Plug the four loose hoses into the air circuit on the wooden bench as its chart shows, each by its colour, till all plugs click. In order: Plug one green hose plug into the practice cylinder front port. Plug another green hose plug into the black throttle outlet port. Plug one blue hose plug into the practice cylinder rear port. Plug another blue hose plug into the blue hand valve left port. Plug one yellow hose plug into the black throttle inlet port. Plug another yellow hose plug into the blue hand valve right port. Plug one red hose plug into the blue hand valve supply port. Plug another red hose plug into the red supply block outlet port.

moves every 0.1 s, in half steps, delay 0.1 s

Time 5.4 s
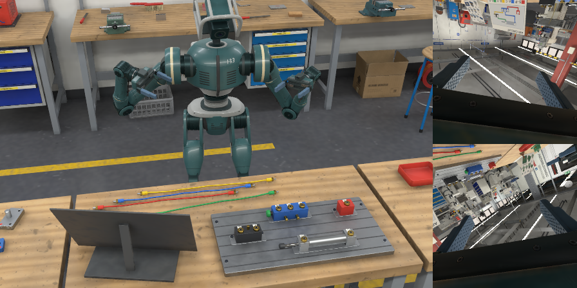C532 R440720714587522457548473583110e379772774 L573730720437508423577494437110e593791796

hold
R500496500 L500496500
R500484500e500484500 L500484500e500484500
R500468500e501468502 L500468500e498466501
R500454500e499454498 L500454500e502456499
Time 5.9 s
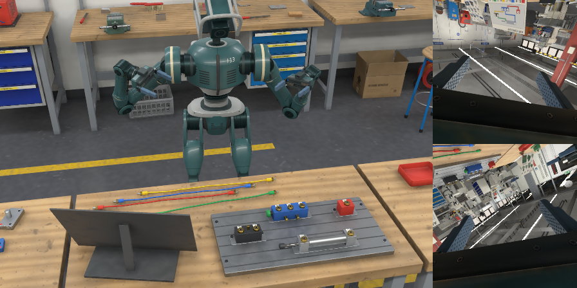C532 R440717714587522457548473583110e379771773 L573727720437508423577494437110e593789796

R500446500e493448495 L500446500e511452494
R500452500e495452496 L500450500e507454496
R500458500e500458500 L500458500e500458500
R500460500e501460502 L500460500e498460501
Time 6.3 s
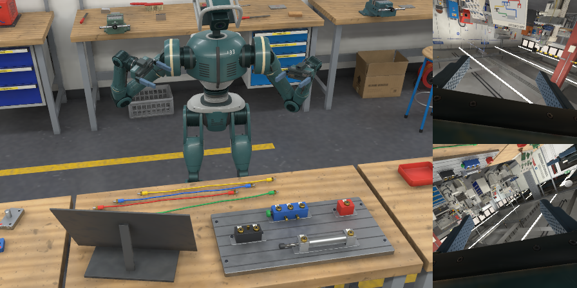C532 R440707714587522457548473583110e378760773 L573716720437508423577494437110e595779795

R500460500e501460502 L500460500e498460501
R500460500e502462499 L500462500e498460501
R500464500e503464501 L500464500e495462503
R500474500e508472507 L500474500e488468507
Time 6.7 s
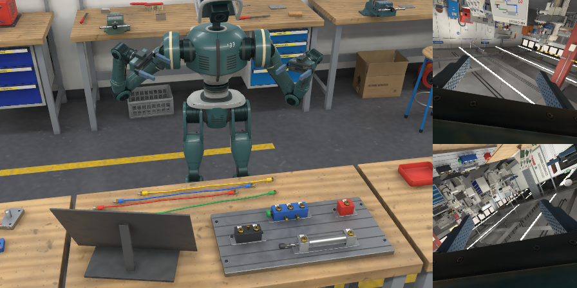C532 R440698714587522457548473583110e378751773 L573708720437508423577494437110e594770796

R500488500 L500488500e489484506
hold
hold
L500498500
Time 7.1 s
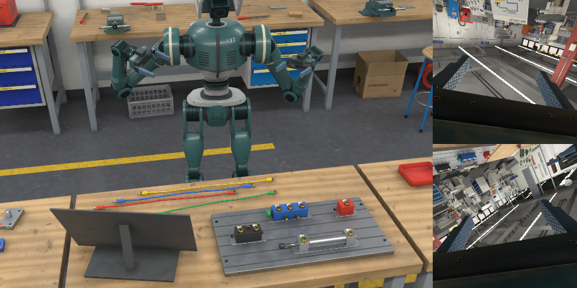C532 R440696714587522457548473583110e379748774 L573705720437508423577494437110e593766797

hold
hold
B505499501
B515499503
B526498505
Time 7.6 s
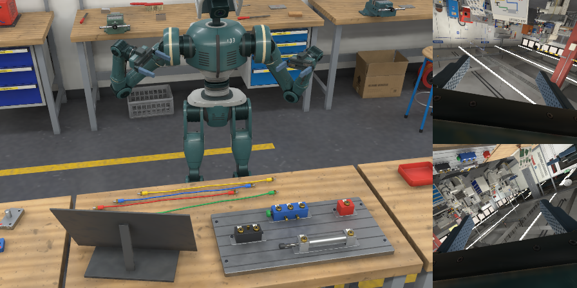C532 R440695713587522457548473584110e379748773 L573705720437507423577493437110e593766796

B536497507
B544496508
B551495510
B557495511
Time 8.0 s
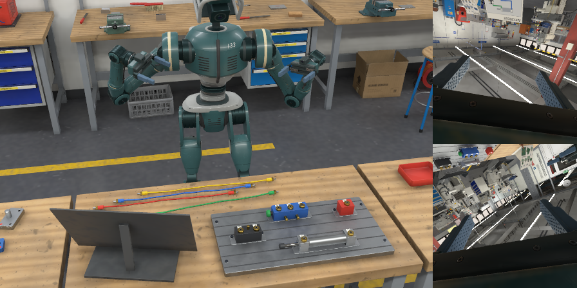C532 R442696694588522459546473585110e379748756 L575705704439508421579493438110e593766783

B562495512
B565495513
B567494513
B566494513
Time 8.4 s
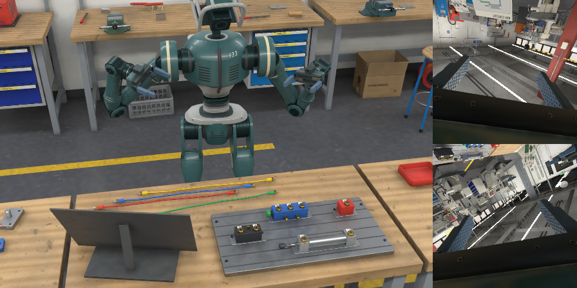C532 R446696664590522462543473586110e381748725 L579705679442508419581494442110e593766760

B564494512
B560495512
B555496511
B548496509
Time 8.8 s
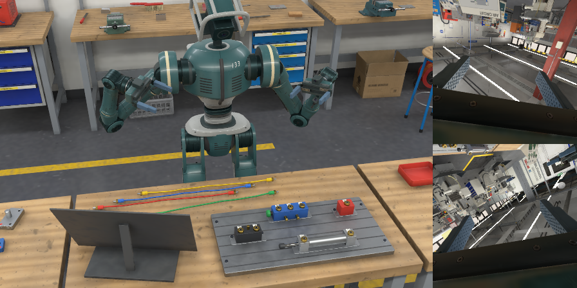C532 R450696635591522466540473588110e383748692 L583705655445508417583494445110e594766735

B540496507
B531497506
B520498504
B510499502
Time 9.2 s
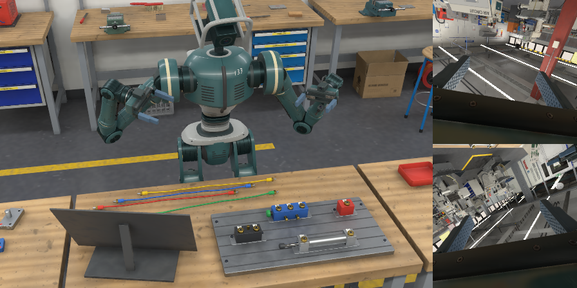C532 R454696617592522468538473589110e386748671 L585705640447508416584494446110e596766719

hold
hold
hold
hold
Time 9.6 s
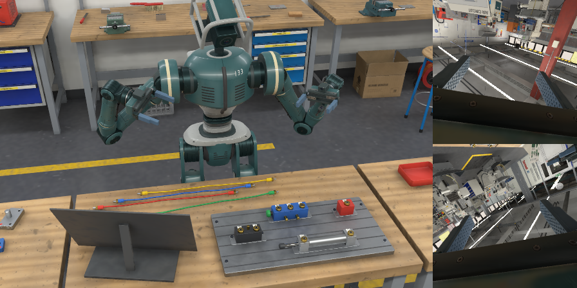C532 R454695616592522468538473589110e386748668 L586705639447508416584493446110e596766717

hold
Le508492518
Le520480548
Le527468565
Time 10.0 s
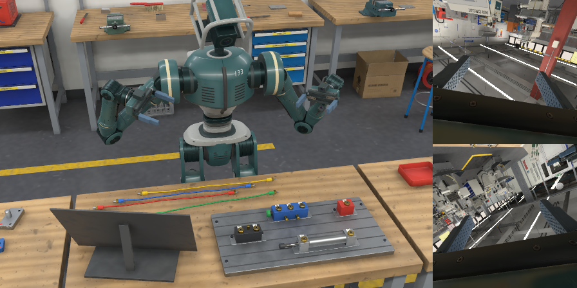C532 R454696616592522468538473589110e386748668 L586705639447508416584494446110e596765719

Le526462568
Le524458564
Le524456560
Le521454555
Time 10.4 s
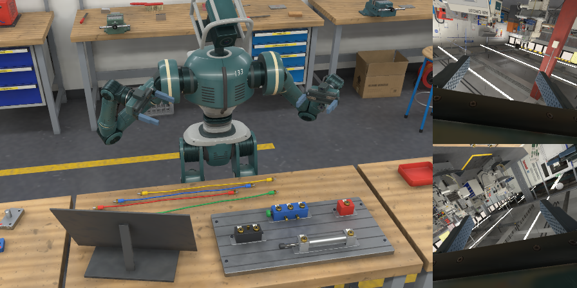C532 R454696616592522468538473589110e386748668 L586705639447508416584494447110e602757733

Le519452551
Le519450547
Le517454539
Re483484519
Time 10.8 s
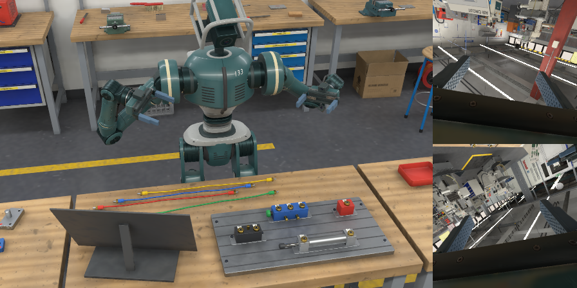C532 R454696616592522468538473589110e386748668 L586705639447508416584494447110e607747744

Re467468536
Re467464539 L498500501
Re469464535
Re473464533
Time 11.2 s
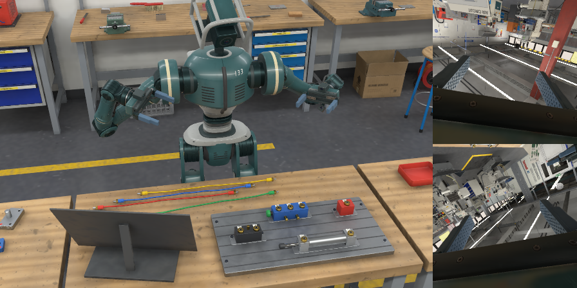C532 R454696616592522468538473589110e381742674 L586705639447507415584494447110e607744747

Re474464532
Re477464529
Re480464527
R503508489502502499460e486472519 L502504492500502504460
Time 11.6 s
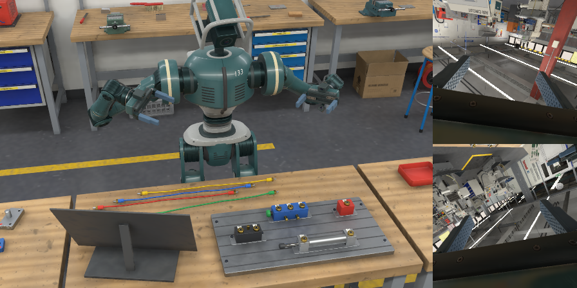C532 R454696616592522468538473589110e375734681 L586705639447508415584494447110e608744747

R507522471505506497460e491482509 L506510478503502514460
R514536451508510493460e495488498 L507518459508502523460
R520546437510514492461e492482493 L503526439512500530460
R523554430510516490500 L495538425514498533467
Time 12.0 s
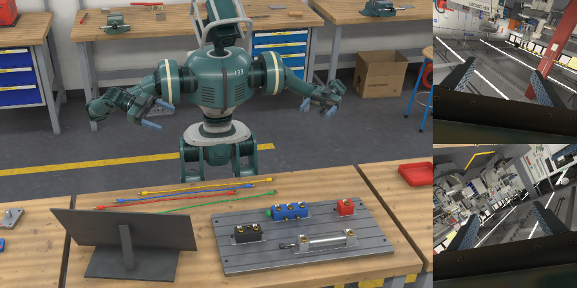C532 R456701609591521464541468585083e373730683 L587708633445504416584506445087e610743744

R524560427510518490500 L487548418516496533500e541472462
R524564432510518490500 L476558419516494533500e539474458
R524570439509520488500 L467566427516490533500
R521578447509524488500 L464572438514488533500
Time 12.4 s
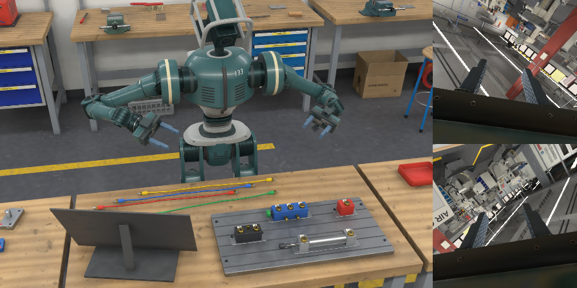C532 R462715594587517454549458577058e371724679 L583719616448500415580533451058e618738736

R513582454510526490500 L464572451513484532500
R505580463510528490500 L469568464512480530500
R495574473510530492500 L476560477511476528500
R486564483510532492500 L486552487512474526500
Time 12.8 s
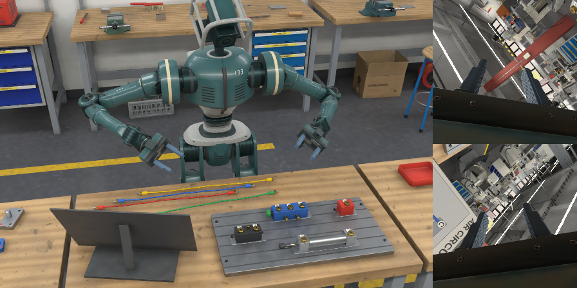C532 R464732585578514439558449563058e370719674 L576734606459497409575555465058e622737727

R477554487511532494500 L497546495513472523500
R469548490510534497500 L505542497515470519500
R467544493511534499500 L509540500516470516500
R467542498512532500500 L510538501519470514500
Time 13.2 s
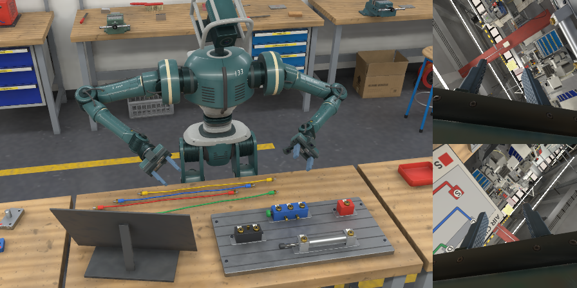C532 R459744582561517423570442543058e369709668 L575744604480502402570570487058e626731721

R468536499512530500500 L510538501521472514500
R469534501512532500500 L507536505522472511500
R468534504513532502500 L507538508524474510500
R468532504515530503500 L502538508528476510500
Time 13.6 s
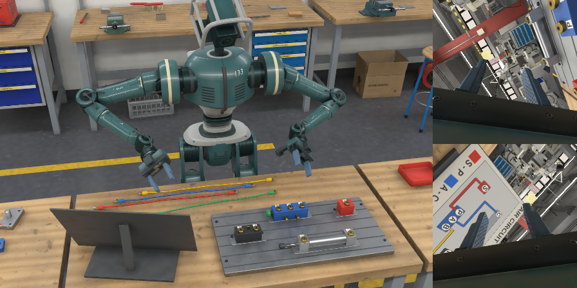C532 R452752582541525412578440519058e370711669 L577753605501517401564576514058e625735717

R471530505515528503500 L500538509530478509500
R473530505516528505500 L495536512530480509500
R474528507516530505500 L491536512533482509500
R475528509519528506500 L489536513533482509500
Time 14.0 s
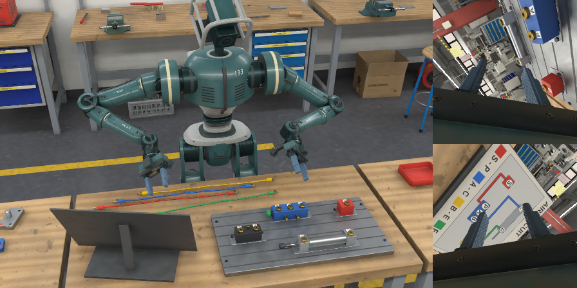C532 R445758583521537409581442495058e371716669 L576761608514539409554574540058e622741712

R477530508519528506500 L487534514533482507500
R478528510519528506500 L485530515533484507500
R478528510519528506500 L484528513533484507500
R477524508520526507500 L484526513533480507500
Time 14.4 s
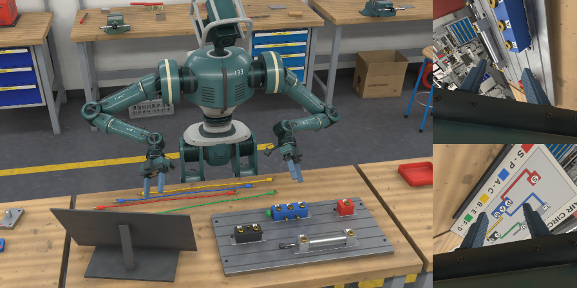C532 R440764586500550413580448470058e374725667 L573768611522561424544563564058e616749703

R477524508520526507500 L486522512532478505500
R477522508518526508500 L485520510530478504500
R477522508517528506500 L485518510529476502500
R482518508515524506500 L487514509523478501500
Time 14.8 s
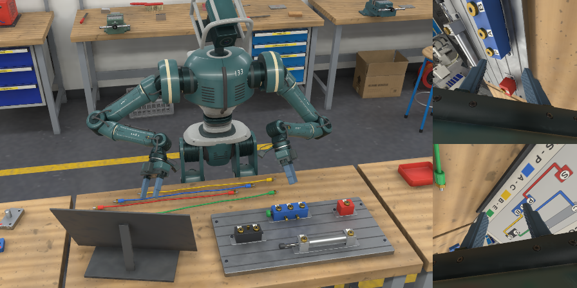C532 R435770587480561423574458448058e379734664 L570773613530578445530547583058e607756691

R487512505512518505500 L489508506516484500500
R490508503509512504500 L493506504511486499500
R493508504506512503500 L488504500509490500500e492490465
R493508504506512503500 L484504500509492500500e541436437
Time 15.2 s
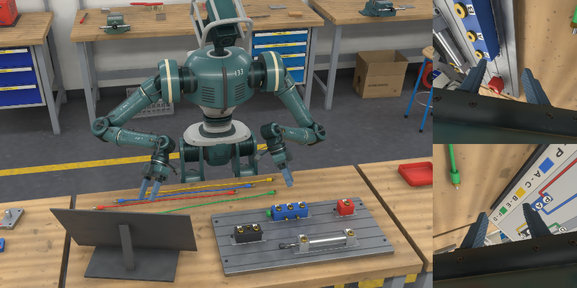C532 R432772589469566432568466435058e383740661 L567775615536584459519536591058e600759683

R489510504509514504500e512508484 L489508506514486497500e559392413
R485512506512520505500 L491512512519476494500e539378401
R484514509513526507500 L482514517521472493500e503388402
R483516511516528509500 L477514520522472490500e479402407
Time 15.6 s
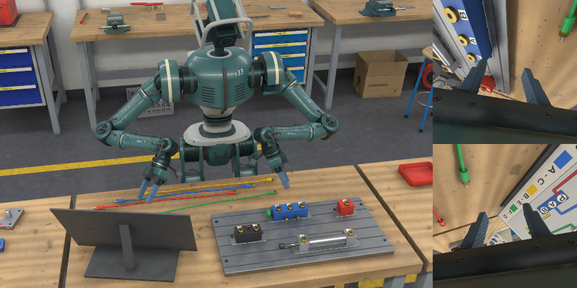C532 R430775590458570442560473424058e386743658 L564777616544586474508525596058e607741666

R487514509514524508500 L478512519521476488500e467430427
R493510508510518506500 L484508516515482490500e469456451
R496506505507512505500 L487506514510488492500e475474471
R512504500e502474462 L489506513508490493500e478480476
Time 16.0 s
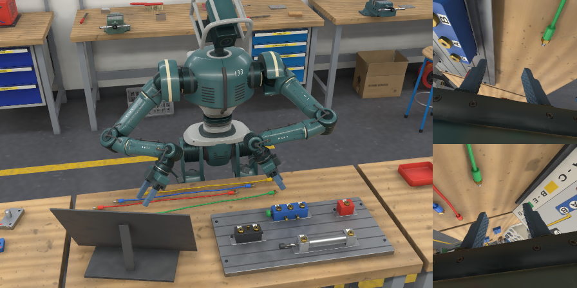C532 R428777592447572455549483414058e393748654 L560779620554584491495514599058e602725650

R517506498503504501500e484428433 L490504510508492493500e479482478
R489506506506512503500e475400429 L488506511508492493500e476484481
R472510515513522507500e488418445 L482508521512486489500e463478470
R476514518516526509500e506436449 L477510533515480482500e448472463
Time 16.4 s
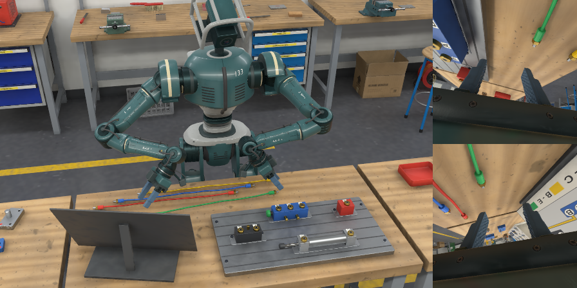C532 R427779593440571463542489410058e391736643 L558780623559580502488507599058e597721645

R484516516514522508500e514454458 L480508534514480481500e445476466
R486512512510520506500e510468472 L485506531511484483500e454482475
R491506509506512503500e506484485 L493502520506490490500e474492487
R497502504503504501500 L497500506
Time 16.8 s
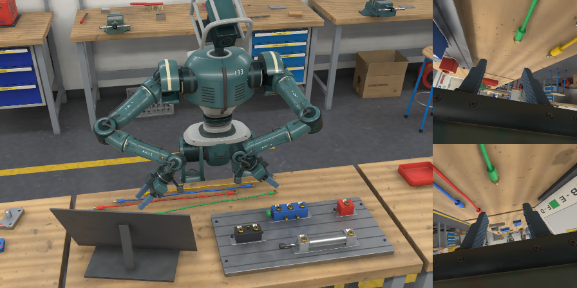C532 R424782596432570480527499404058e393725634 L554782630569571517475500597058e585716638

hold
hold
R503512501502500499472 L498512505501500502472e494494497
R505524504 L498526508e487490493
R506534506 L500534509e484492493
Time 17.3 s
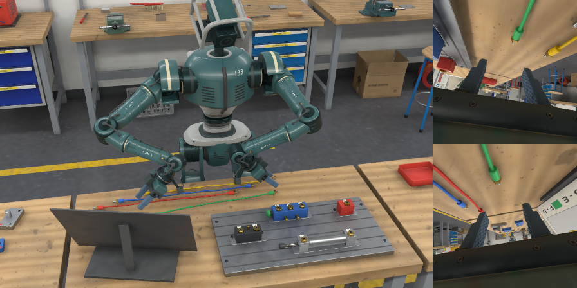C532 R424783596432571481527500404053e394725633 L554783631568571518474500597054e584715637

R507538505 L499538510e482492492
R505540504 L500540509e480496493
R504538503 L499540507e480496493
R504536503 L500536504
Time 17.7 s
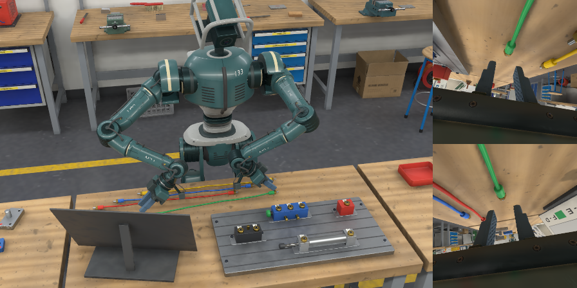C532 R425791597432571482527501404030e396729633 L554791633568571518474500597030e580713635

R501530502 L498528501
R500522500 L500522500
R500516500 L500518500
R500508500 L500510500
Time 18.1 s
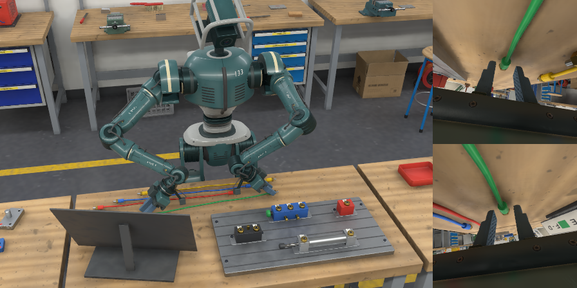C532 R425797597432571482526501404030e397732633 L553797633568571518474500597030e577716635

hold
hold
hold
R500500500500500500470 L500500500500500500470
hold
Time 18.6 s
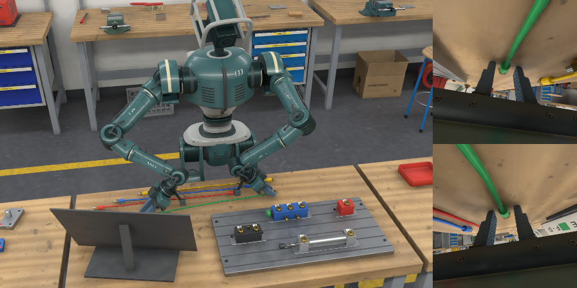C532 R425798598432571482527500404030e398732633 L553799634568571518474500597030e577717635

hold
hold
hold
hold
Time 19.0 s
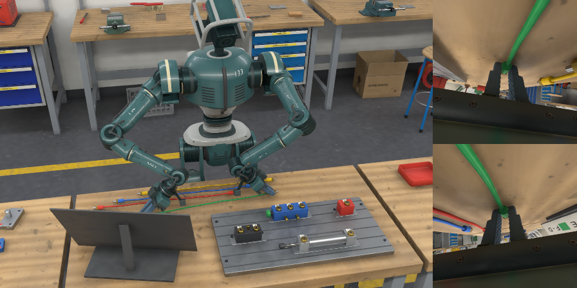C532 R425798598432571482527500404013e398732633 L553799633568571518474500597013e577717635

R500496500499500498500 L500496500
R505478502499500494500 L496482500498500505500
R508460502497502486500 L492466498492498511500
R511452503495504478500 L492462498485496518500
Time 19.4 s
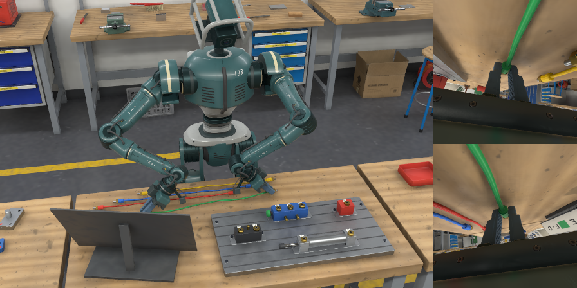C532 R426795598434573481527499404013e396731634 L553796633566573517474500597013e578715635

R511450503493506470500 L492464498481496524500
R511450503491506466500 L492464498480496527500
R512448505491508466500 L492464498479494528500
R519448501492510465500 L492462498479494528500
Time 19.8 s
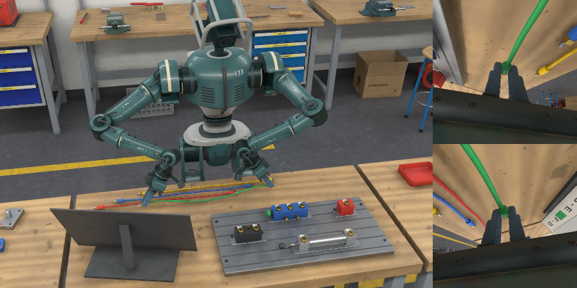C532 R428784598451585479521488403013e388724639 L551788633551585508470509595013e588708638

R529450498492510465500 L492460498479494528500e551466527
R538458495491510466500 L493462492480492527500e553468530
R550464491491512466500 L497460486479492528500e556474535
R560470488492514468500 L503462476479492528500
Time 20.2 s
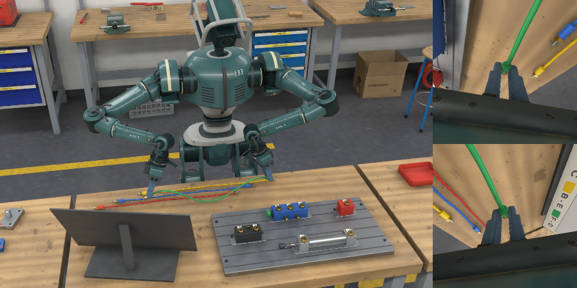C532 R434775598470592476510478403013e383718643 L550780632535594497463517592013e600701644

R567476486492514468500 L509464466479490528500
R575482484492516468500 L512470455480488527500
R581488481492518468500 L517474447479486525500
R586492478495520471500 L524478436480482522500
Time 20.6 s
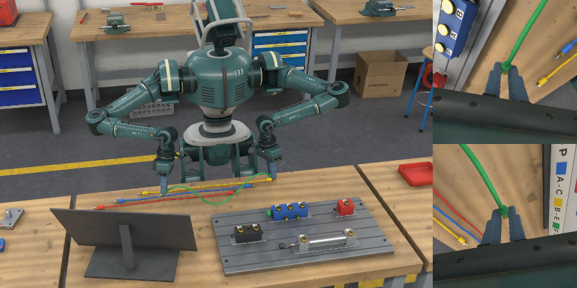C532 R451769595492596472490471405013e385719640 L551772623514597482450522584013e612698654

R592492477496524472500e548522458 L529482427482480521500
R598492476497526474500 L533486418483476519500
R603490475498526476500 L539488413486472517500e508500511
R603492475502526478500 L540488410489470513500
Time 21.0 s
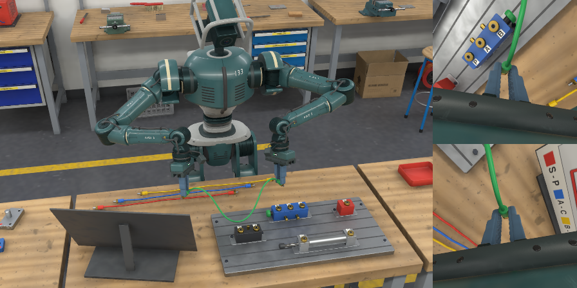C532 R472767589506595470467473409013e396725631 L558768606503596471433524571013e618698661

R600492475503528480500 L540488407491468512500
R600490475501528481500 L539490408492468511500
R602490474498526480500 L539488408491470512500
R604492473496526480500 L535492410487472514500e485504481
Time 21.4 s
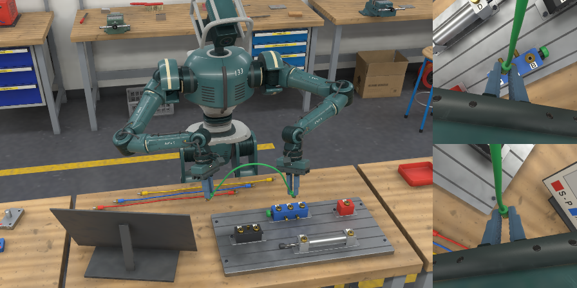C532 R494765584514594469445481419013e414730622 L567766586502594466417521551013e617699659

R603494471495528478500 L530496413485474518500
R596498468491526475500 L523500417481476520500
R587500464487522473500 L515504423478480519500
R574508460484520475500 L508508432476484518500
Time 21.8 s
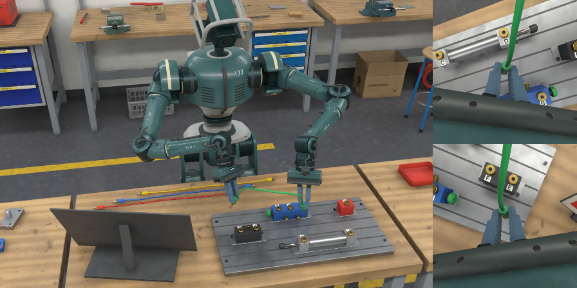C532 R516765577523589461427489432013e432734618 L573766567498589455406514531013e614702655

R563512456484520475500 L502512437474486519500
R550518454481518474500 L497518445475488521500
R537520455482514476500e514520513 L492518452474492519500
R524518461484510479500e508516510 L490516465476494515500
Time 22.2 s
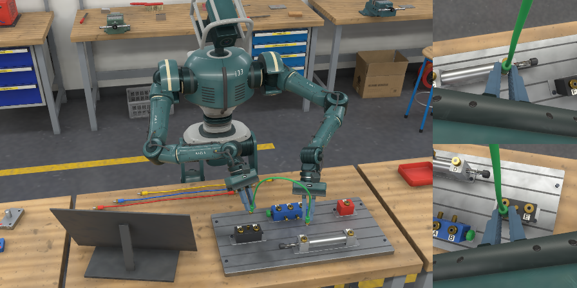C532 R529768568532578447417496445013e441739620 L574769554491579439402504520013e611708654

R518514470487508484500 L491512475483496511500
R507510484491504491500 L495506487490498508500
L497502495
R498500501500500500500
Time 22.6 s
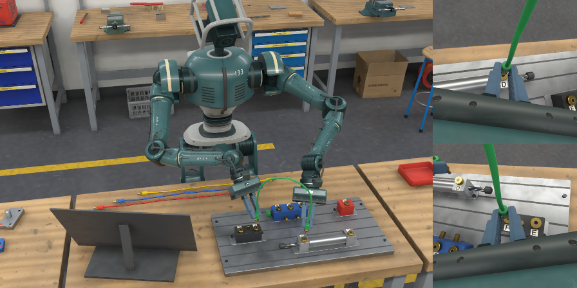C532 R532770562536571439414500449013e443742621 L573771549488571430401499517013e610713654

L498500501
hold
hold
R500510500 L496512502499500498500
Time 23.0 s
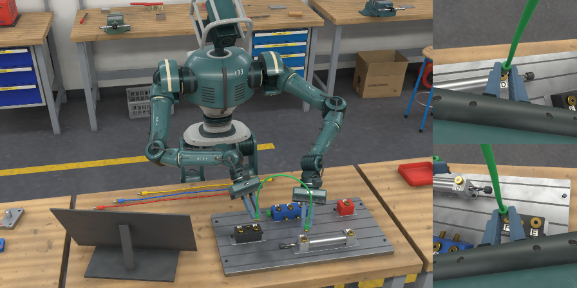C532 R532770562536571439414501449013e443742622 L573771549488571430401499517013e610713654

R500520500 L495522503e495504496
R502522499497500499500 L495524503
R502516499 L497518499
R500512500 L498516501
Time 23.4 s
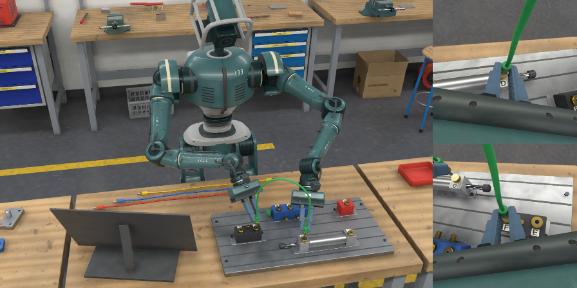C532 R533774562537570439414500449013e443744622 L572775549488571430401500517013e610714653

R500510500 L500510500
R500510500 L500508500
R500508500 L500508500
R498508501 L500510500
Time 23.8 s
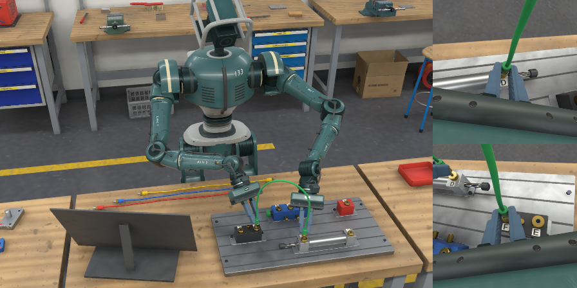C532 R533776562537570439414500449013e443745623 L572777549488570430401500517013e609716653

R498510501 L501512502
R500510500
hold
hold
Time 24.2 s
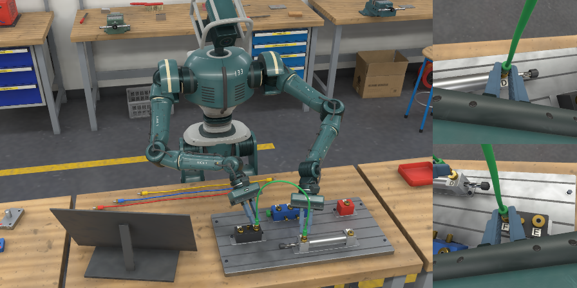C532 R533776562537569438414500449013e443745624 L572777549488570429401500517013e609716653

hold
R500514500 L500518500
R500522500 L500524500
R500528500 L500528500
R500530500 L500532500
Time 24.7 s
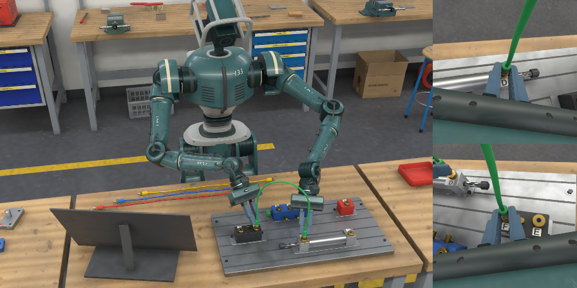C532 R533777562537569437414500449013e443746624 L572778549488569429401500517013e608717653

R500534500 L500536500
R500536500 L500538500
R500536500 L500538500
R500526500
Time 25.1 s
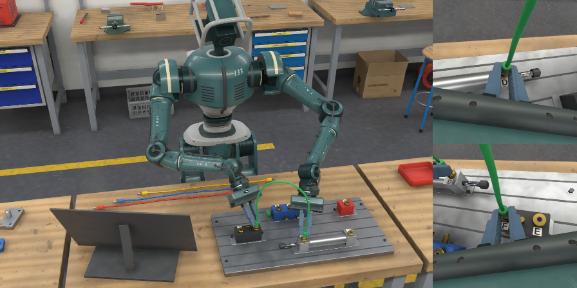C532 R533779562538568437414500449013e443747625 L572780549488569428401500517013e608718653

R500518500 L501520502
R500508500 L501510502
R500500500 L501502502
R500494500 L501496502
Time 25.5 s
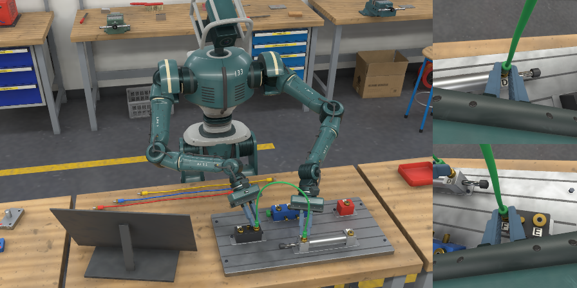C532 R533779562537569438414500449013e443746624 L572780549488569429401500517013e608718653

R500492500
hold
hold
hold
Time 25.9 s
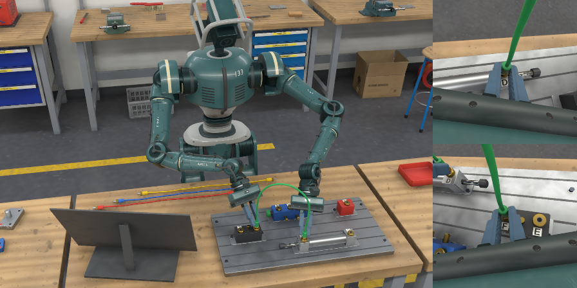C532 R533779562536570439414500449013e443746624 L572780549488570430401500517013e608718653

L499494503
hold
hold
R498498501 L499500503
R498502501499500498510 L499504503500500500510
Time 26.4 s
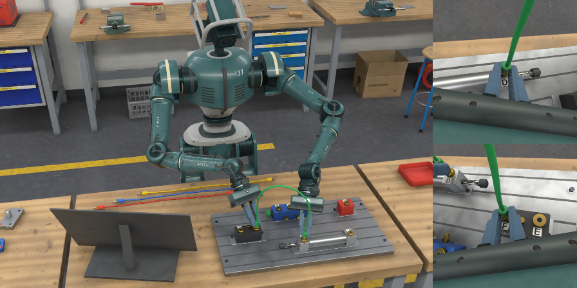C532 R533779562536571439414500449013e443746624 L572780549488571430401500517013e608718653

hold
L500502500
hold
hold
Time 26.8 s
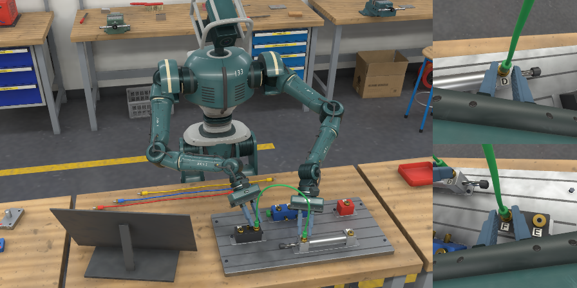C532 R533778562537570439414501449023e443746624 L572780549488571430401500517023e608718653

L500500500
hold
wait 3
R501502502
hold
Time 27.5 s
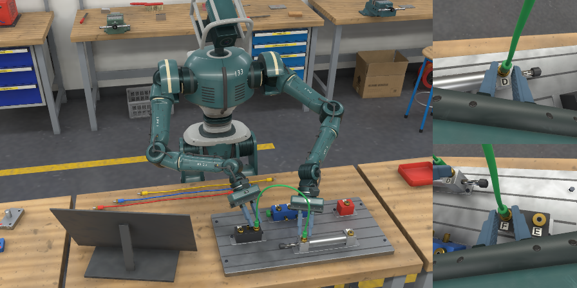C532 R532779562537570439414501449023e443746624 L572780549488571430401500517023e608718653

hold
hold
R488480520501500502500 L503480519501500497500
R477458538504498507500e472484490 L506462540504502495500
R463452545510492515500 L505456547515504490500
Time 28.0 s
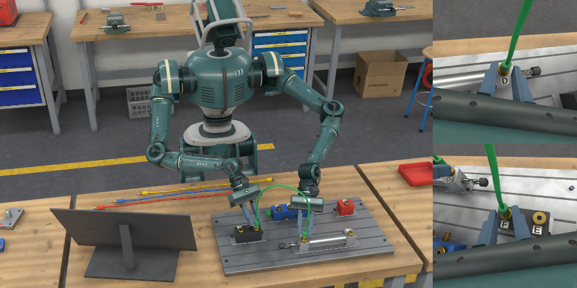C532 R532778564537571439414501449023e442746624 L572779551488571430401500517023e609717654

R454460546517486523500 L502466545524508482500e512450500
R442470543522484527500 L495474549528512480500e504452495
R427478542521482530500 L488480557530514479500e504460498
R414486543518480529500 L481484565527516478500e500468496
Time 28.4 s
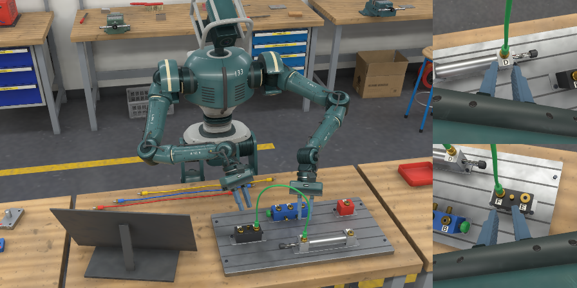C532 R522769574530581450419494442023e435740621 L572771561493581442403508523023e614708656

R402496542515478528535 L475490571524520478535e502476499
R398498538513478527500 L468496575522522479500e503474501
R394506540512478526500 L462504580521524480500
R391506539508476523500 L457504583515528482500
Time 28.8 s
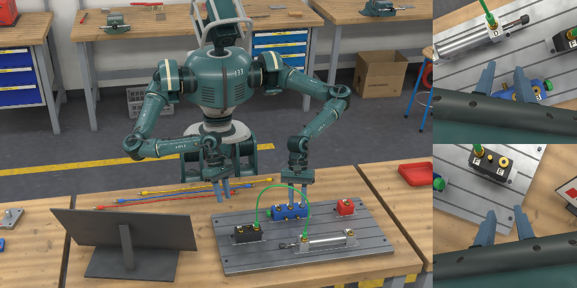C532 R502767583519591464431486429035e421734621 L567768576500591458410518539035e614702656

R393506538504476520500 L452508588513532486500
R393506538502476520500 L451510593511534487500
R395506537499476519500 L451510593510534490500e504492503
R393508538500476521500 L448510592510534490500e500492496
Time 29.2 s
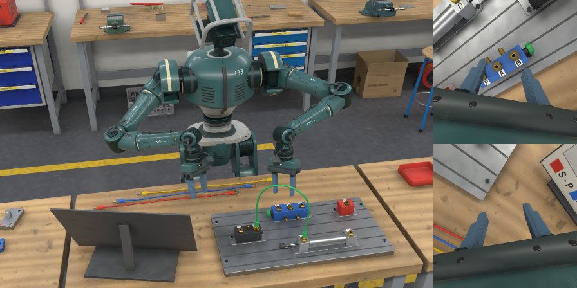C532 R479768591510595469448479417058e402730629 L557769595502594466424523560058e615700657

R393508538503476521500 L450508591511534487500e488494486
R393506538503476521500 L451508586514530483500e475490475
R393506538504476523500 L456508579516526480500
R395506537505478527500 L461506570517522477500
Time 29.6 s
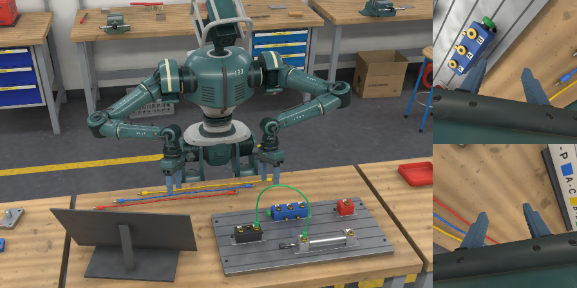C532 R455770600501596471468473409058e384721642 L546771615504596473443524579058e613698654

R399506537507480530500 L466504562519518476500
R405506534511480533500 L470508558521514472500
R410504531511482533500 L473508551521512472500
R414504531511486533500 L475508546521512472500
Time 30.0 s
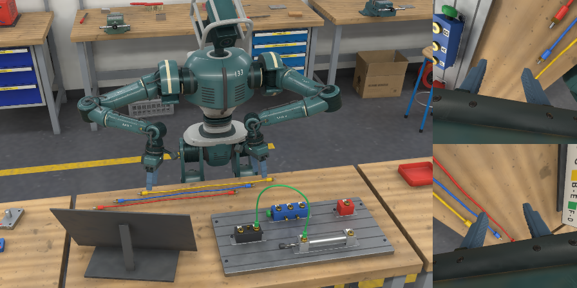C532 R433771607485596475490473404058e374712655 L539772629519597485460521589058e600697644

R421504530512488534500 L477510542520510471500
R423506526513488536500 L478512539520508471500
R429508525512490534500 L480516534520508471500
R434514525512492534500 L483520532520508471500e414512476
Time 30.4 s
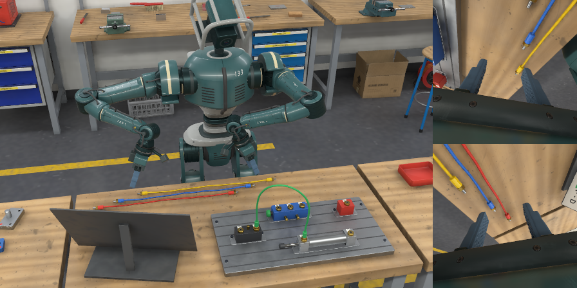C532 R415772614464591480506481402058e371707661 L534774639539592498472514595058e584700635

R439520522512492534500 L485524527520506471500e414500481
R450532516510492535500 L489528517518504470500e420510487
R464540513509494534500 L493530508517504473500e433526494
R482538508508496527500 L499526503515504478500
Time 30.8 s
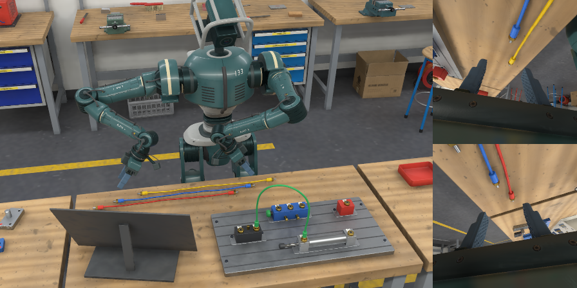C532 R403775618445582484515491402058e371708661 L531778644557582507478506597058e565702631

R495530503506496519500 L500520500511502483500
R500518500502498512500 L500510500506502490500
hold
R502500499500500500500
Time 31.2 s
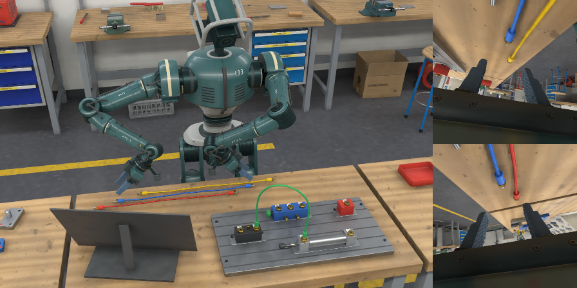C532 R399783620431571486520500402058e374716657 L530784645570570513481500598058e557707631

hold
R500502500500500500470 L500502500500500500470
R500514500 L502516499
R499530498 L502530499
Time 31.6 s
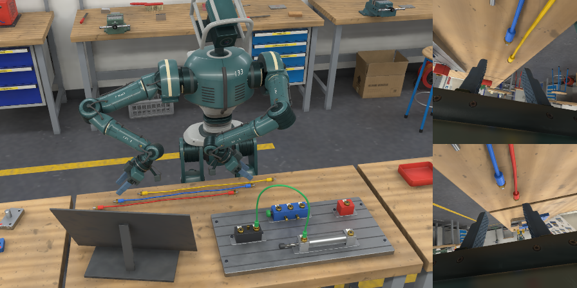C532 R400783620430570486520500402053e375716657 L530784645570570513482500598053e557707631

R499540498 L501538497498500501500
R500544500 L501542497
R500540500 L502540499
R500536500 L502536499
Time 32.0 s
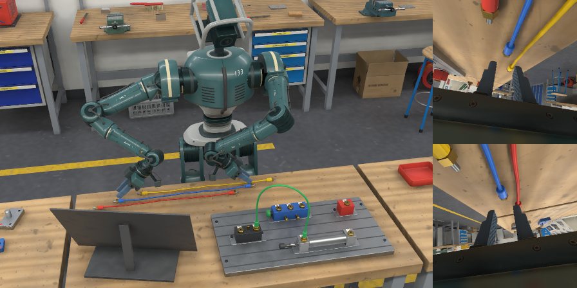C532 R399791619430570486519500402028e376720655 L530791645570571513481500598028e556712631

R500528500 L500530500
R502520499e505504493 L500520500
R500510500 L500510500
L500504500
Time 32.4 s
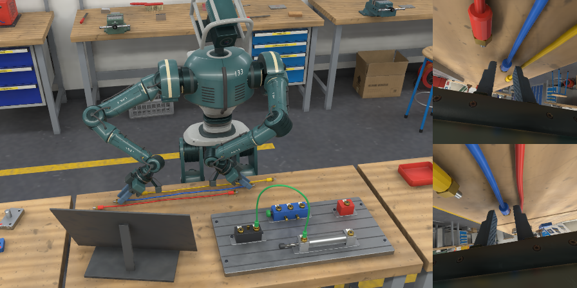C532 R399798619430570486519500402028e378723654 L531798645570571513482500598028e555716632

hold
hold
R500500500500500500472 L500500500500500500472
hold
hold
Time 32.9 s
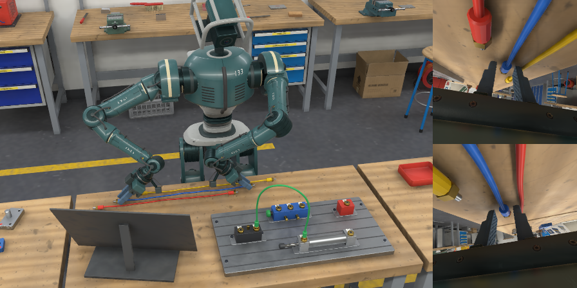C532 R399798619430570486520500402024e378723654 L531798645570571513482500598024e555717632

hold
hold
hold
R503486501500502496500 L497488499499500503500
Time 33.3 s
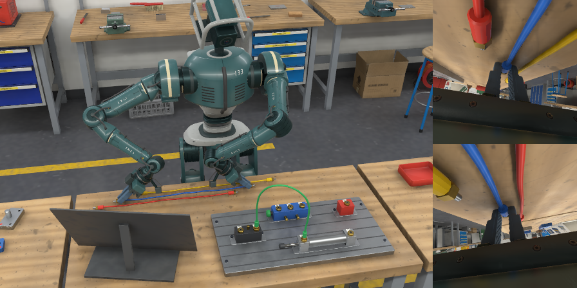C532 R399798619430570486520500402013e378723654 L531798645570571513482500598013e555717632

R508462502499502489500 L493470499496500509500
R514440504495504482500 L490456499491498516500
R516430505492506473500 L490454499486496521500
R522424502491508466500 L490454499483494527500e548450496
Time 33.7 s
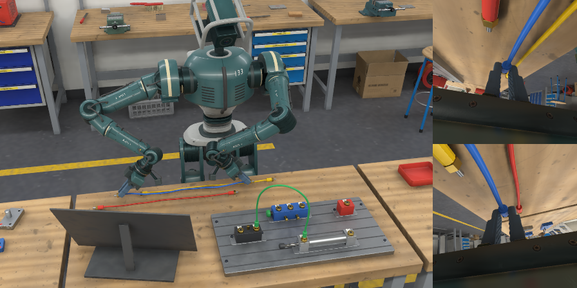C532 R402789620438577486517496402013e375717657 L529791644563577510481504598013e558712632

R532426501491508466500 L488454500482494530500e550452500
R548436501489508467500 L492452498482494530500e550454504
R567448497488510466500 L494450494481492528500
R580464492488510466500 L504452486483492527500
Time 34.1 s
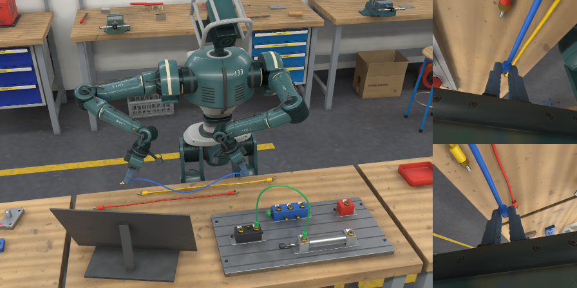C532 R410773620458589482508484402013e370705664 L527781644544590501474512596013e569701631

R591478491489510467500 L520456478483492527500
R600486491491512466500 L533464468481490528500
R606492490491514466500 L543472463481490528500
R608496489492516468500 L554480457482490526500
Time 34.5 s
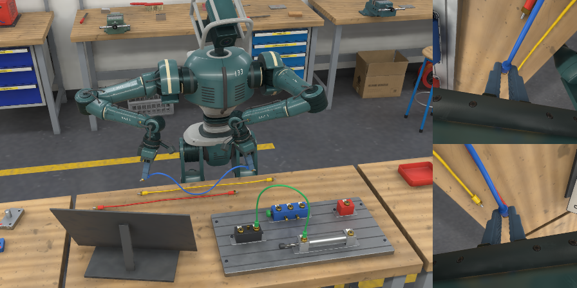C532 R431769618480595477494476403013e372707660 L532772638524597490464518591013e587693637

R608496489492516468500e538542440 L562484450481486524500
R610496488493516470500 L569490446481484524500
R612496489496516472500 L576492442482482521500
R611496489498516476500 L579494441484480516500
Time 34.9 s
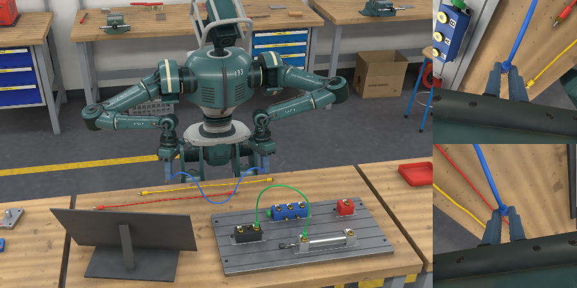C532 R455768616499596473476474406013e380718647 L546769627508597478450523584013e609692651

R608494489500518479500 L579494441486478512500
R608494489503518480500 L581494440489476508500e540500556
R609494490503518480500 L583492439492476507500e525496541
R609496490502518483500 L583492439493474504500
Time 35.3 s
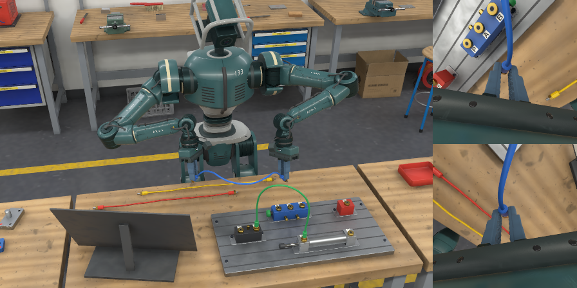C532 R479767613510596474460480411013e397729632 L564768614504595470435525572013e622693667

R609496490501516486500 L581494440493474504500
R608494489502516487500 L579494441494474506500
R605492488502518487500 L579494441494474506500
R604494491499518487500 L581492440492476507500
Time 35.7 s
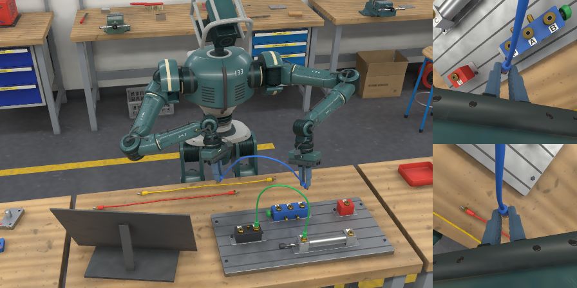C532 R503766611516595474446486417013e420736623 L581767600507594467421525556013e626694673

R607494491499518485500 L583492439491476509500
R606494490497518486500 L578494439488478511500e503504505
R608494489494518485500 L575496438483478514500e502504504
R607496487490518482500 L572498435480480518500
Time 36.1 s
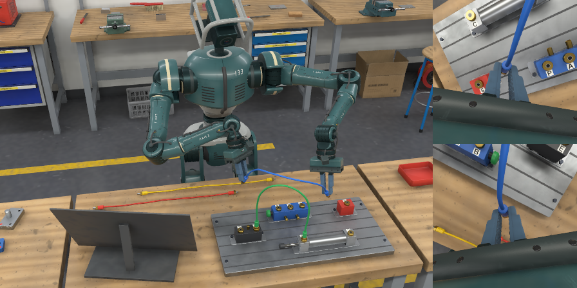C532 R526764609522593470434492425013e441739620 L599766587506592461411522539013e626695674

R608498484488518482500 L566502434479482520500
R606500476485518481500e576494510 L552504433476486522500
R603506467481520478500e571494513 L538510431473488522500
R591512457480518477500 L522514433475490521500
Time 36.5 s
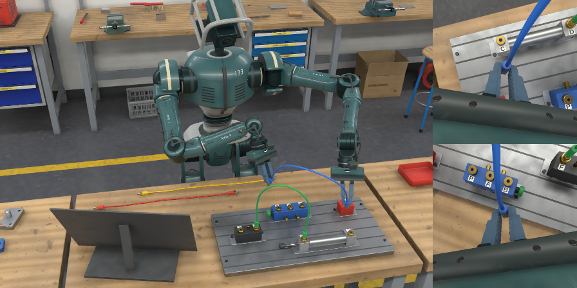C532 R550764605528586458423495436013e460739621 L612766572497585447404512524013e626699673

R574520448479516478500 L507518437475492521500
R554522445480514479500 L495520446477494517500
R534522454484512484500 L491518459483496514500
R518516470489508488500 L492510473487498509500
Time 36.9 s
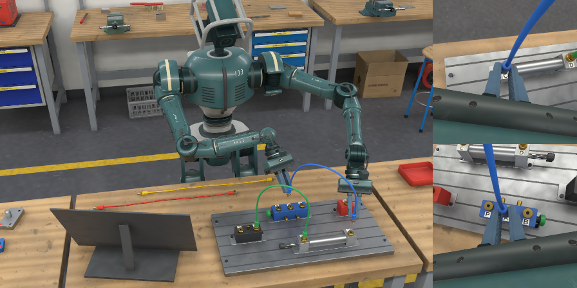C532 R564768596534575444416498446013e471739625 L615770561491575434402503518013e623706669

R506508485
L497500499498500501500
hold
hold
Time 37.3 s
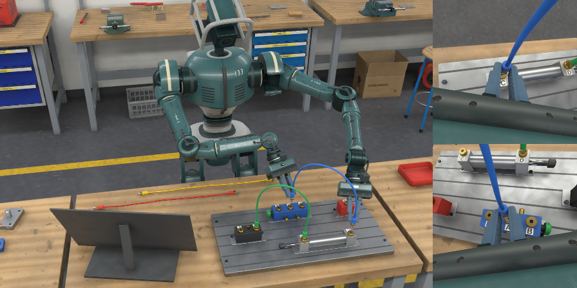C532 R566770592536571439414500449013e472741626 L614771557489570430401500516013e622709667

hold
R497510499 L499510498
R496520500 L496520497
R497522499497500499500 L496522497499500503500
R499518498 L499516498
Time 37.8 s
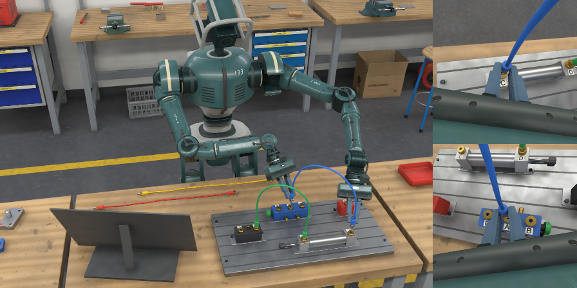C532 R566771592536571439414500449013e471742627 L613773557488571430401500516013e622710667

R500512500 L500512500
R500510500 L500510500
R500508500 L500508500
R500508500 L500508500
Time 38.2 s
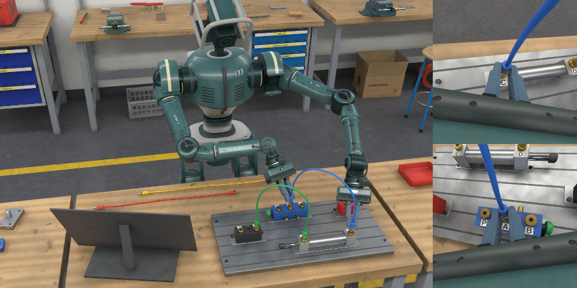C532 R566775591536570438414500449013e471743628 L613776557488570430401499516013e621713666

R500510500 L500510500
R498510501 L497510499
R499510498 L497510499
hold
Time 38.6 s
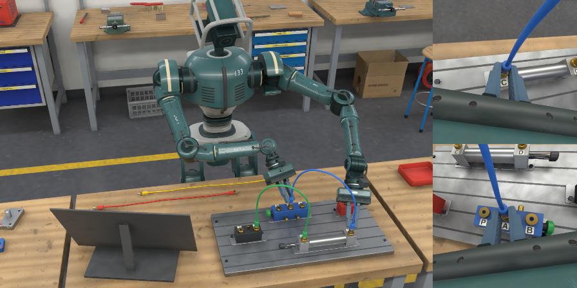C532 R566776592537569438414500449013e471744628 L613777557488570429401499516013e621713666

hold
R499516498 L500516500
R499522498e500500500 L498524501
R499526498 L497530499
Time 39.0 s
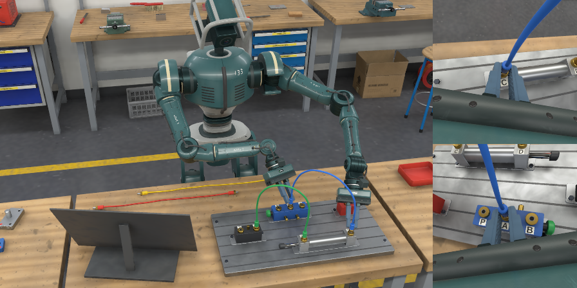C532 R566777592537569438414500449013e471744628 L613778557488569429401499516013e620714666

R499530498 L497532499
R499534498 L499534498
R499536498 L499538498
hold
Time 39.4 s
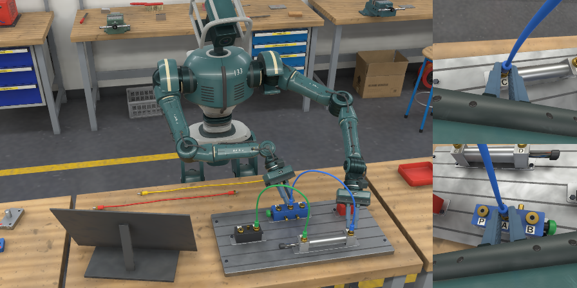C532 R566779592538567436414500449013e470744629 L613779557488568428401499516013e620715666

hold
R499518498 L497520499
R499510498 L498510501e500488496
R499502498 L498502501
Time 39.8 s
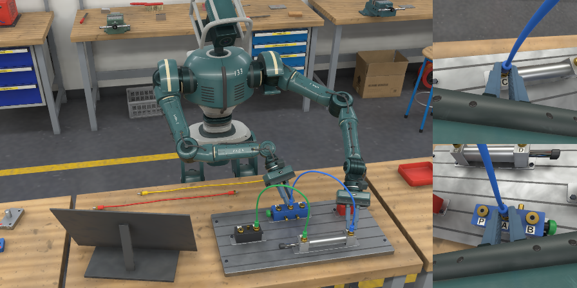C532 R566779592537568437414500449013e470744629 L613780557488568428401500516013e620715666

R499494498 L498496501
L498494501
hold
hold
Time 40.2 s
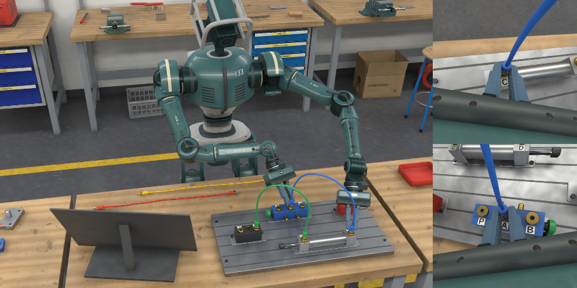C532 R566779592536570439414500449013e471744628 L613780557488570430401499516013e620713666

hold
R498498501 L498498501
R498502501498500501510 L498502501500500500510
L498504501
R498502501500500500500
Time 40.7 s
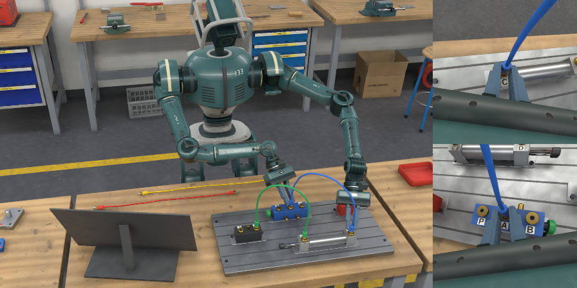C532 R566779592536570439414500449019e471744628 L613780557488570430401499516018e620714665

R500502500
hold
hold
R488478520501500502500 L505480522501502497500
R474456539503498505500 L506460545504504495500
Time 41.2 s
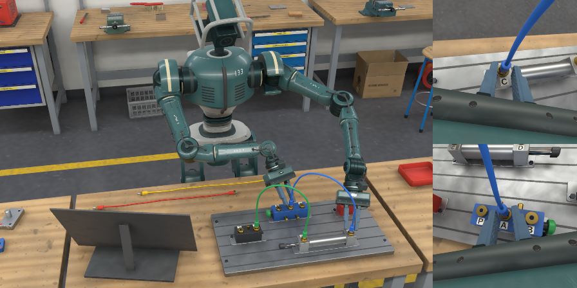C532 R566779591536570439414500449023e471744628 L613780557488570430401499516023e620714665

R454450550506490515500 L501452561512508489500
R434454550512484526500e464480472 L493458566519514480500
R416470542514482529500e454480470 L480470568522518479500
R406484536514482529500e445486475 L470482571524520478500
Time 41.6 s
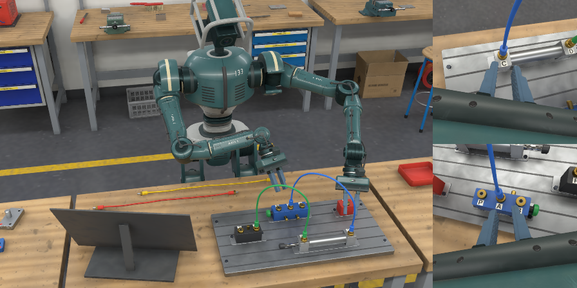C532 R556769601533577444418494443023e465742625 L613771569490577436403506523023e627705675

R396494532515482531500e439488481 L463490573524520478500
R394500526515482531535e437488485 L457496571524518478535
R394504524515482531500 L453500569523518476500
R395506521515482531500 L451504568523518476500
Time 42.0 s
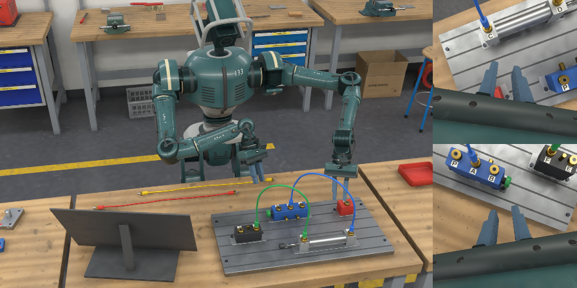C532 R535767608522587456429483431025e451739620 L606768584496587452409517538028e629699680

R397506520513482532500e434462479 L452506567524518478500e495482491
R395506521513482532500e431432470 L452506567526520477500e493480483
R393504522516482533500e430418472 L451504565524520478500e491484480
R393504522516482533500e432416480 L450506566524518478500
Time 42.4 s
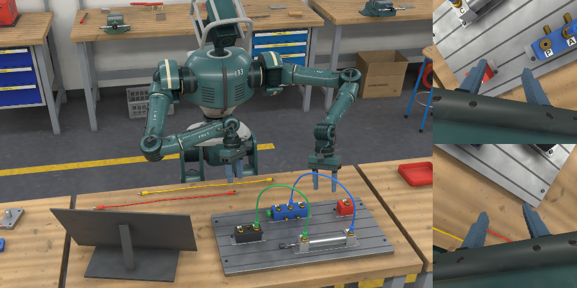C532 R512768613507594467444476421058e437731616 L595769599506594467420524554058e629696679

R395504521515482531500e437420489 L451506565524518478500
R395506521515484531500e438440500 L451506565524518478500
R393506522515482531500e442446507 L450504566524518478500
R396506523515482531500e444454510 L451504564524518478500
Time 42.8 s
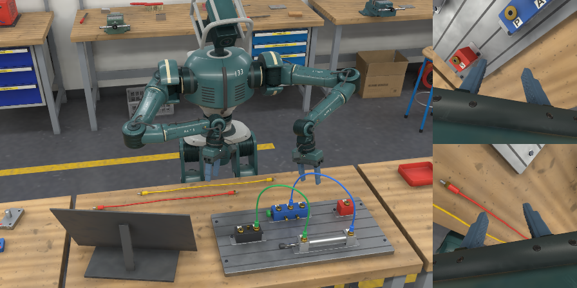C532 R490769618488596476461474412058e423716614 L585770613519597483433526569058e626693673

R396504523515482531500e449460515 L451506565524518478500
R397504520515484531500e448462517 L453504564521518477500
R397504520515484531500e453458519 L451504565521518477500
R398504522515482531500e454462521 L451504565524518478500
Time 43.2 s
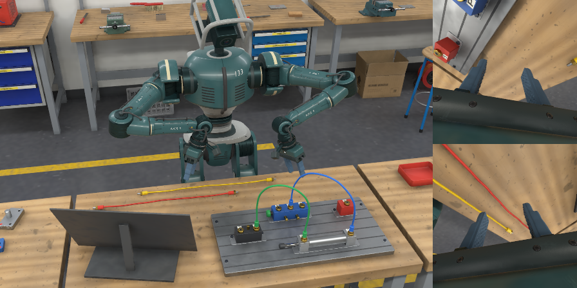C532 R467770622470594483480476405058e411706617 L574770628534594495448523582058e618691662

R396504523515482531500e451480527 L451506565524518478500
R397504520515482531500e451492531 L451508564524518478500
R397508520515482531500e450498534 L451512564524518478500
R401514520514482529500e457502535 L452518563524518478500
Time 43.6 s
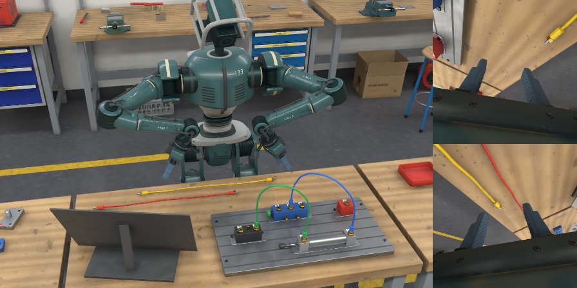C532 R444771627451587487498484401058e400701623 L563771642550587505464516592058e604693647

R408526519512482530500 L457530555522518479500e407536446
R420538516511484528500 L465540544521516480500e402528454
R451548511511488524500 L479544525518512483500
R481546503507490517500 L491540509514510488500
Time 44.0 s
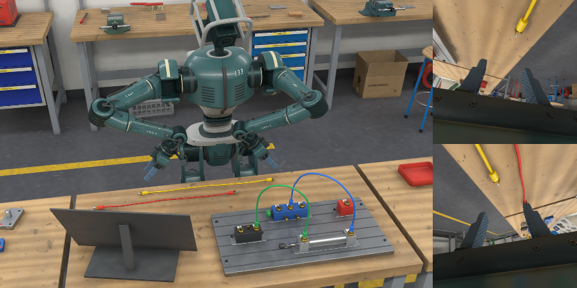C532 R425776631436576488513495401058e392703629 L554777654564576511478505597058e584700635

R497530499503494510500 L499526503508506493500
hold
hold
hold
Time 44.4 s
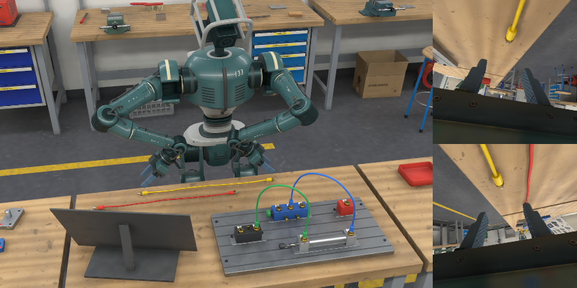C532 R422783631430570487518500402058e396708626 L553783655570571512483499599058e578705634

hold
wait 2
R500498500
hold
hold
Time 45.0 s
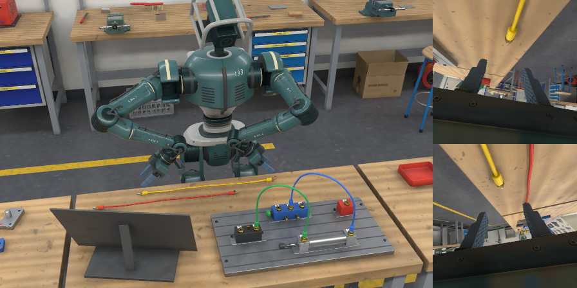C532 R422783631430571487518500402058e395708627 L553783655569571512483500599058e578705634

hold
R500512500500498500472 L500512500500500500472
R500524500 L500524500
R498532501502498499500 L500532500
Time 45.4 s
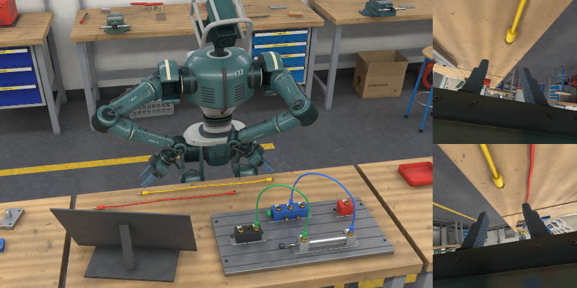C532 R422784631430571487519500402051e396708626 L553785655569571512483500599049e578705634

R497536499 L500536500
R498536501500498500500e516514491 L499536498
R500534500500496500500 L500534500
R500530500 L500532500
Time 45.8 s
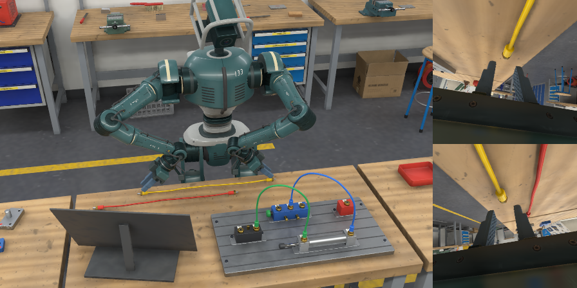C532 R422792631431571486520500402030e398711625 L553792655570571512483500599030e576710634

R500526500 L500526500
R500522500 L500520500
R502516499 L500516500
hold
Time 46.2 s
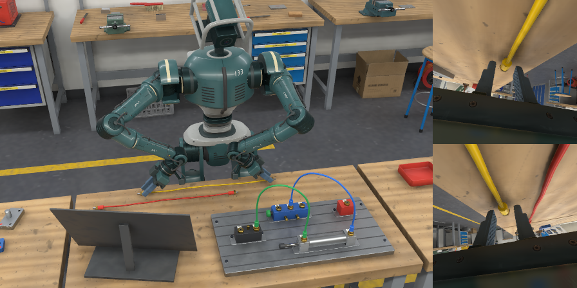C532 R422797631431571485521500402030e400714624 L553797655570571512483500599030e575714634

R500502500
hold
hold
R500500500500500500470 L500500500498500501470
hold
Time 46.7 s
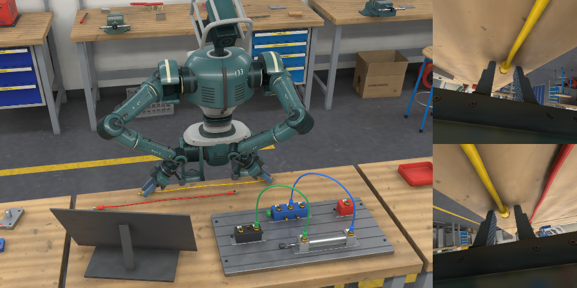C532 R422798631431571485521500402030e400715624 L553798655569571512483500599030e575715634

hold
hold
hold
hold
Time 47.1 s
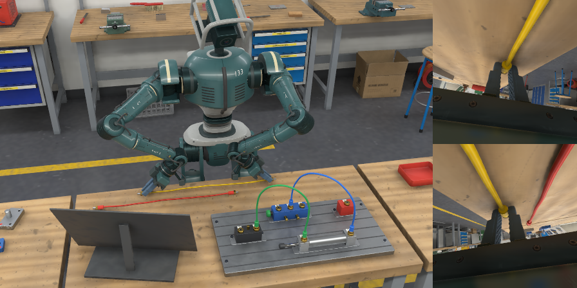C532 R422798631431571485521500402013e400715624 L553798655569571512483500599013e575715634

R503484501499502498500 L497488499498498501500e498484496
R508458502496506493500 L493466499494496506500
R514436504494510485500 L488450500488490511500
R516420505490514478500 L488446500482484517500
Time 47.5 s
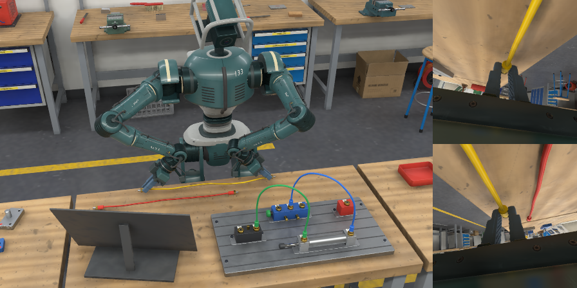C532 R423792632433573486518498402013e398713625 L552793655567574511481503598013e575711634

R525418500488516474500 L488446500478482519500
R535424490487518473500 L487446498478482521500
R549436478486520471500 L489448492478480521500
R562452464486518471500 L493450483478480521500
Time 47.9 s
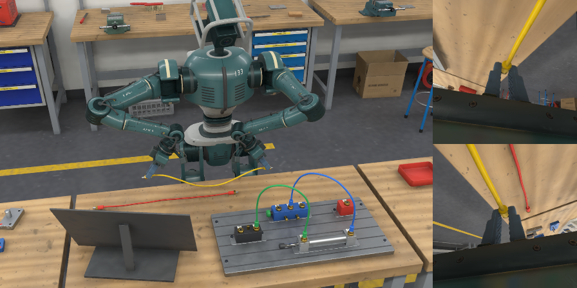C532 R429775630447584487504487401013e389703632 L549781655553584506466515593013e584702636

R571468454489518472500 L497454474478480521500
R573480451489518472500e522482479 L500462463478480521500
R572486449486518471500e521486480 L503468455478482521500
R574490448485518469500e522494481 L505474451477482520500
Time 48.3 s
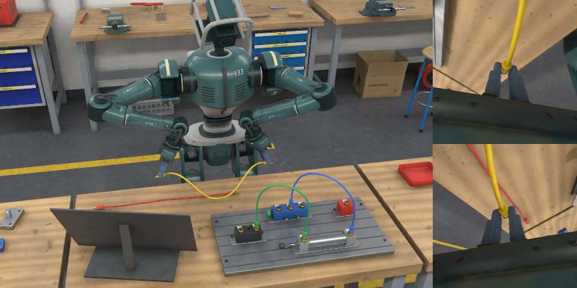C532 R443769622462591485489480403013e391699630 L549773650541591499451522584013e596693641

R576494447485518469500e525498479 L506480449475482521500
R575494445486518471500 L507484446476480522500
R571494447488518470500 L510488447478482521500
R574494448488518470500 L511490446478482521500
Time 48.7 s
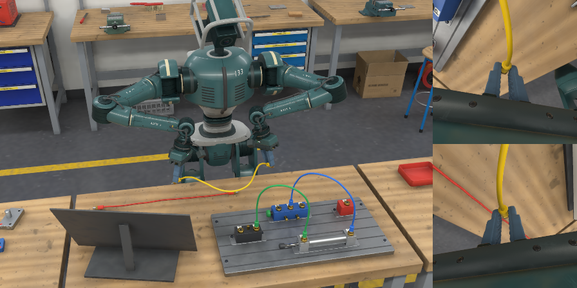C532 R461767609482596479467474409013e397698625 L550768637525596486434527570013e606690649

R573494446486518471500 L510490444476480522500
R573494446486518471500 L510492444475480521500e532504533
R573494446486516471500 L509494445477482520500e527504529
R573494446486516471500 L508496443478482521500
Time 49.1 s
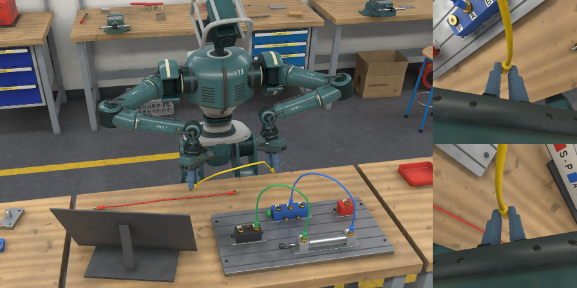C532 R477766597500596471449475417013e403700621 L553766625513595472420527554013e615691657

R574494448486518471500 L508498443476482522500
R574494448486518471500 L508498443475482521500
R574496443485518469500 L506498444476480522500
R573498442485518469500e537516484 L505500443476480522500
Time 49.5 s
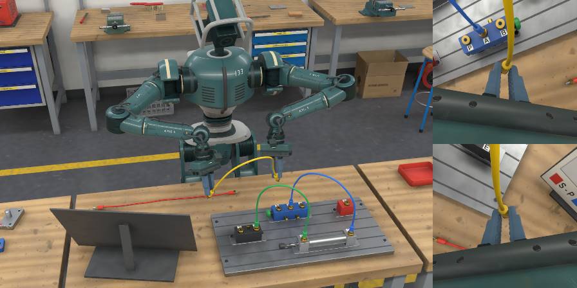C532 R494764586516591461434480428013e410703617 L554766612503590456410521537013e619695663

R570502441486518471500 L503506443478482521500
R567506438486518471500 L503510443478482521500
R561512437486518471500 L501512444477482520500
R554518436487518473500 L496514447477482520500e494528494
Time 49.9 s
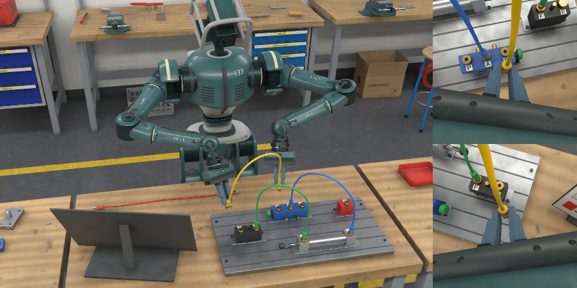C532 R509765572529581450421490439013e419709614 L555767599497581442403511520013e621701665

R543522442487514477500 L494516455478484519500e494528494
R531522453489512481500 L497514465483488514500e494532497
R518514470493508488500 L499508478489492508500
R507506487 L497502490496496505500
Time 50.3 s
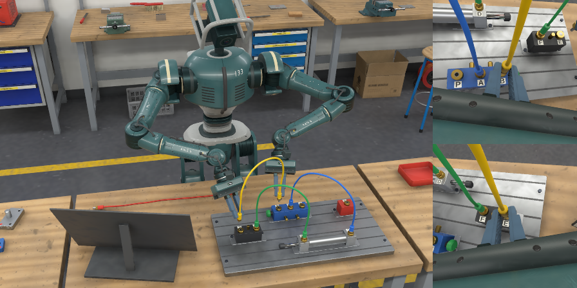C532 R518770561535572440414500449013e426717613 L554771590495571430400501508013e620707664

R501502497497500499500 L497500499
hold
R498500501500500500500
hold
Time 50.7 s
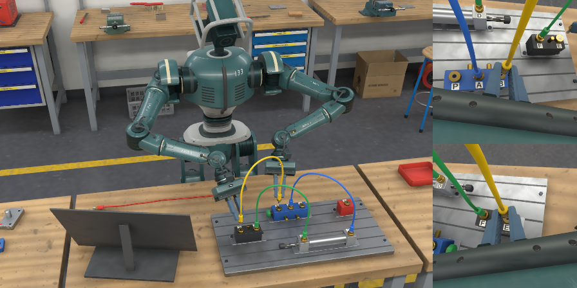C532 R518770560536571439414500449013e427718613 L554771590494571429400500507013e620709664

hold
R502510499 L502510499
R502520499499500498500 L502520499
R503522501 L502522499
R501518502499500498500 L502518499
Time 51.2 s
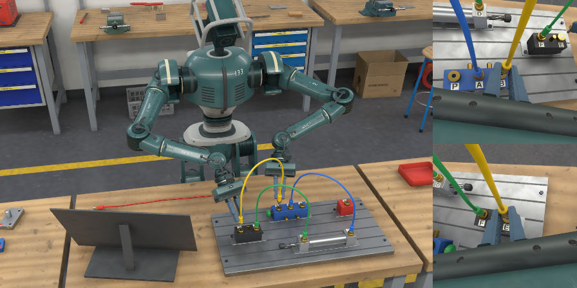C532 R519772560536571439414500449013e427719613 L554773590494571430400500508013e620710664

R501512502 L500512500
R500510500 L498510501
R500510500 L500508500
R500508500 L500508500
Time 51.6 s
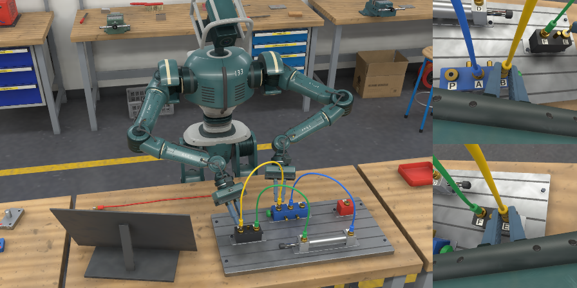C532 R519775560537570439414501449013e428722614 L554776590494571430400500508013e619712664

R500508500 L500508500
R498510501 L500510500
L500510500
R500508500
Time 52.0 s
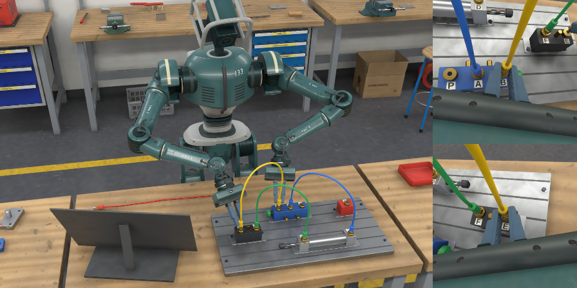C532 R519777560537569438414501449013e428723614 L554777590494570429400500508013e619713664

hold
hold
R500516500 L500516500
R500522500 L500524500
R500526500e504504500 L500526500
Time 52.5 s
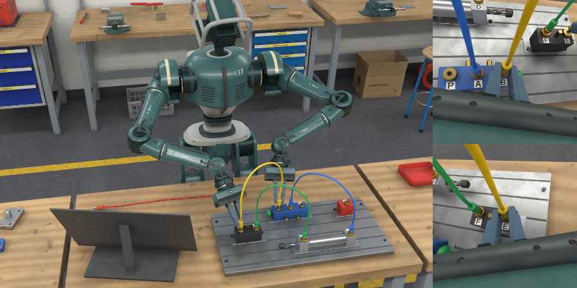C532 R519777560537569438414501449013e428723614 L554778590495570429400500507013e619713664

R500530500 L501530497
R500534500 L501534497
R500536500 L501536497e493504492
R500532500 Le494504494
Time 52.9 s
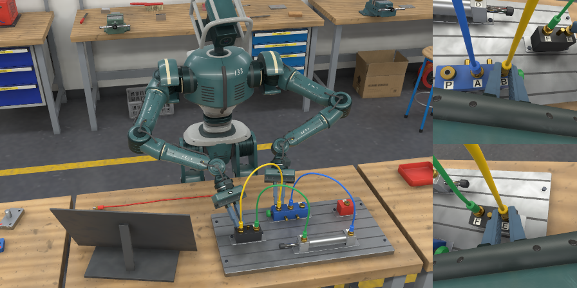C532 R519778560537568437414500449013e428724614 L554780590495569428400500508013e619715664

L502528499
R500518500 L502520499
R500508500 L500510500
R500500500 L500502500
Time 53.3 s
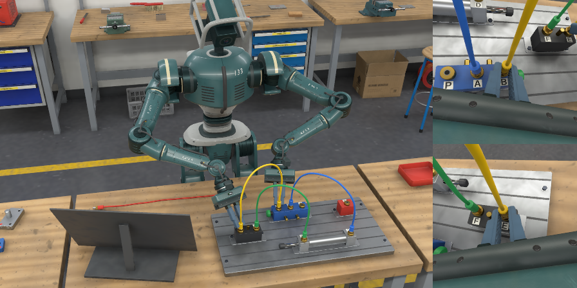C532 R519779560537568437414500449013e428724614 L554780590494569428400500508013e619715664

R498494501 L500496500
L500494500
R498492501
hold
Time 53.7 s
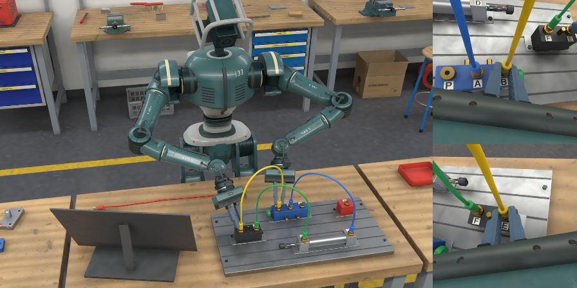C532 R519779560537570439414501449013e428723614 L554779590494571430400499508013e619714663

hold
R498498501 L500498500
R498502501500500500510 L500502500499500498510
L500504500
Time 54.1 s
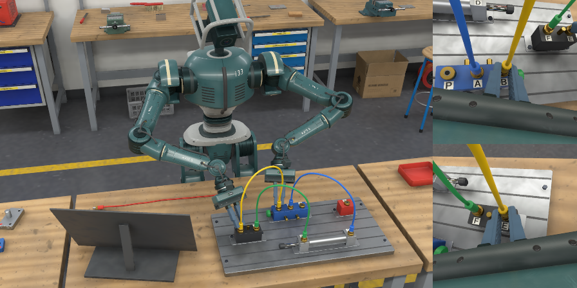C532 R519779560537570439414501449014e428723614 L554779590494571430400500508013e619714663

hold
R500502500
hold
hold
hold
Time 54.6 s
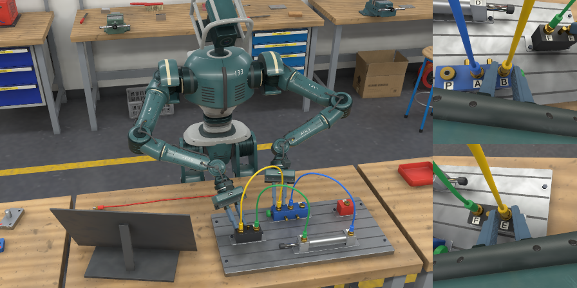C532 R519779560537570439414501449023e428723614 L554780589495571430400500508023e618714663

hold
L501500502
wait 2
L500502500
hold
R499498503 L499498503
R490480519501500502500 L502480520502502499500
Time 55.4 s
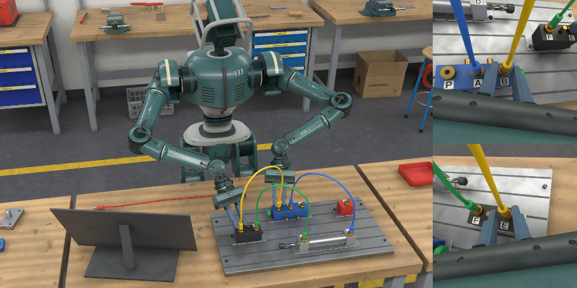C532 R519779560537570439414501449023e428723614 L554780590495571430400500508023e618714663

R478460535503498505500 L503464535505504497500e517466514
R464454543510494515500 L502464538516506491500e508458502
R453460544518488524500 L499474532526512486500e500454491
R441470542520484528500 L494482531532516483500e492450482
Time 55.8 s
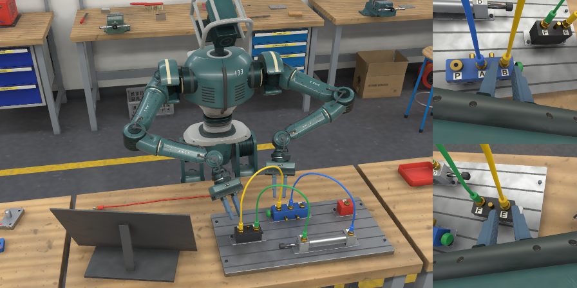C532 R514772567534574442415498447023e423718614 L555774596495575434401503511023e621708665

R426480540521484530500 L488482532532518483500e487454477
R414488538519484531500 L481484536529520482500
R406496536516482530535e447466520 L475488537525522484535
R397502533513480527500e436466528 L467492536522526486500
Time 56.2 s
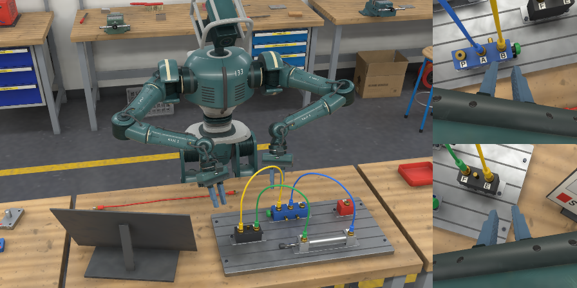C532 R499767575523587457423489437023e414708616 L552770603498588453404511526023e618699661

R392506532510478526500 L461496537520530487500
R390506533507478526500 L456500540517532489500
R392506532505478522500 L452502538510534490500
R392508532503478521500 L448506538507536492500e473490471
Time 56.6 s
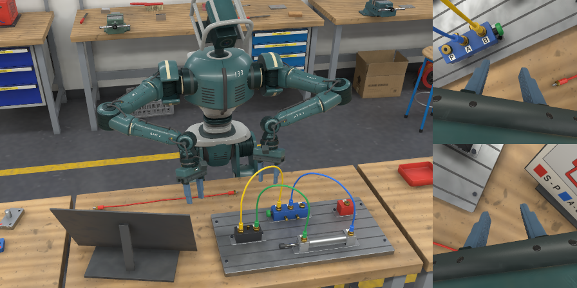C532 R476767582511593466438480424054e399703623 L544769611498594467414515548053e613695655

R391506530501476522500 L446508539505536493500e468492470
R393506529503476521500 L447510536504536491500e458496466
R396508530503478521500 L448510533506534485500
R393506529503478521500 L449508532510530481500
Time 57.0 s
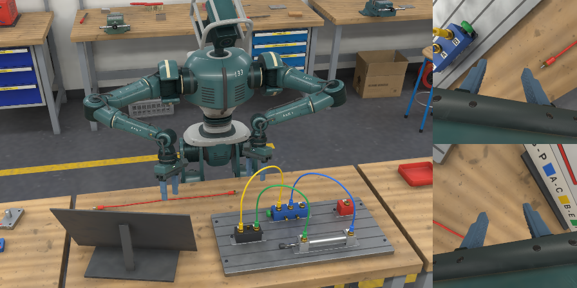C532 R452769589502595469456473414058e384701637 L533770620496596471431518570058e606694648

R391506530505476522500 L456508531513526477500
R392506532507476526500 L460508527515524473500
R394506531509478529500 L465510524517520473500
R396504530512480530500 L469512522519516472500
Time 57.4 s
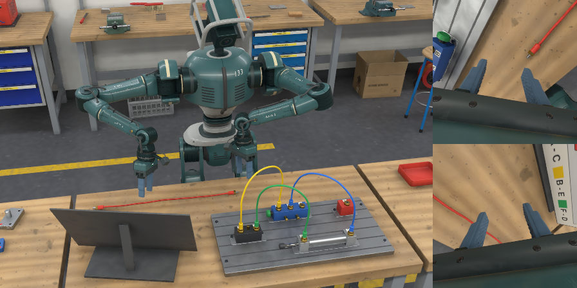C532 R429770596492595471477470408058e374701654 L523772626507598480451521585058e590693638

R402504529515482531500 L472512520519514472500
R407504526513484532500 L476512515518512470500
R415504524513488532500 L480514513518512470500
R418506525514488533500 L482516512519510469500
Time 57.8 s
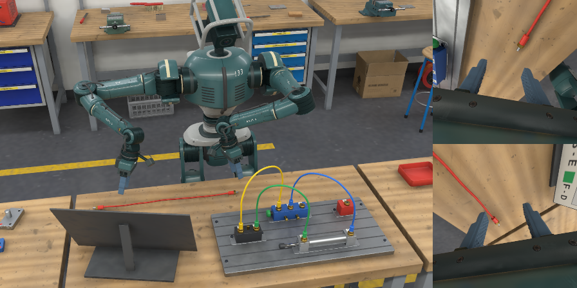C532 R407771602474594477497476403058e370701665 L517775630527596492466518592058e572694632

R421508523515488535500 L483516511519508469500
R427514522513492536500 L489518508519508469500
R434520518512492534500 L492522507518508467500
R449530515511492533500 L495522503519508469500
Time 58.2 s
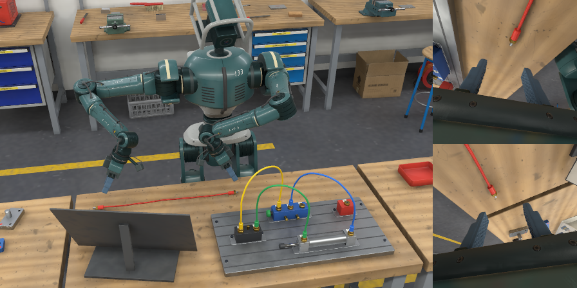C532 R390773607452586484510487401058e369701669 L513778633548588503476510597058e556699631

R460538510511494533500 L498520501519506472500e436530508
R479540507509494529500e513508454 L500516500514504476500e449522507
R492534502505496522500 L500512500510504481500
R499516498501498511500 L500506500506502490500
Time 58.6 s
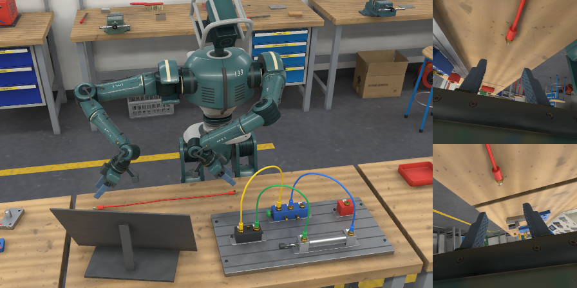C532 R381780609435575487516497401058e371703662 L513782633565576510482502598058e542705632

hold
R501500502
hold
hold
hold
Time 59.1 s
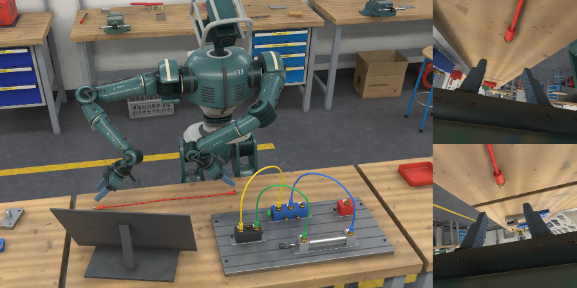C532 R381783609431571487518500402058e372704659 L512783633570571512483500599058e540707633

R500512500500500500472 L500512500500500500472
R500524500 L502526499
R502534499 L501534497
R503536496 L499536498
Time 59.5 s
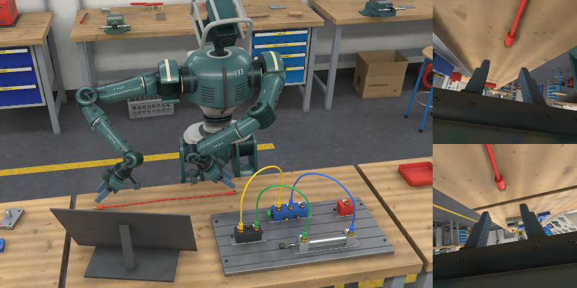C532 R381786609430571487518500402044e372704658 L513787633570571512483500599044e539708633

R501536497 L500536500e494532506
R500534500 L500534500e501538506
R500530500 L500530500e501532506
R500526500 L500526500
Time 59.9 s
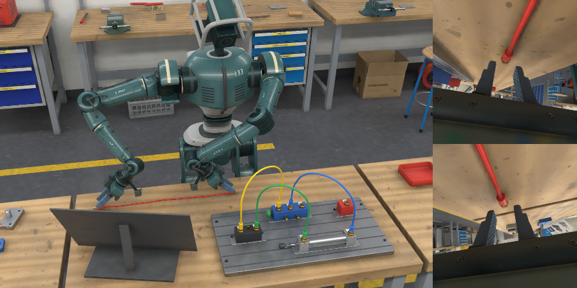C532 R381794609430571487518500402030e374707653 L513794633570571512483500599030e538715634

R501522502 L500520500
R502516499 L500514500
R500508500 L500508500
hold
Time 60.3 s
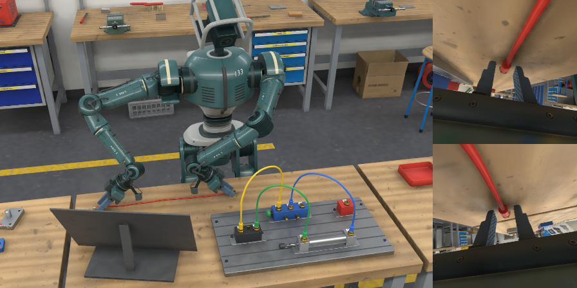C532 R381798609430571487518500402030e376709651 L513798633570571512483500599030e538719635

hold
hold
R500500500501502502470 L500500500500500500470
hold
R502500499500500500500
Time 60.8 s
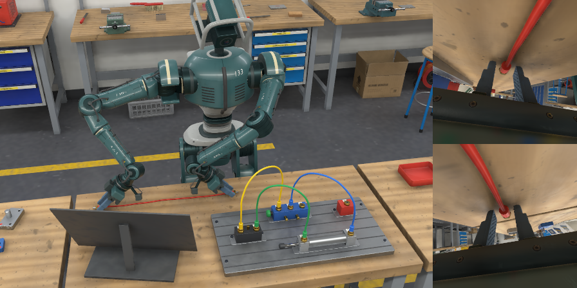C532 R381798609430570488518500402026e376709651 L513798633570571512483500599030e538719635

hold
hold
hold
hold
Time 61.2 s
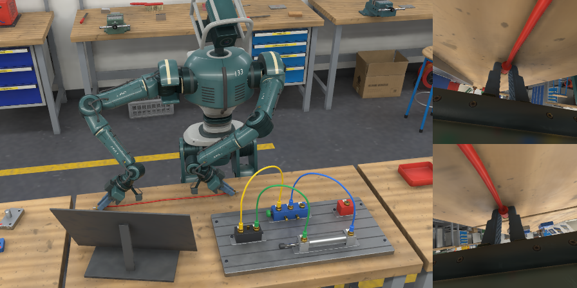C532 R381798609430570487518500402013e376709650 L513799633570571512483500599014e538719635

hold
R500494500501500497500 L499498498498500501500
R505470502499500494500 L495480498496500505500
R513444502497502486500 L493462499494498510500
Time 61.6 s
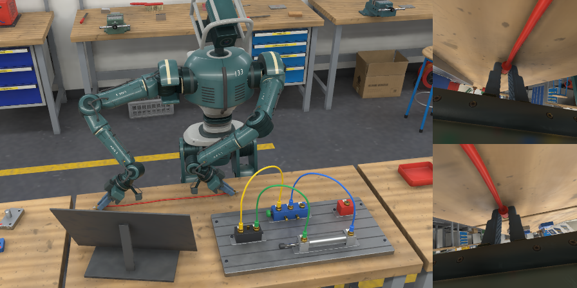C532 R382797609431571488518500402013e376709651 L512798633569571512483501599013e538719635

R516422505494504476500 L491456500489496517500
R523414504490506469500 L491458500486496524500
R543418504488508466500 L490458499483496527500
R565428503488508466500 L490456499484494529500
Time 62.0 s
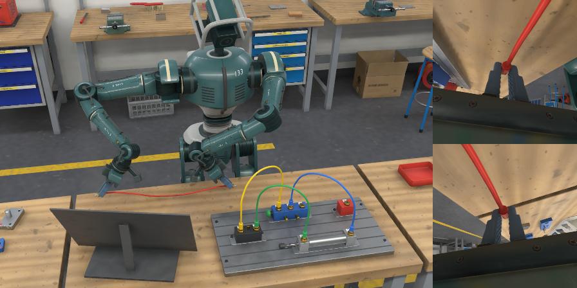C532 R386780610445582485513491401013e370703665 L510789633558581506480507598013e545711632

R589446499488510466500 L494454497484492529500
R604466498490510465500 L498454496484492529500e557458496
R613482497489510467500 L509454495484494529500e568458499
R617492497489510467500 L522458495484492529500e581460506
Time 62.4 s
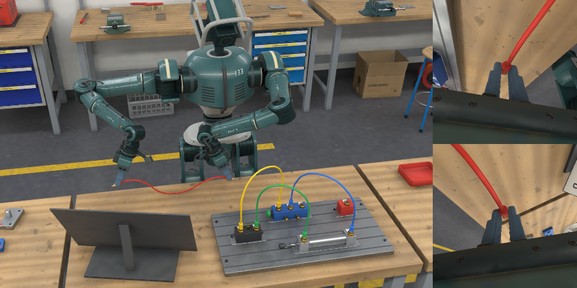C532 R406770610467592480502480402013e369701669 L509778632538592498473514595013e557702631

R615496498490512469500e515502448 L539466492483490527500e593470515
R614494497491512471500e521494438 L550472491485490527500
R614496497492512473500e528492430 L560480490485490527500
R615498498494514472500 L571486488482488526500
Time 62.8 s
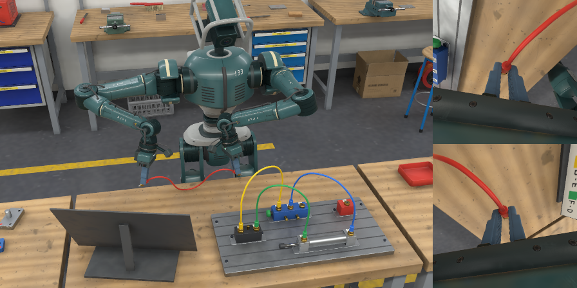C532 R431769609486596475488474404013e372701657 L519771630519597488462519591013e577695633

R614496497495514473500 L581488485483484523500
R615496498496514477500 L586492487485482522500
R614496497499514478500 L593494486487482518500
R613496497500514479500 L594496485489480513500
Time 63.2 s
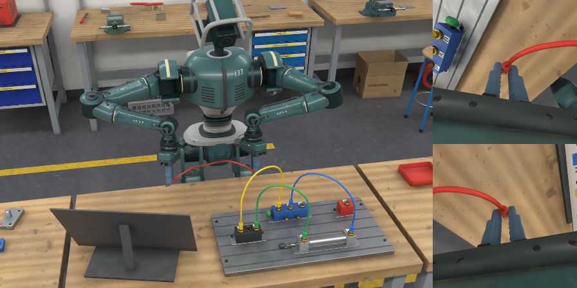C532 R457768609500596473473474407013e382701640 L536769627503597477448522583013e603694646

R611496498501514481500e574504427 L594494485490476508500e577500586
R611496498501514481500e581504431 L597494486494476506500e569496588
R610494497502514483500e585508439 L597494486495476503500e555498584
R611494498503514485500e591512445 L599494485496474500500e546498580
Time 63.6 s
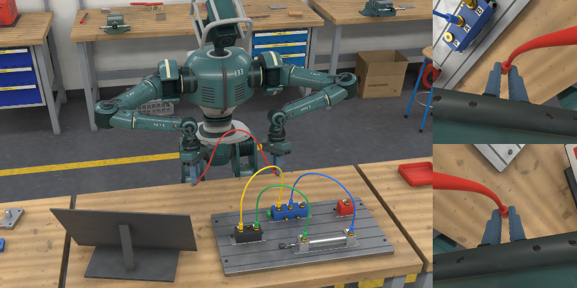C532 R481767608511596473460479411013e398702624 L557768624502596471434523571013e622695666

R613494497504514486500e597516452 L599494485496472500500
R610496497504514486500e591516462 L597492486496474502500
R608496498501514486500e593512470 L595492487496474502500
R611494498499514487500 L597494486493474504500
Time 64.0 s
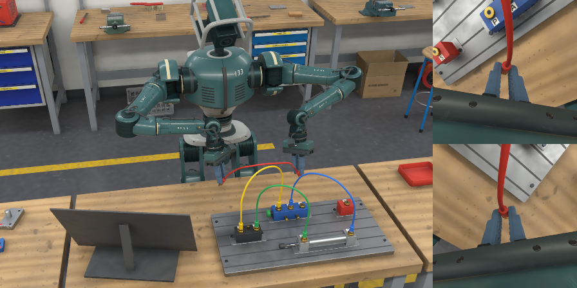C532 R505766608517595474449486415013e419705613 L579766621507595469420524556013e630695683

R611494498499514487500 L597496486490476508500
R610494497499514485500 L594494485488478511500
R610496497496514484500 L591494482484480513500
R609496495494514485500e591508503 L589496479481480515500
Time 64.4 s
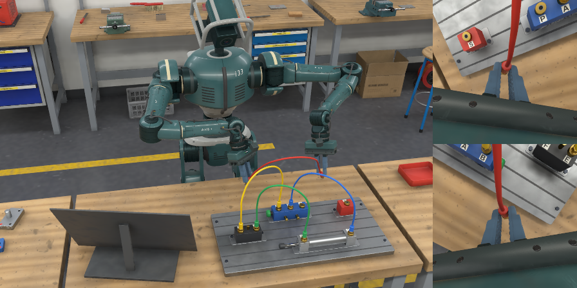C532 R530765608524593471438492422013e440709609 L600765617506593463410521539013e634697699

R609496495491516484500e592506509 L580502475478484519500
R609496490488516482500e591512516 L570506469477486520500
R608502484485516481500e585518522 L556510460475488521500
R605508475484514479500e581518526 L539514451475492521500
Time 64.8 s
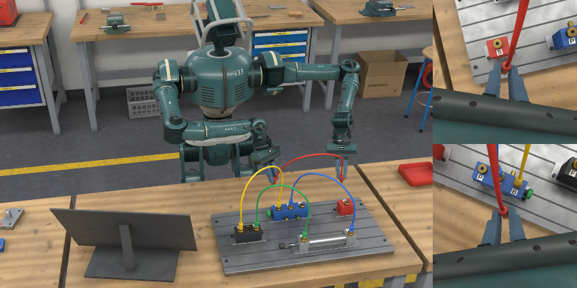C532 R554764606531587462428495430013e461711611 L616766611499586449404513524013e634699709

R595516461481514478500e571522530 L520516450476494518500
R584522449480514477500e560526531 L503518451477494517500
R559524449482512480500 L493516458481496515500
R534522454485510485500 L493512470484496513500
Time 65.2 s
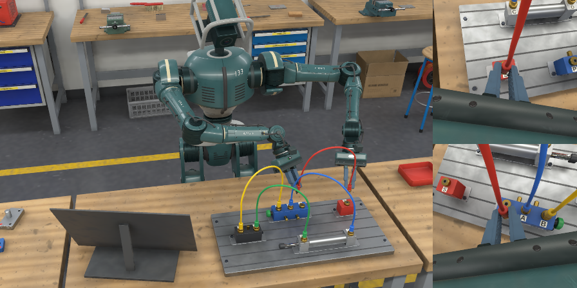C532 R574768598539576448421499439013e477716618 L620770600491575434402503518013e634701706

R516512471491504491500 L496506484
hold
hold
hold
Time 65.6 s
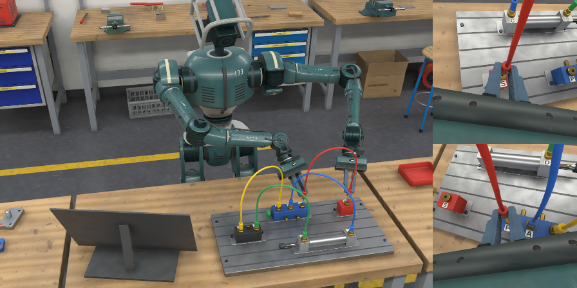C532 R578771593541571443419500442013e481719621 L619771597489571430401500516013e634701704

hold
hold
R499502498
R499502498500502500500
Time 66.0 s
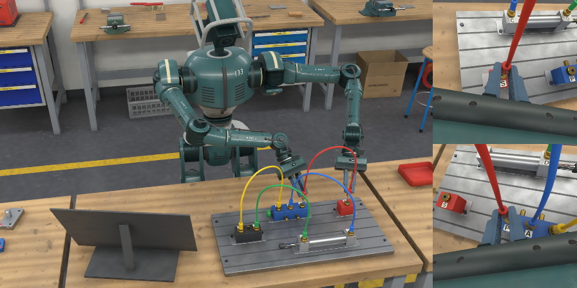C532 R577771593541571443419500442013e481719621 L619771597488571430401500516013e634701704

hold
hold
R498508501499500498500 L500508500
R496516502 L497518499
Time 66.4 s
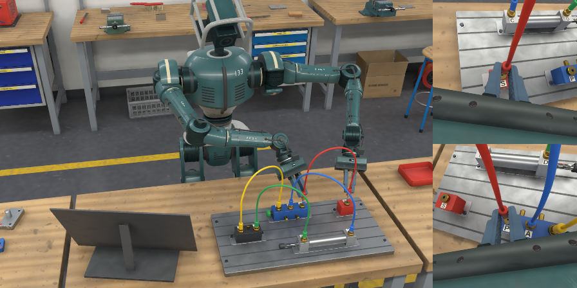C532 R577771593541571442418500442013e481719621 L619771597489571430401500516013e634701704

R497518499497500499500 L497520499
R500516500 L500516500498500501500
R501514502 L500512500
R500510500 L500510500
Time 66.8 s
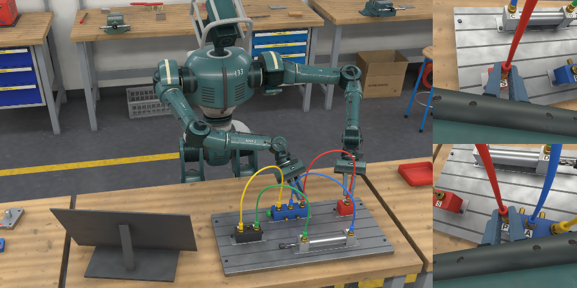C532 R577775593541570442418500442013e481721621 L619775597488570430401500516013e634702702

R499508498 L500508500
R500508500 L500508500
R500508500 L500508500
R500512500500500500500 L500510500
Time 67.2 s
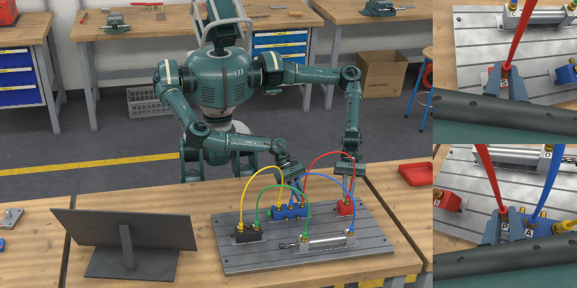C532 R577776593541570442418500442013e481722622 L619777597488570430401500516013e634703702

L500510500
hold
hold
R500516500 L500516500
R499524498 L500524500
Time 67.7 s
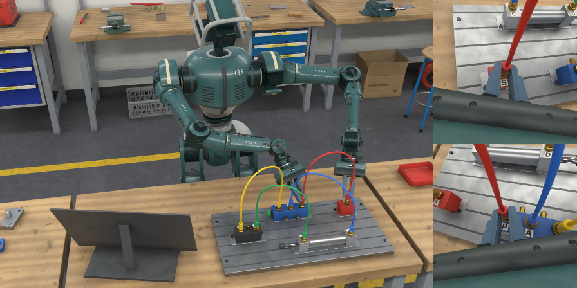C532 R577777593542569441418500442013e481723622 L619777597488570429401500516013e634703701

R499526498 L500526500
R499532498 L500530500
R499534498e505506504 L500534500
R499534498 L500536500
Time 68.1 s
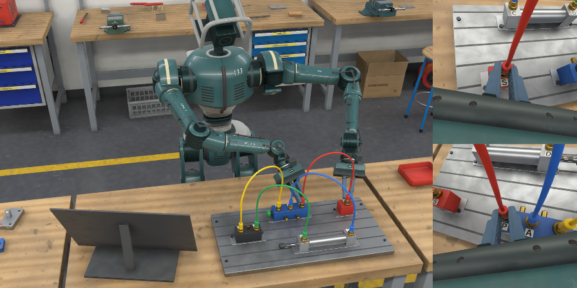C532 R577778593543568440419500442013e481724622 L619778597489568428401500516013e634703701

R499530498 L500530500
L500528500
R499520498 L500520500
R499510498 L500510500
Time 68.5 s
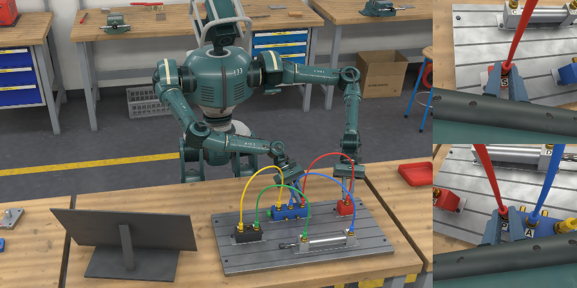C532 R577779593543567440418500442013e481724622 L619779597489568428401500516013e634704700

R499502498 L500502500
R499496498 L500496500
L500494500
R498494501
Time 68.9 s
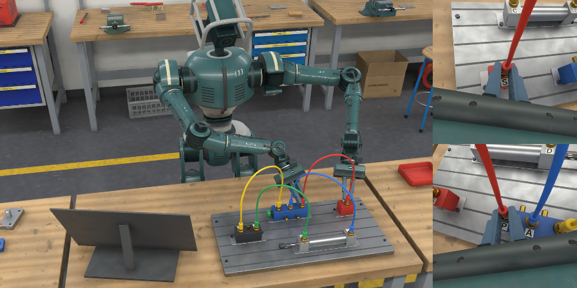C532 R577779593542570442418500442013e481723622 L619779597488570430401499516013e634704701

hold
L501494502500500500500
hold
hold
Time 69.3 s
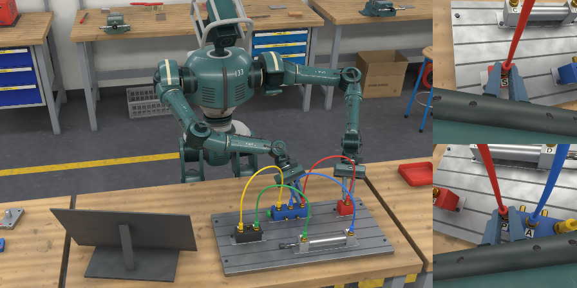C532 R577779593541570442418500442013e481723622 L619779597488571430401499516013e634703701

R498494501
hold
R498498501 L501498502
R498502501499500498510 L501504502499500498510
R498504501
hold
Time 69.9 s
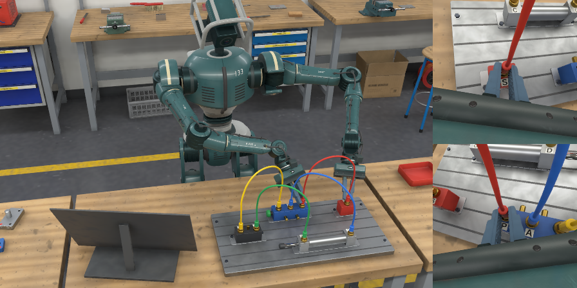C532 R577779593542570442418501442015e481723622 L619779597488570430401500517014e634703700

hold
R497498504 L498500505
R487482518501500502500 L502482524503500501500
R475462534505500504500 L508462544506500499500
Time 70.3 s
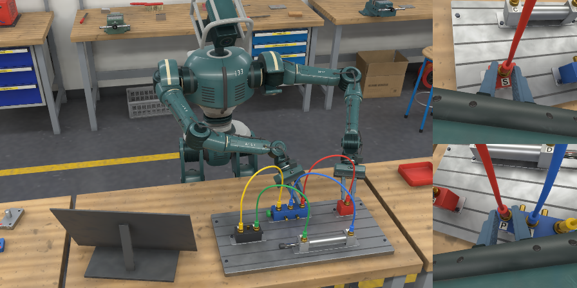C532 R577779594542570442418501442023e480724622 L619780597488571430401500516023e634703701

R464454551515500510500e477470479 L511454562517500498500
R457458563523500517532e482464480 L511458574529500495532
R454468566528500521500e485470485 L513468577534500495500
R454476566528500521500e488480491 L513476577534500495500
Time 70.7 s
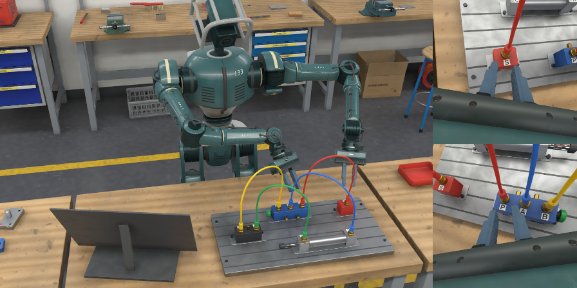C532 R570770604537578449418501442024e476718618 L621771610490579439401500516023e634701713

R461484558523500517500 L512486567528500496500
R469492544518500513500 L508492552521500497500
R483498523511500508500 L505498529512500498500
hold
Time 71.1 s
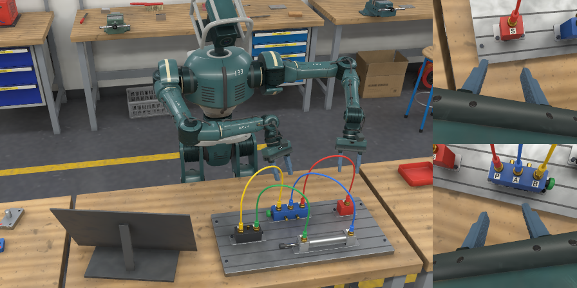C532 R561766616527589463419500442055e474715616 L624767624492590456401499516055e633701721

R499502503
hold
hold
hold
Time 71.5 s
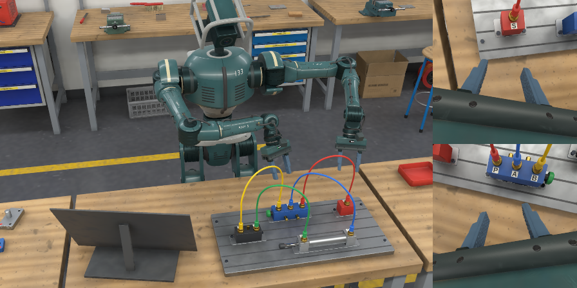C532 R560766617525590464419500442055e474715616 L624767625493590458401500516055e633701722

hold
hold
hold
hold
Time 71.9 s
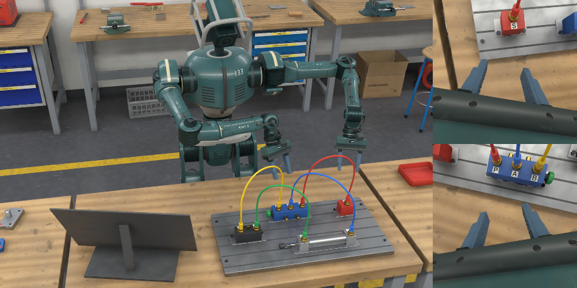C532 R560766617525590465419500442055e474715616 L624767625493590458401500516055e633701722

hold
hold
hold
hold
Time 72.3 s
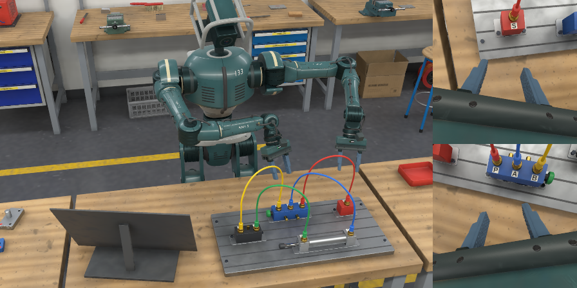C532 R560766617525590465419500442055e474715616 L624767625493590458401500516055e633701722

done
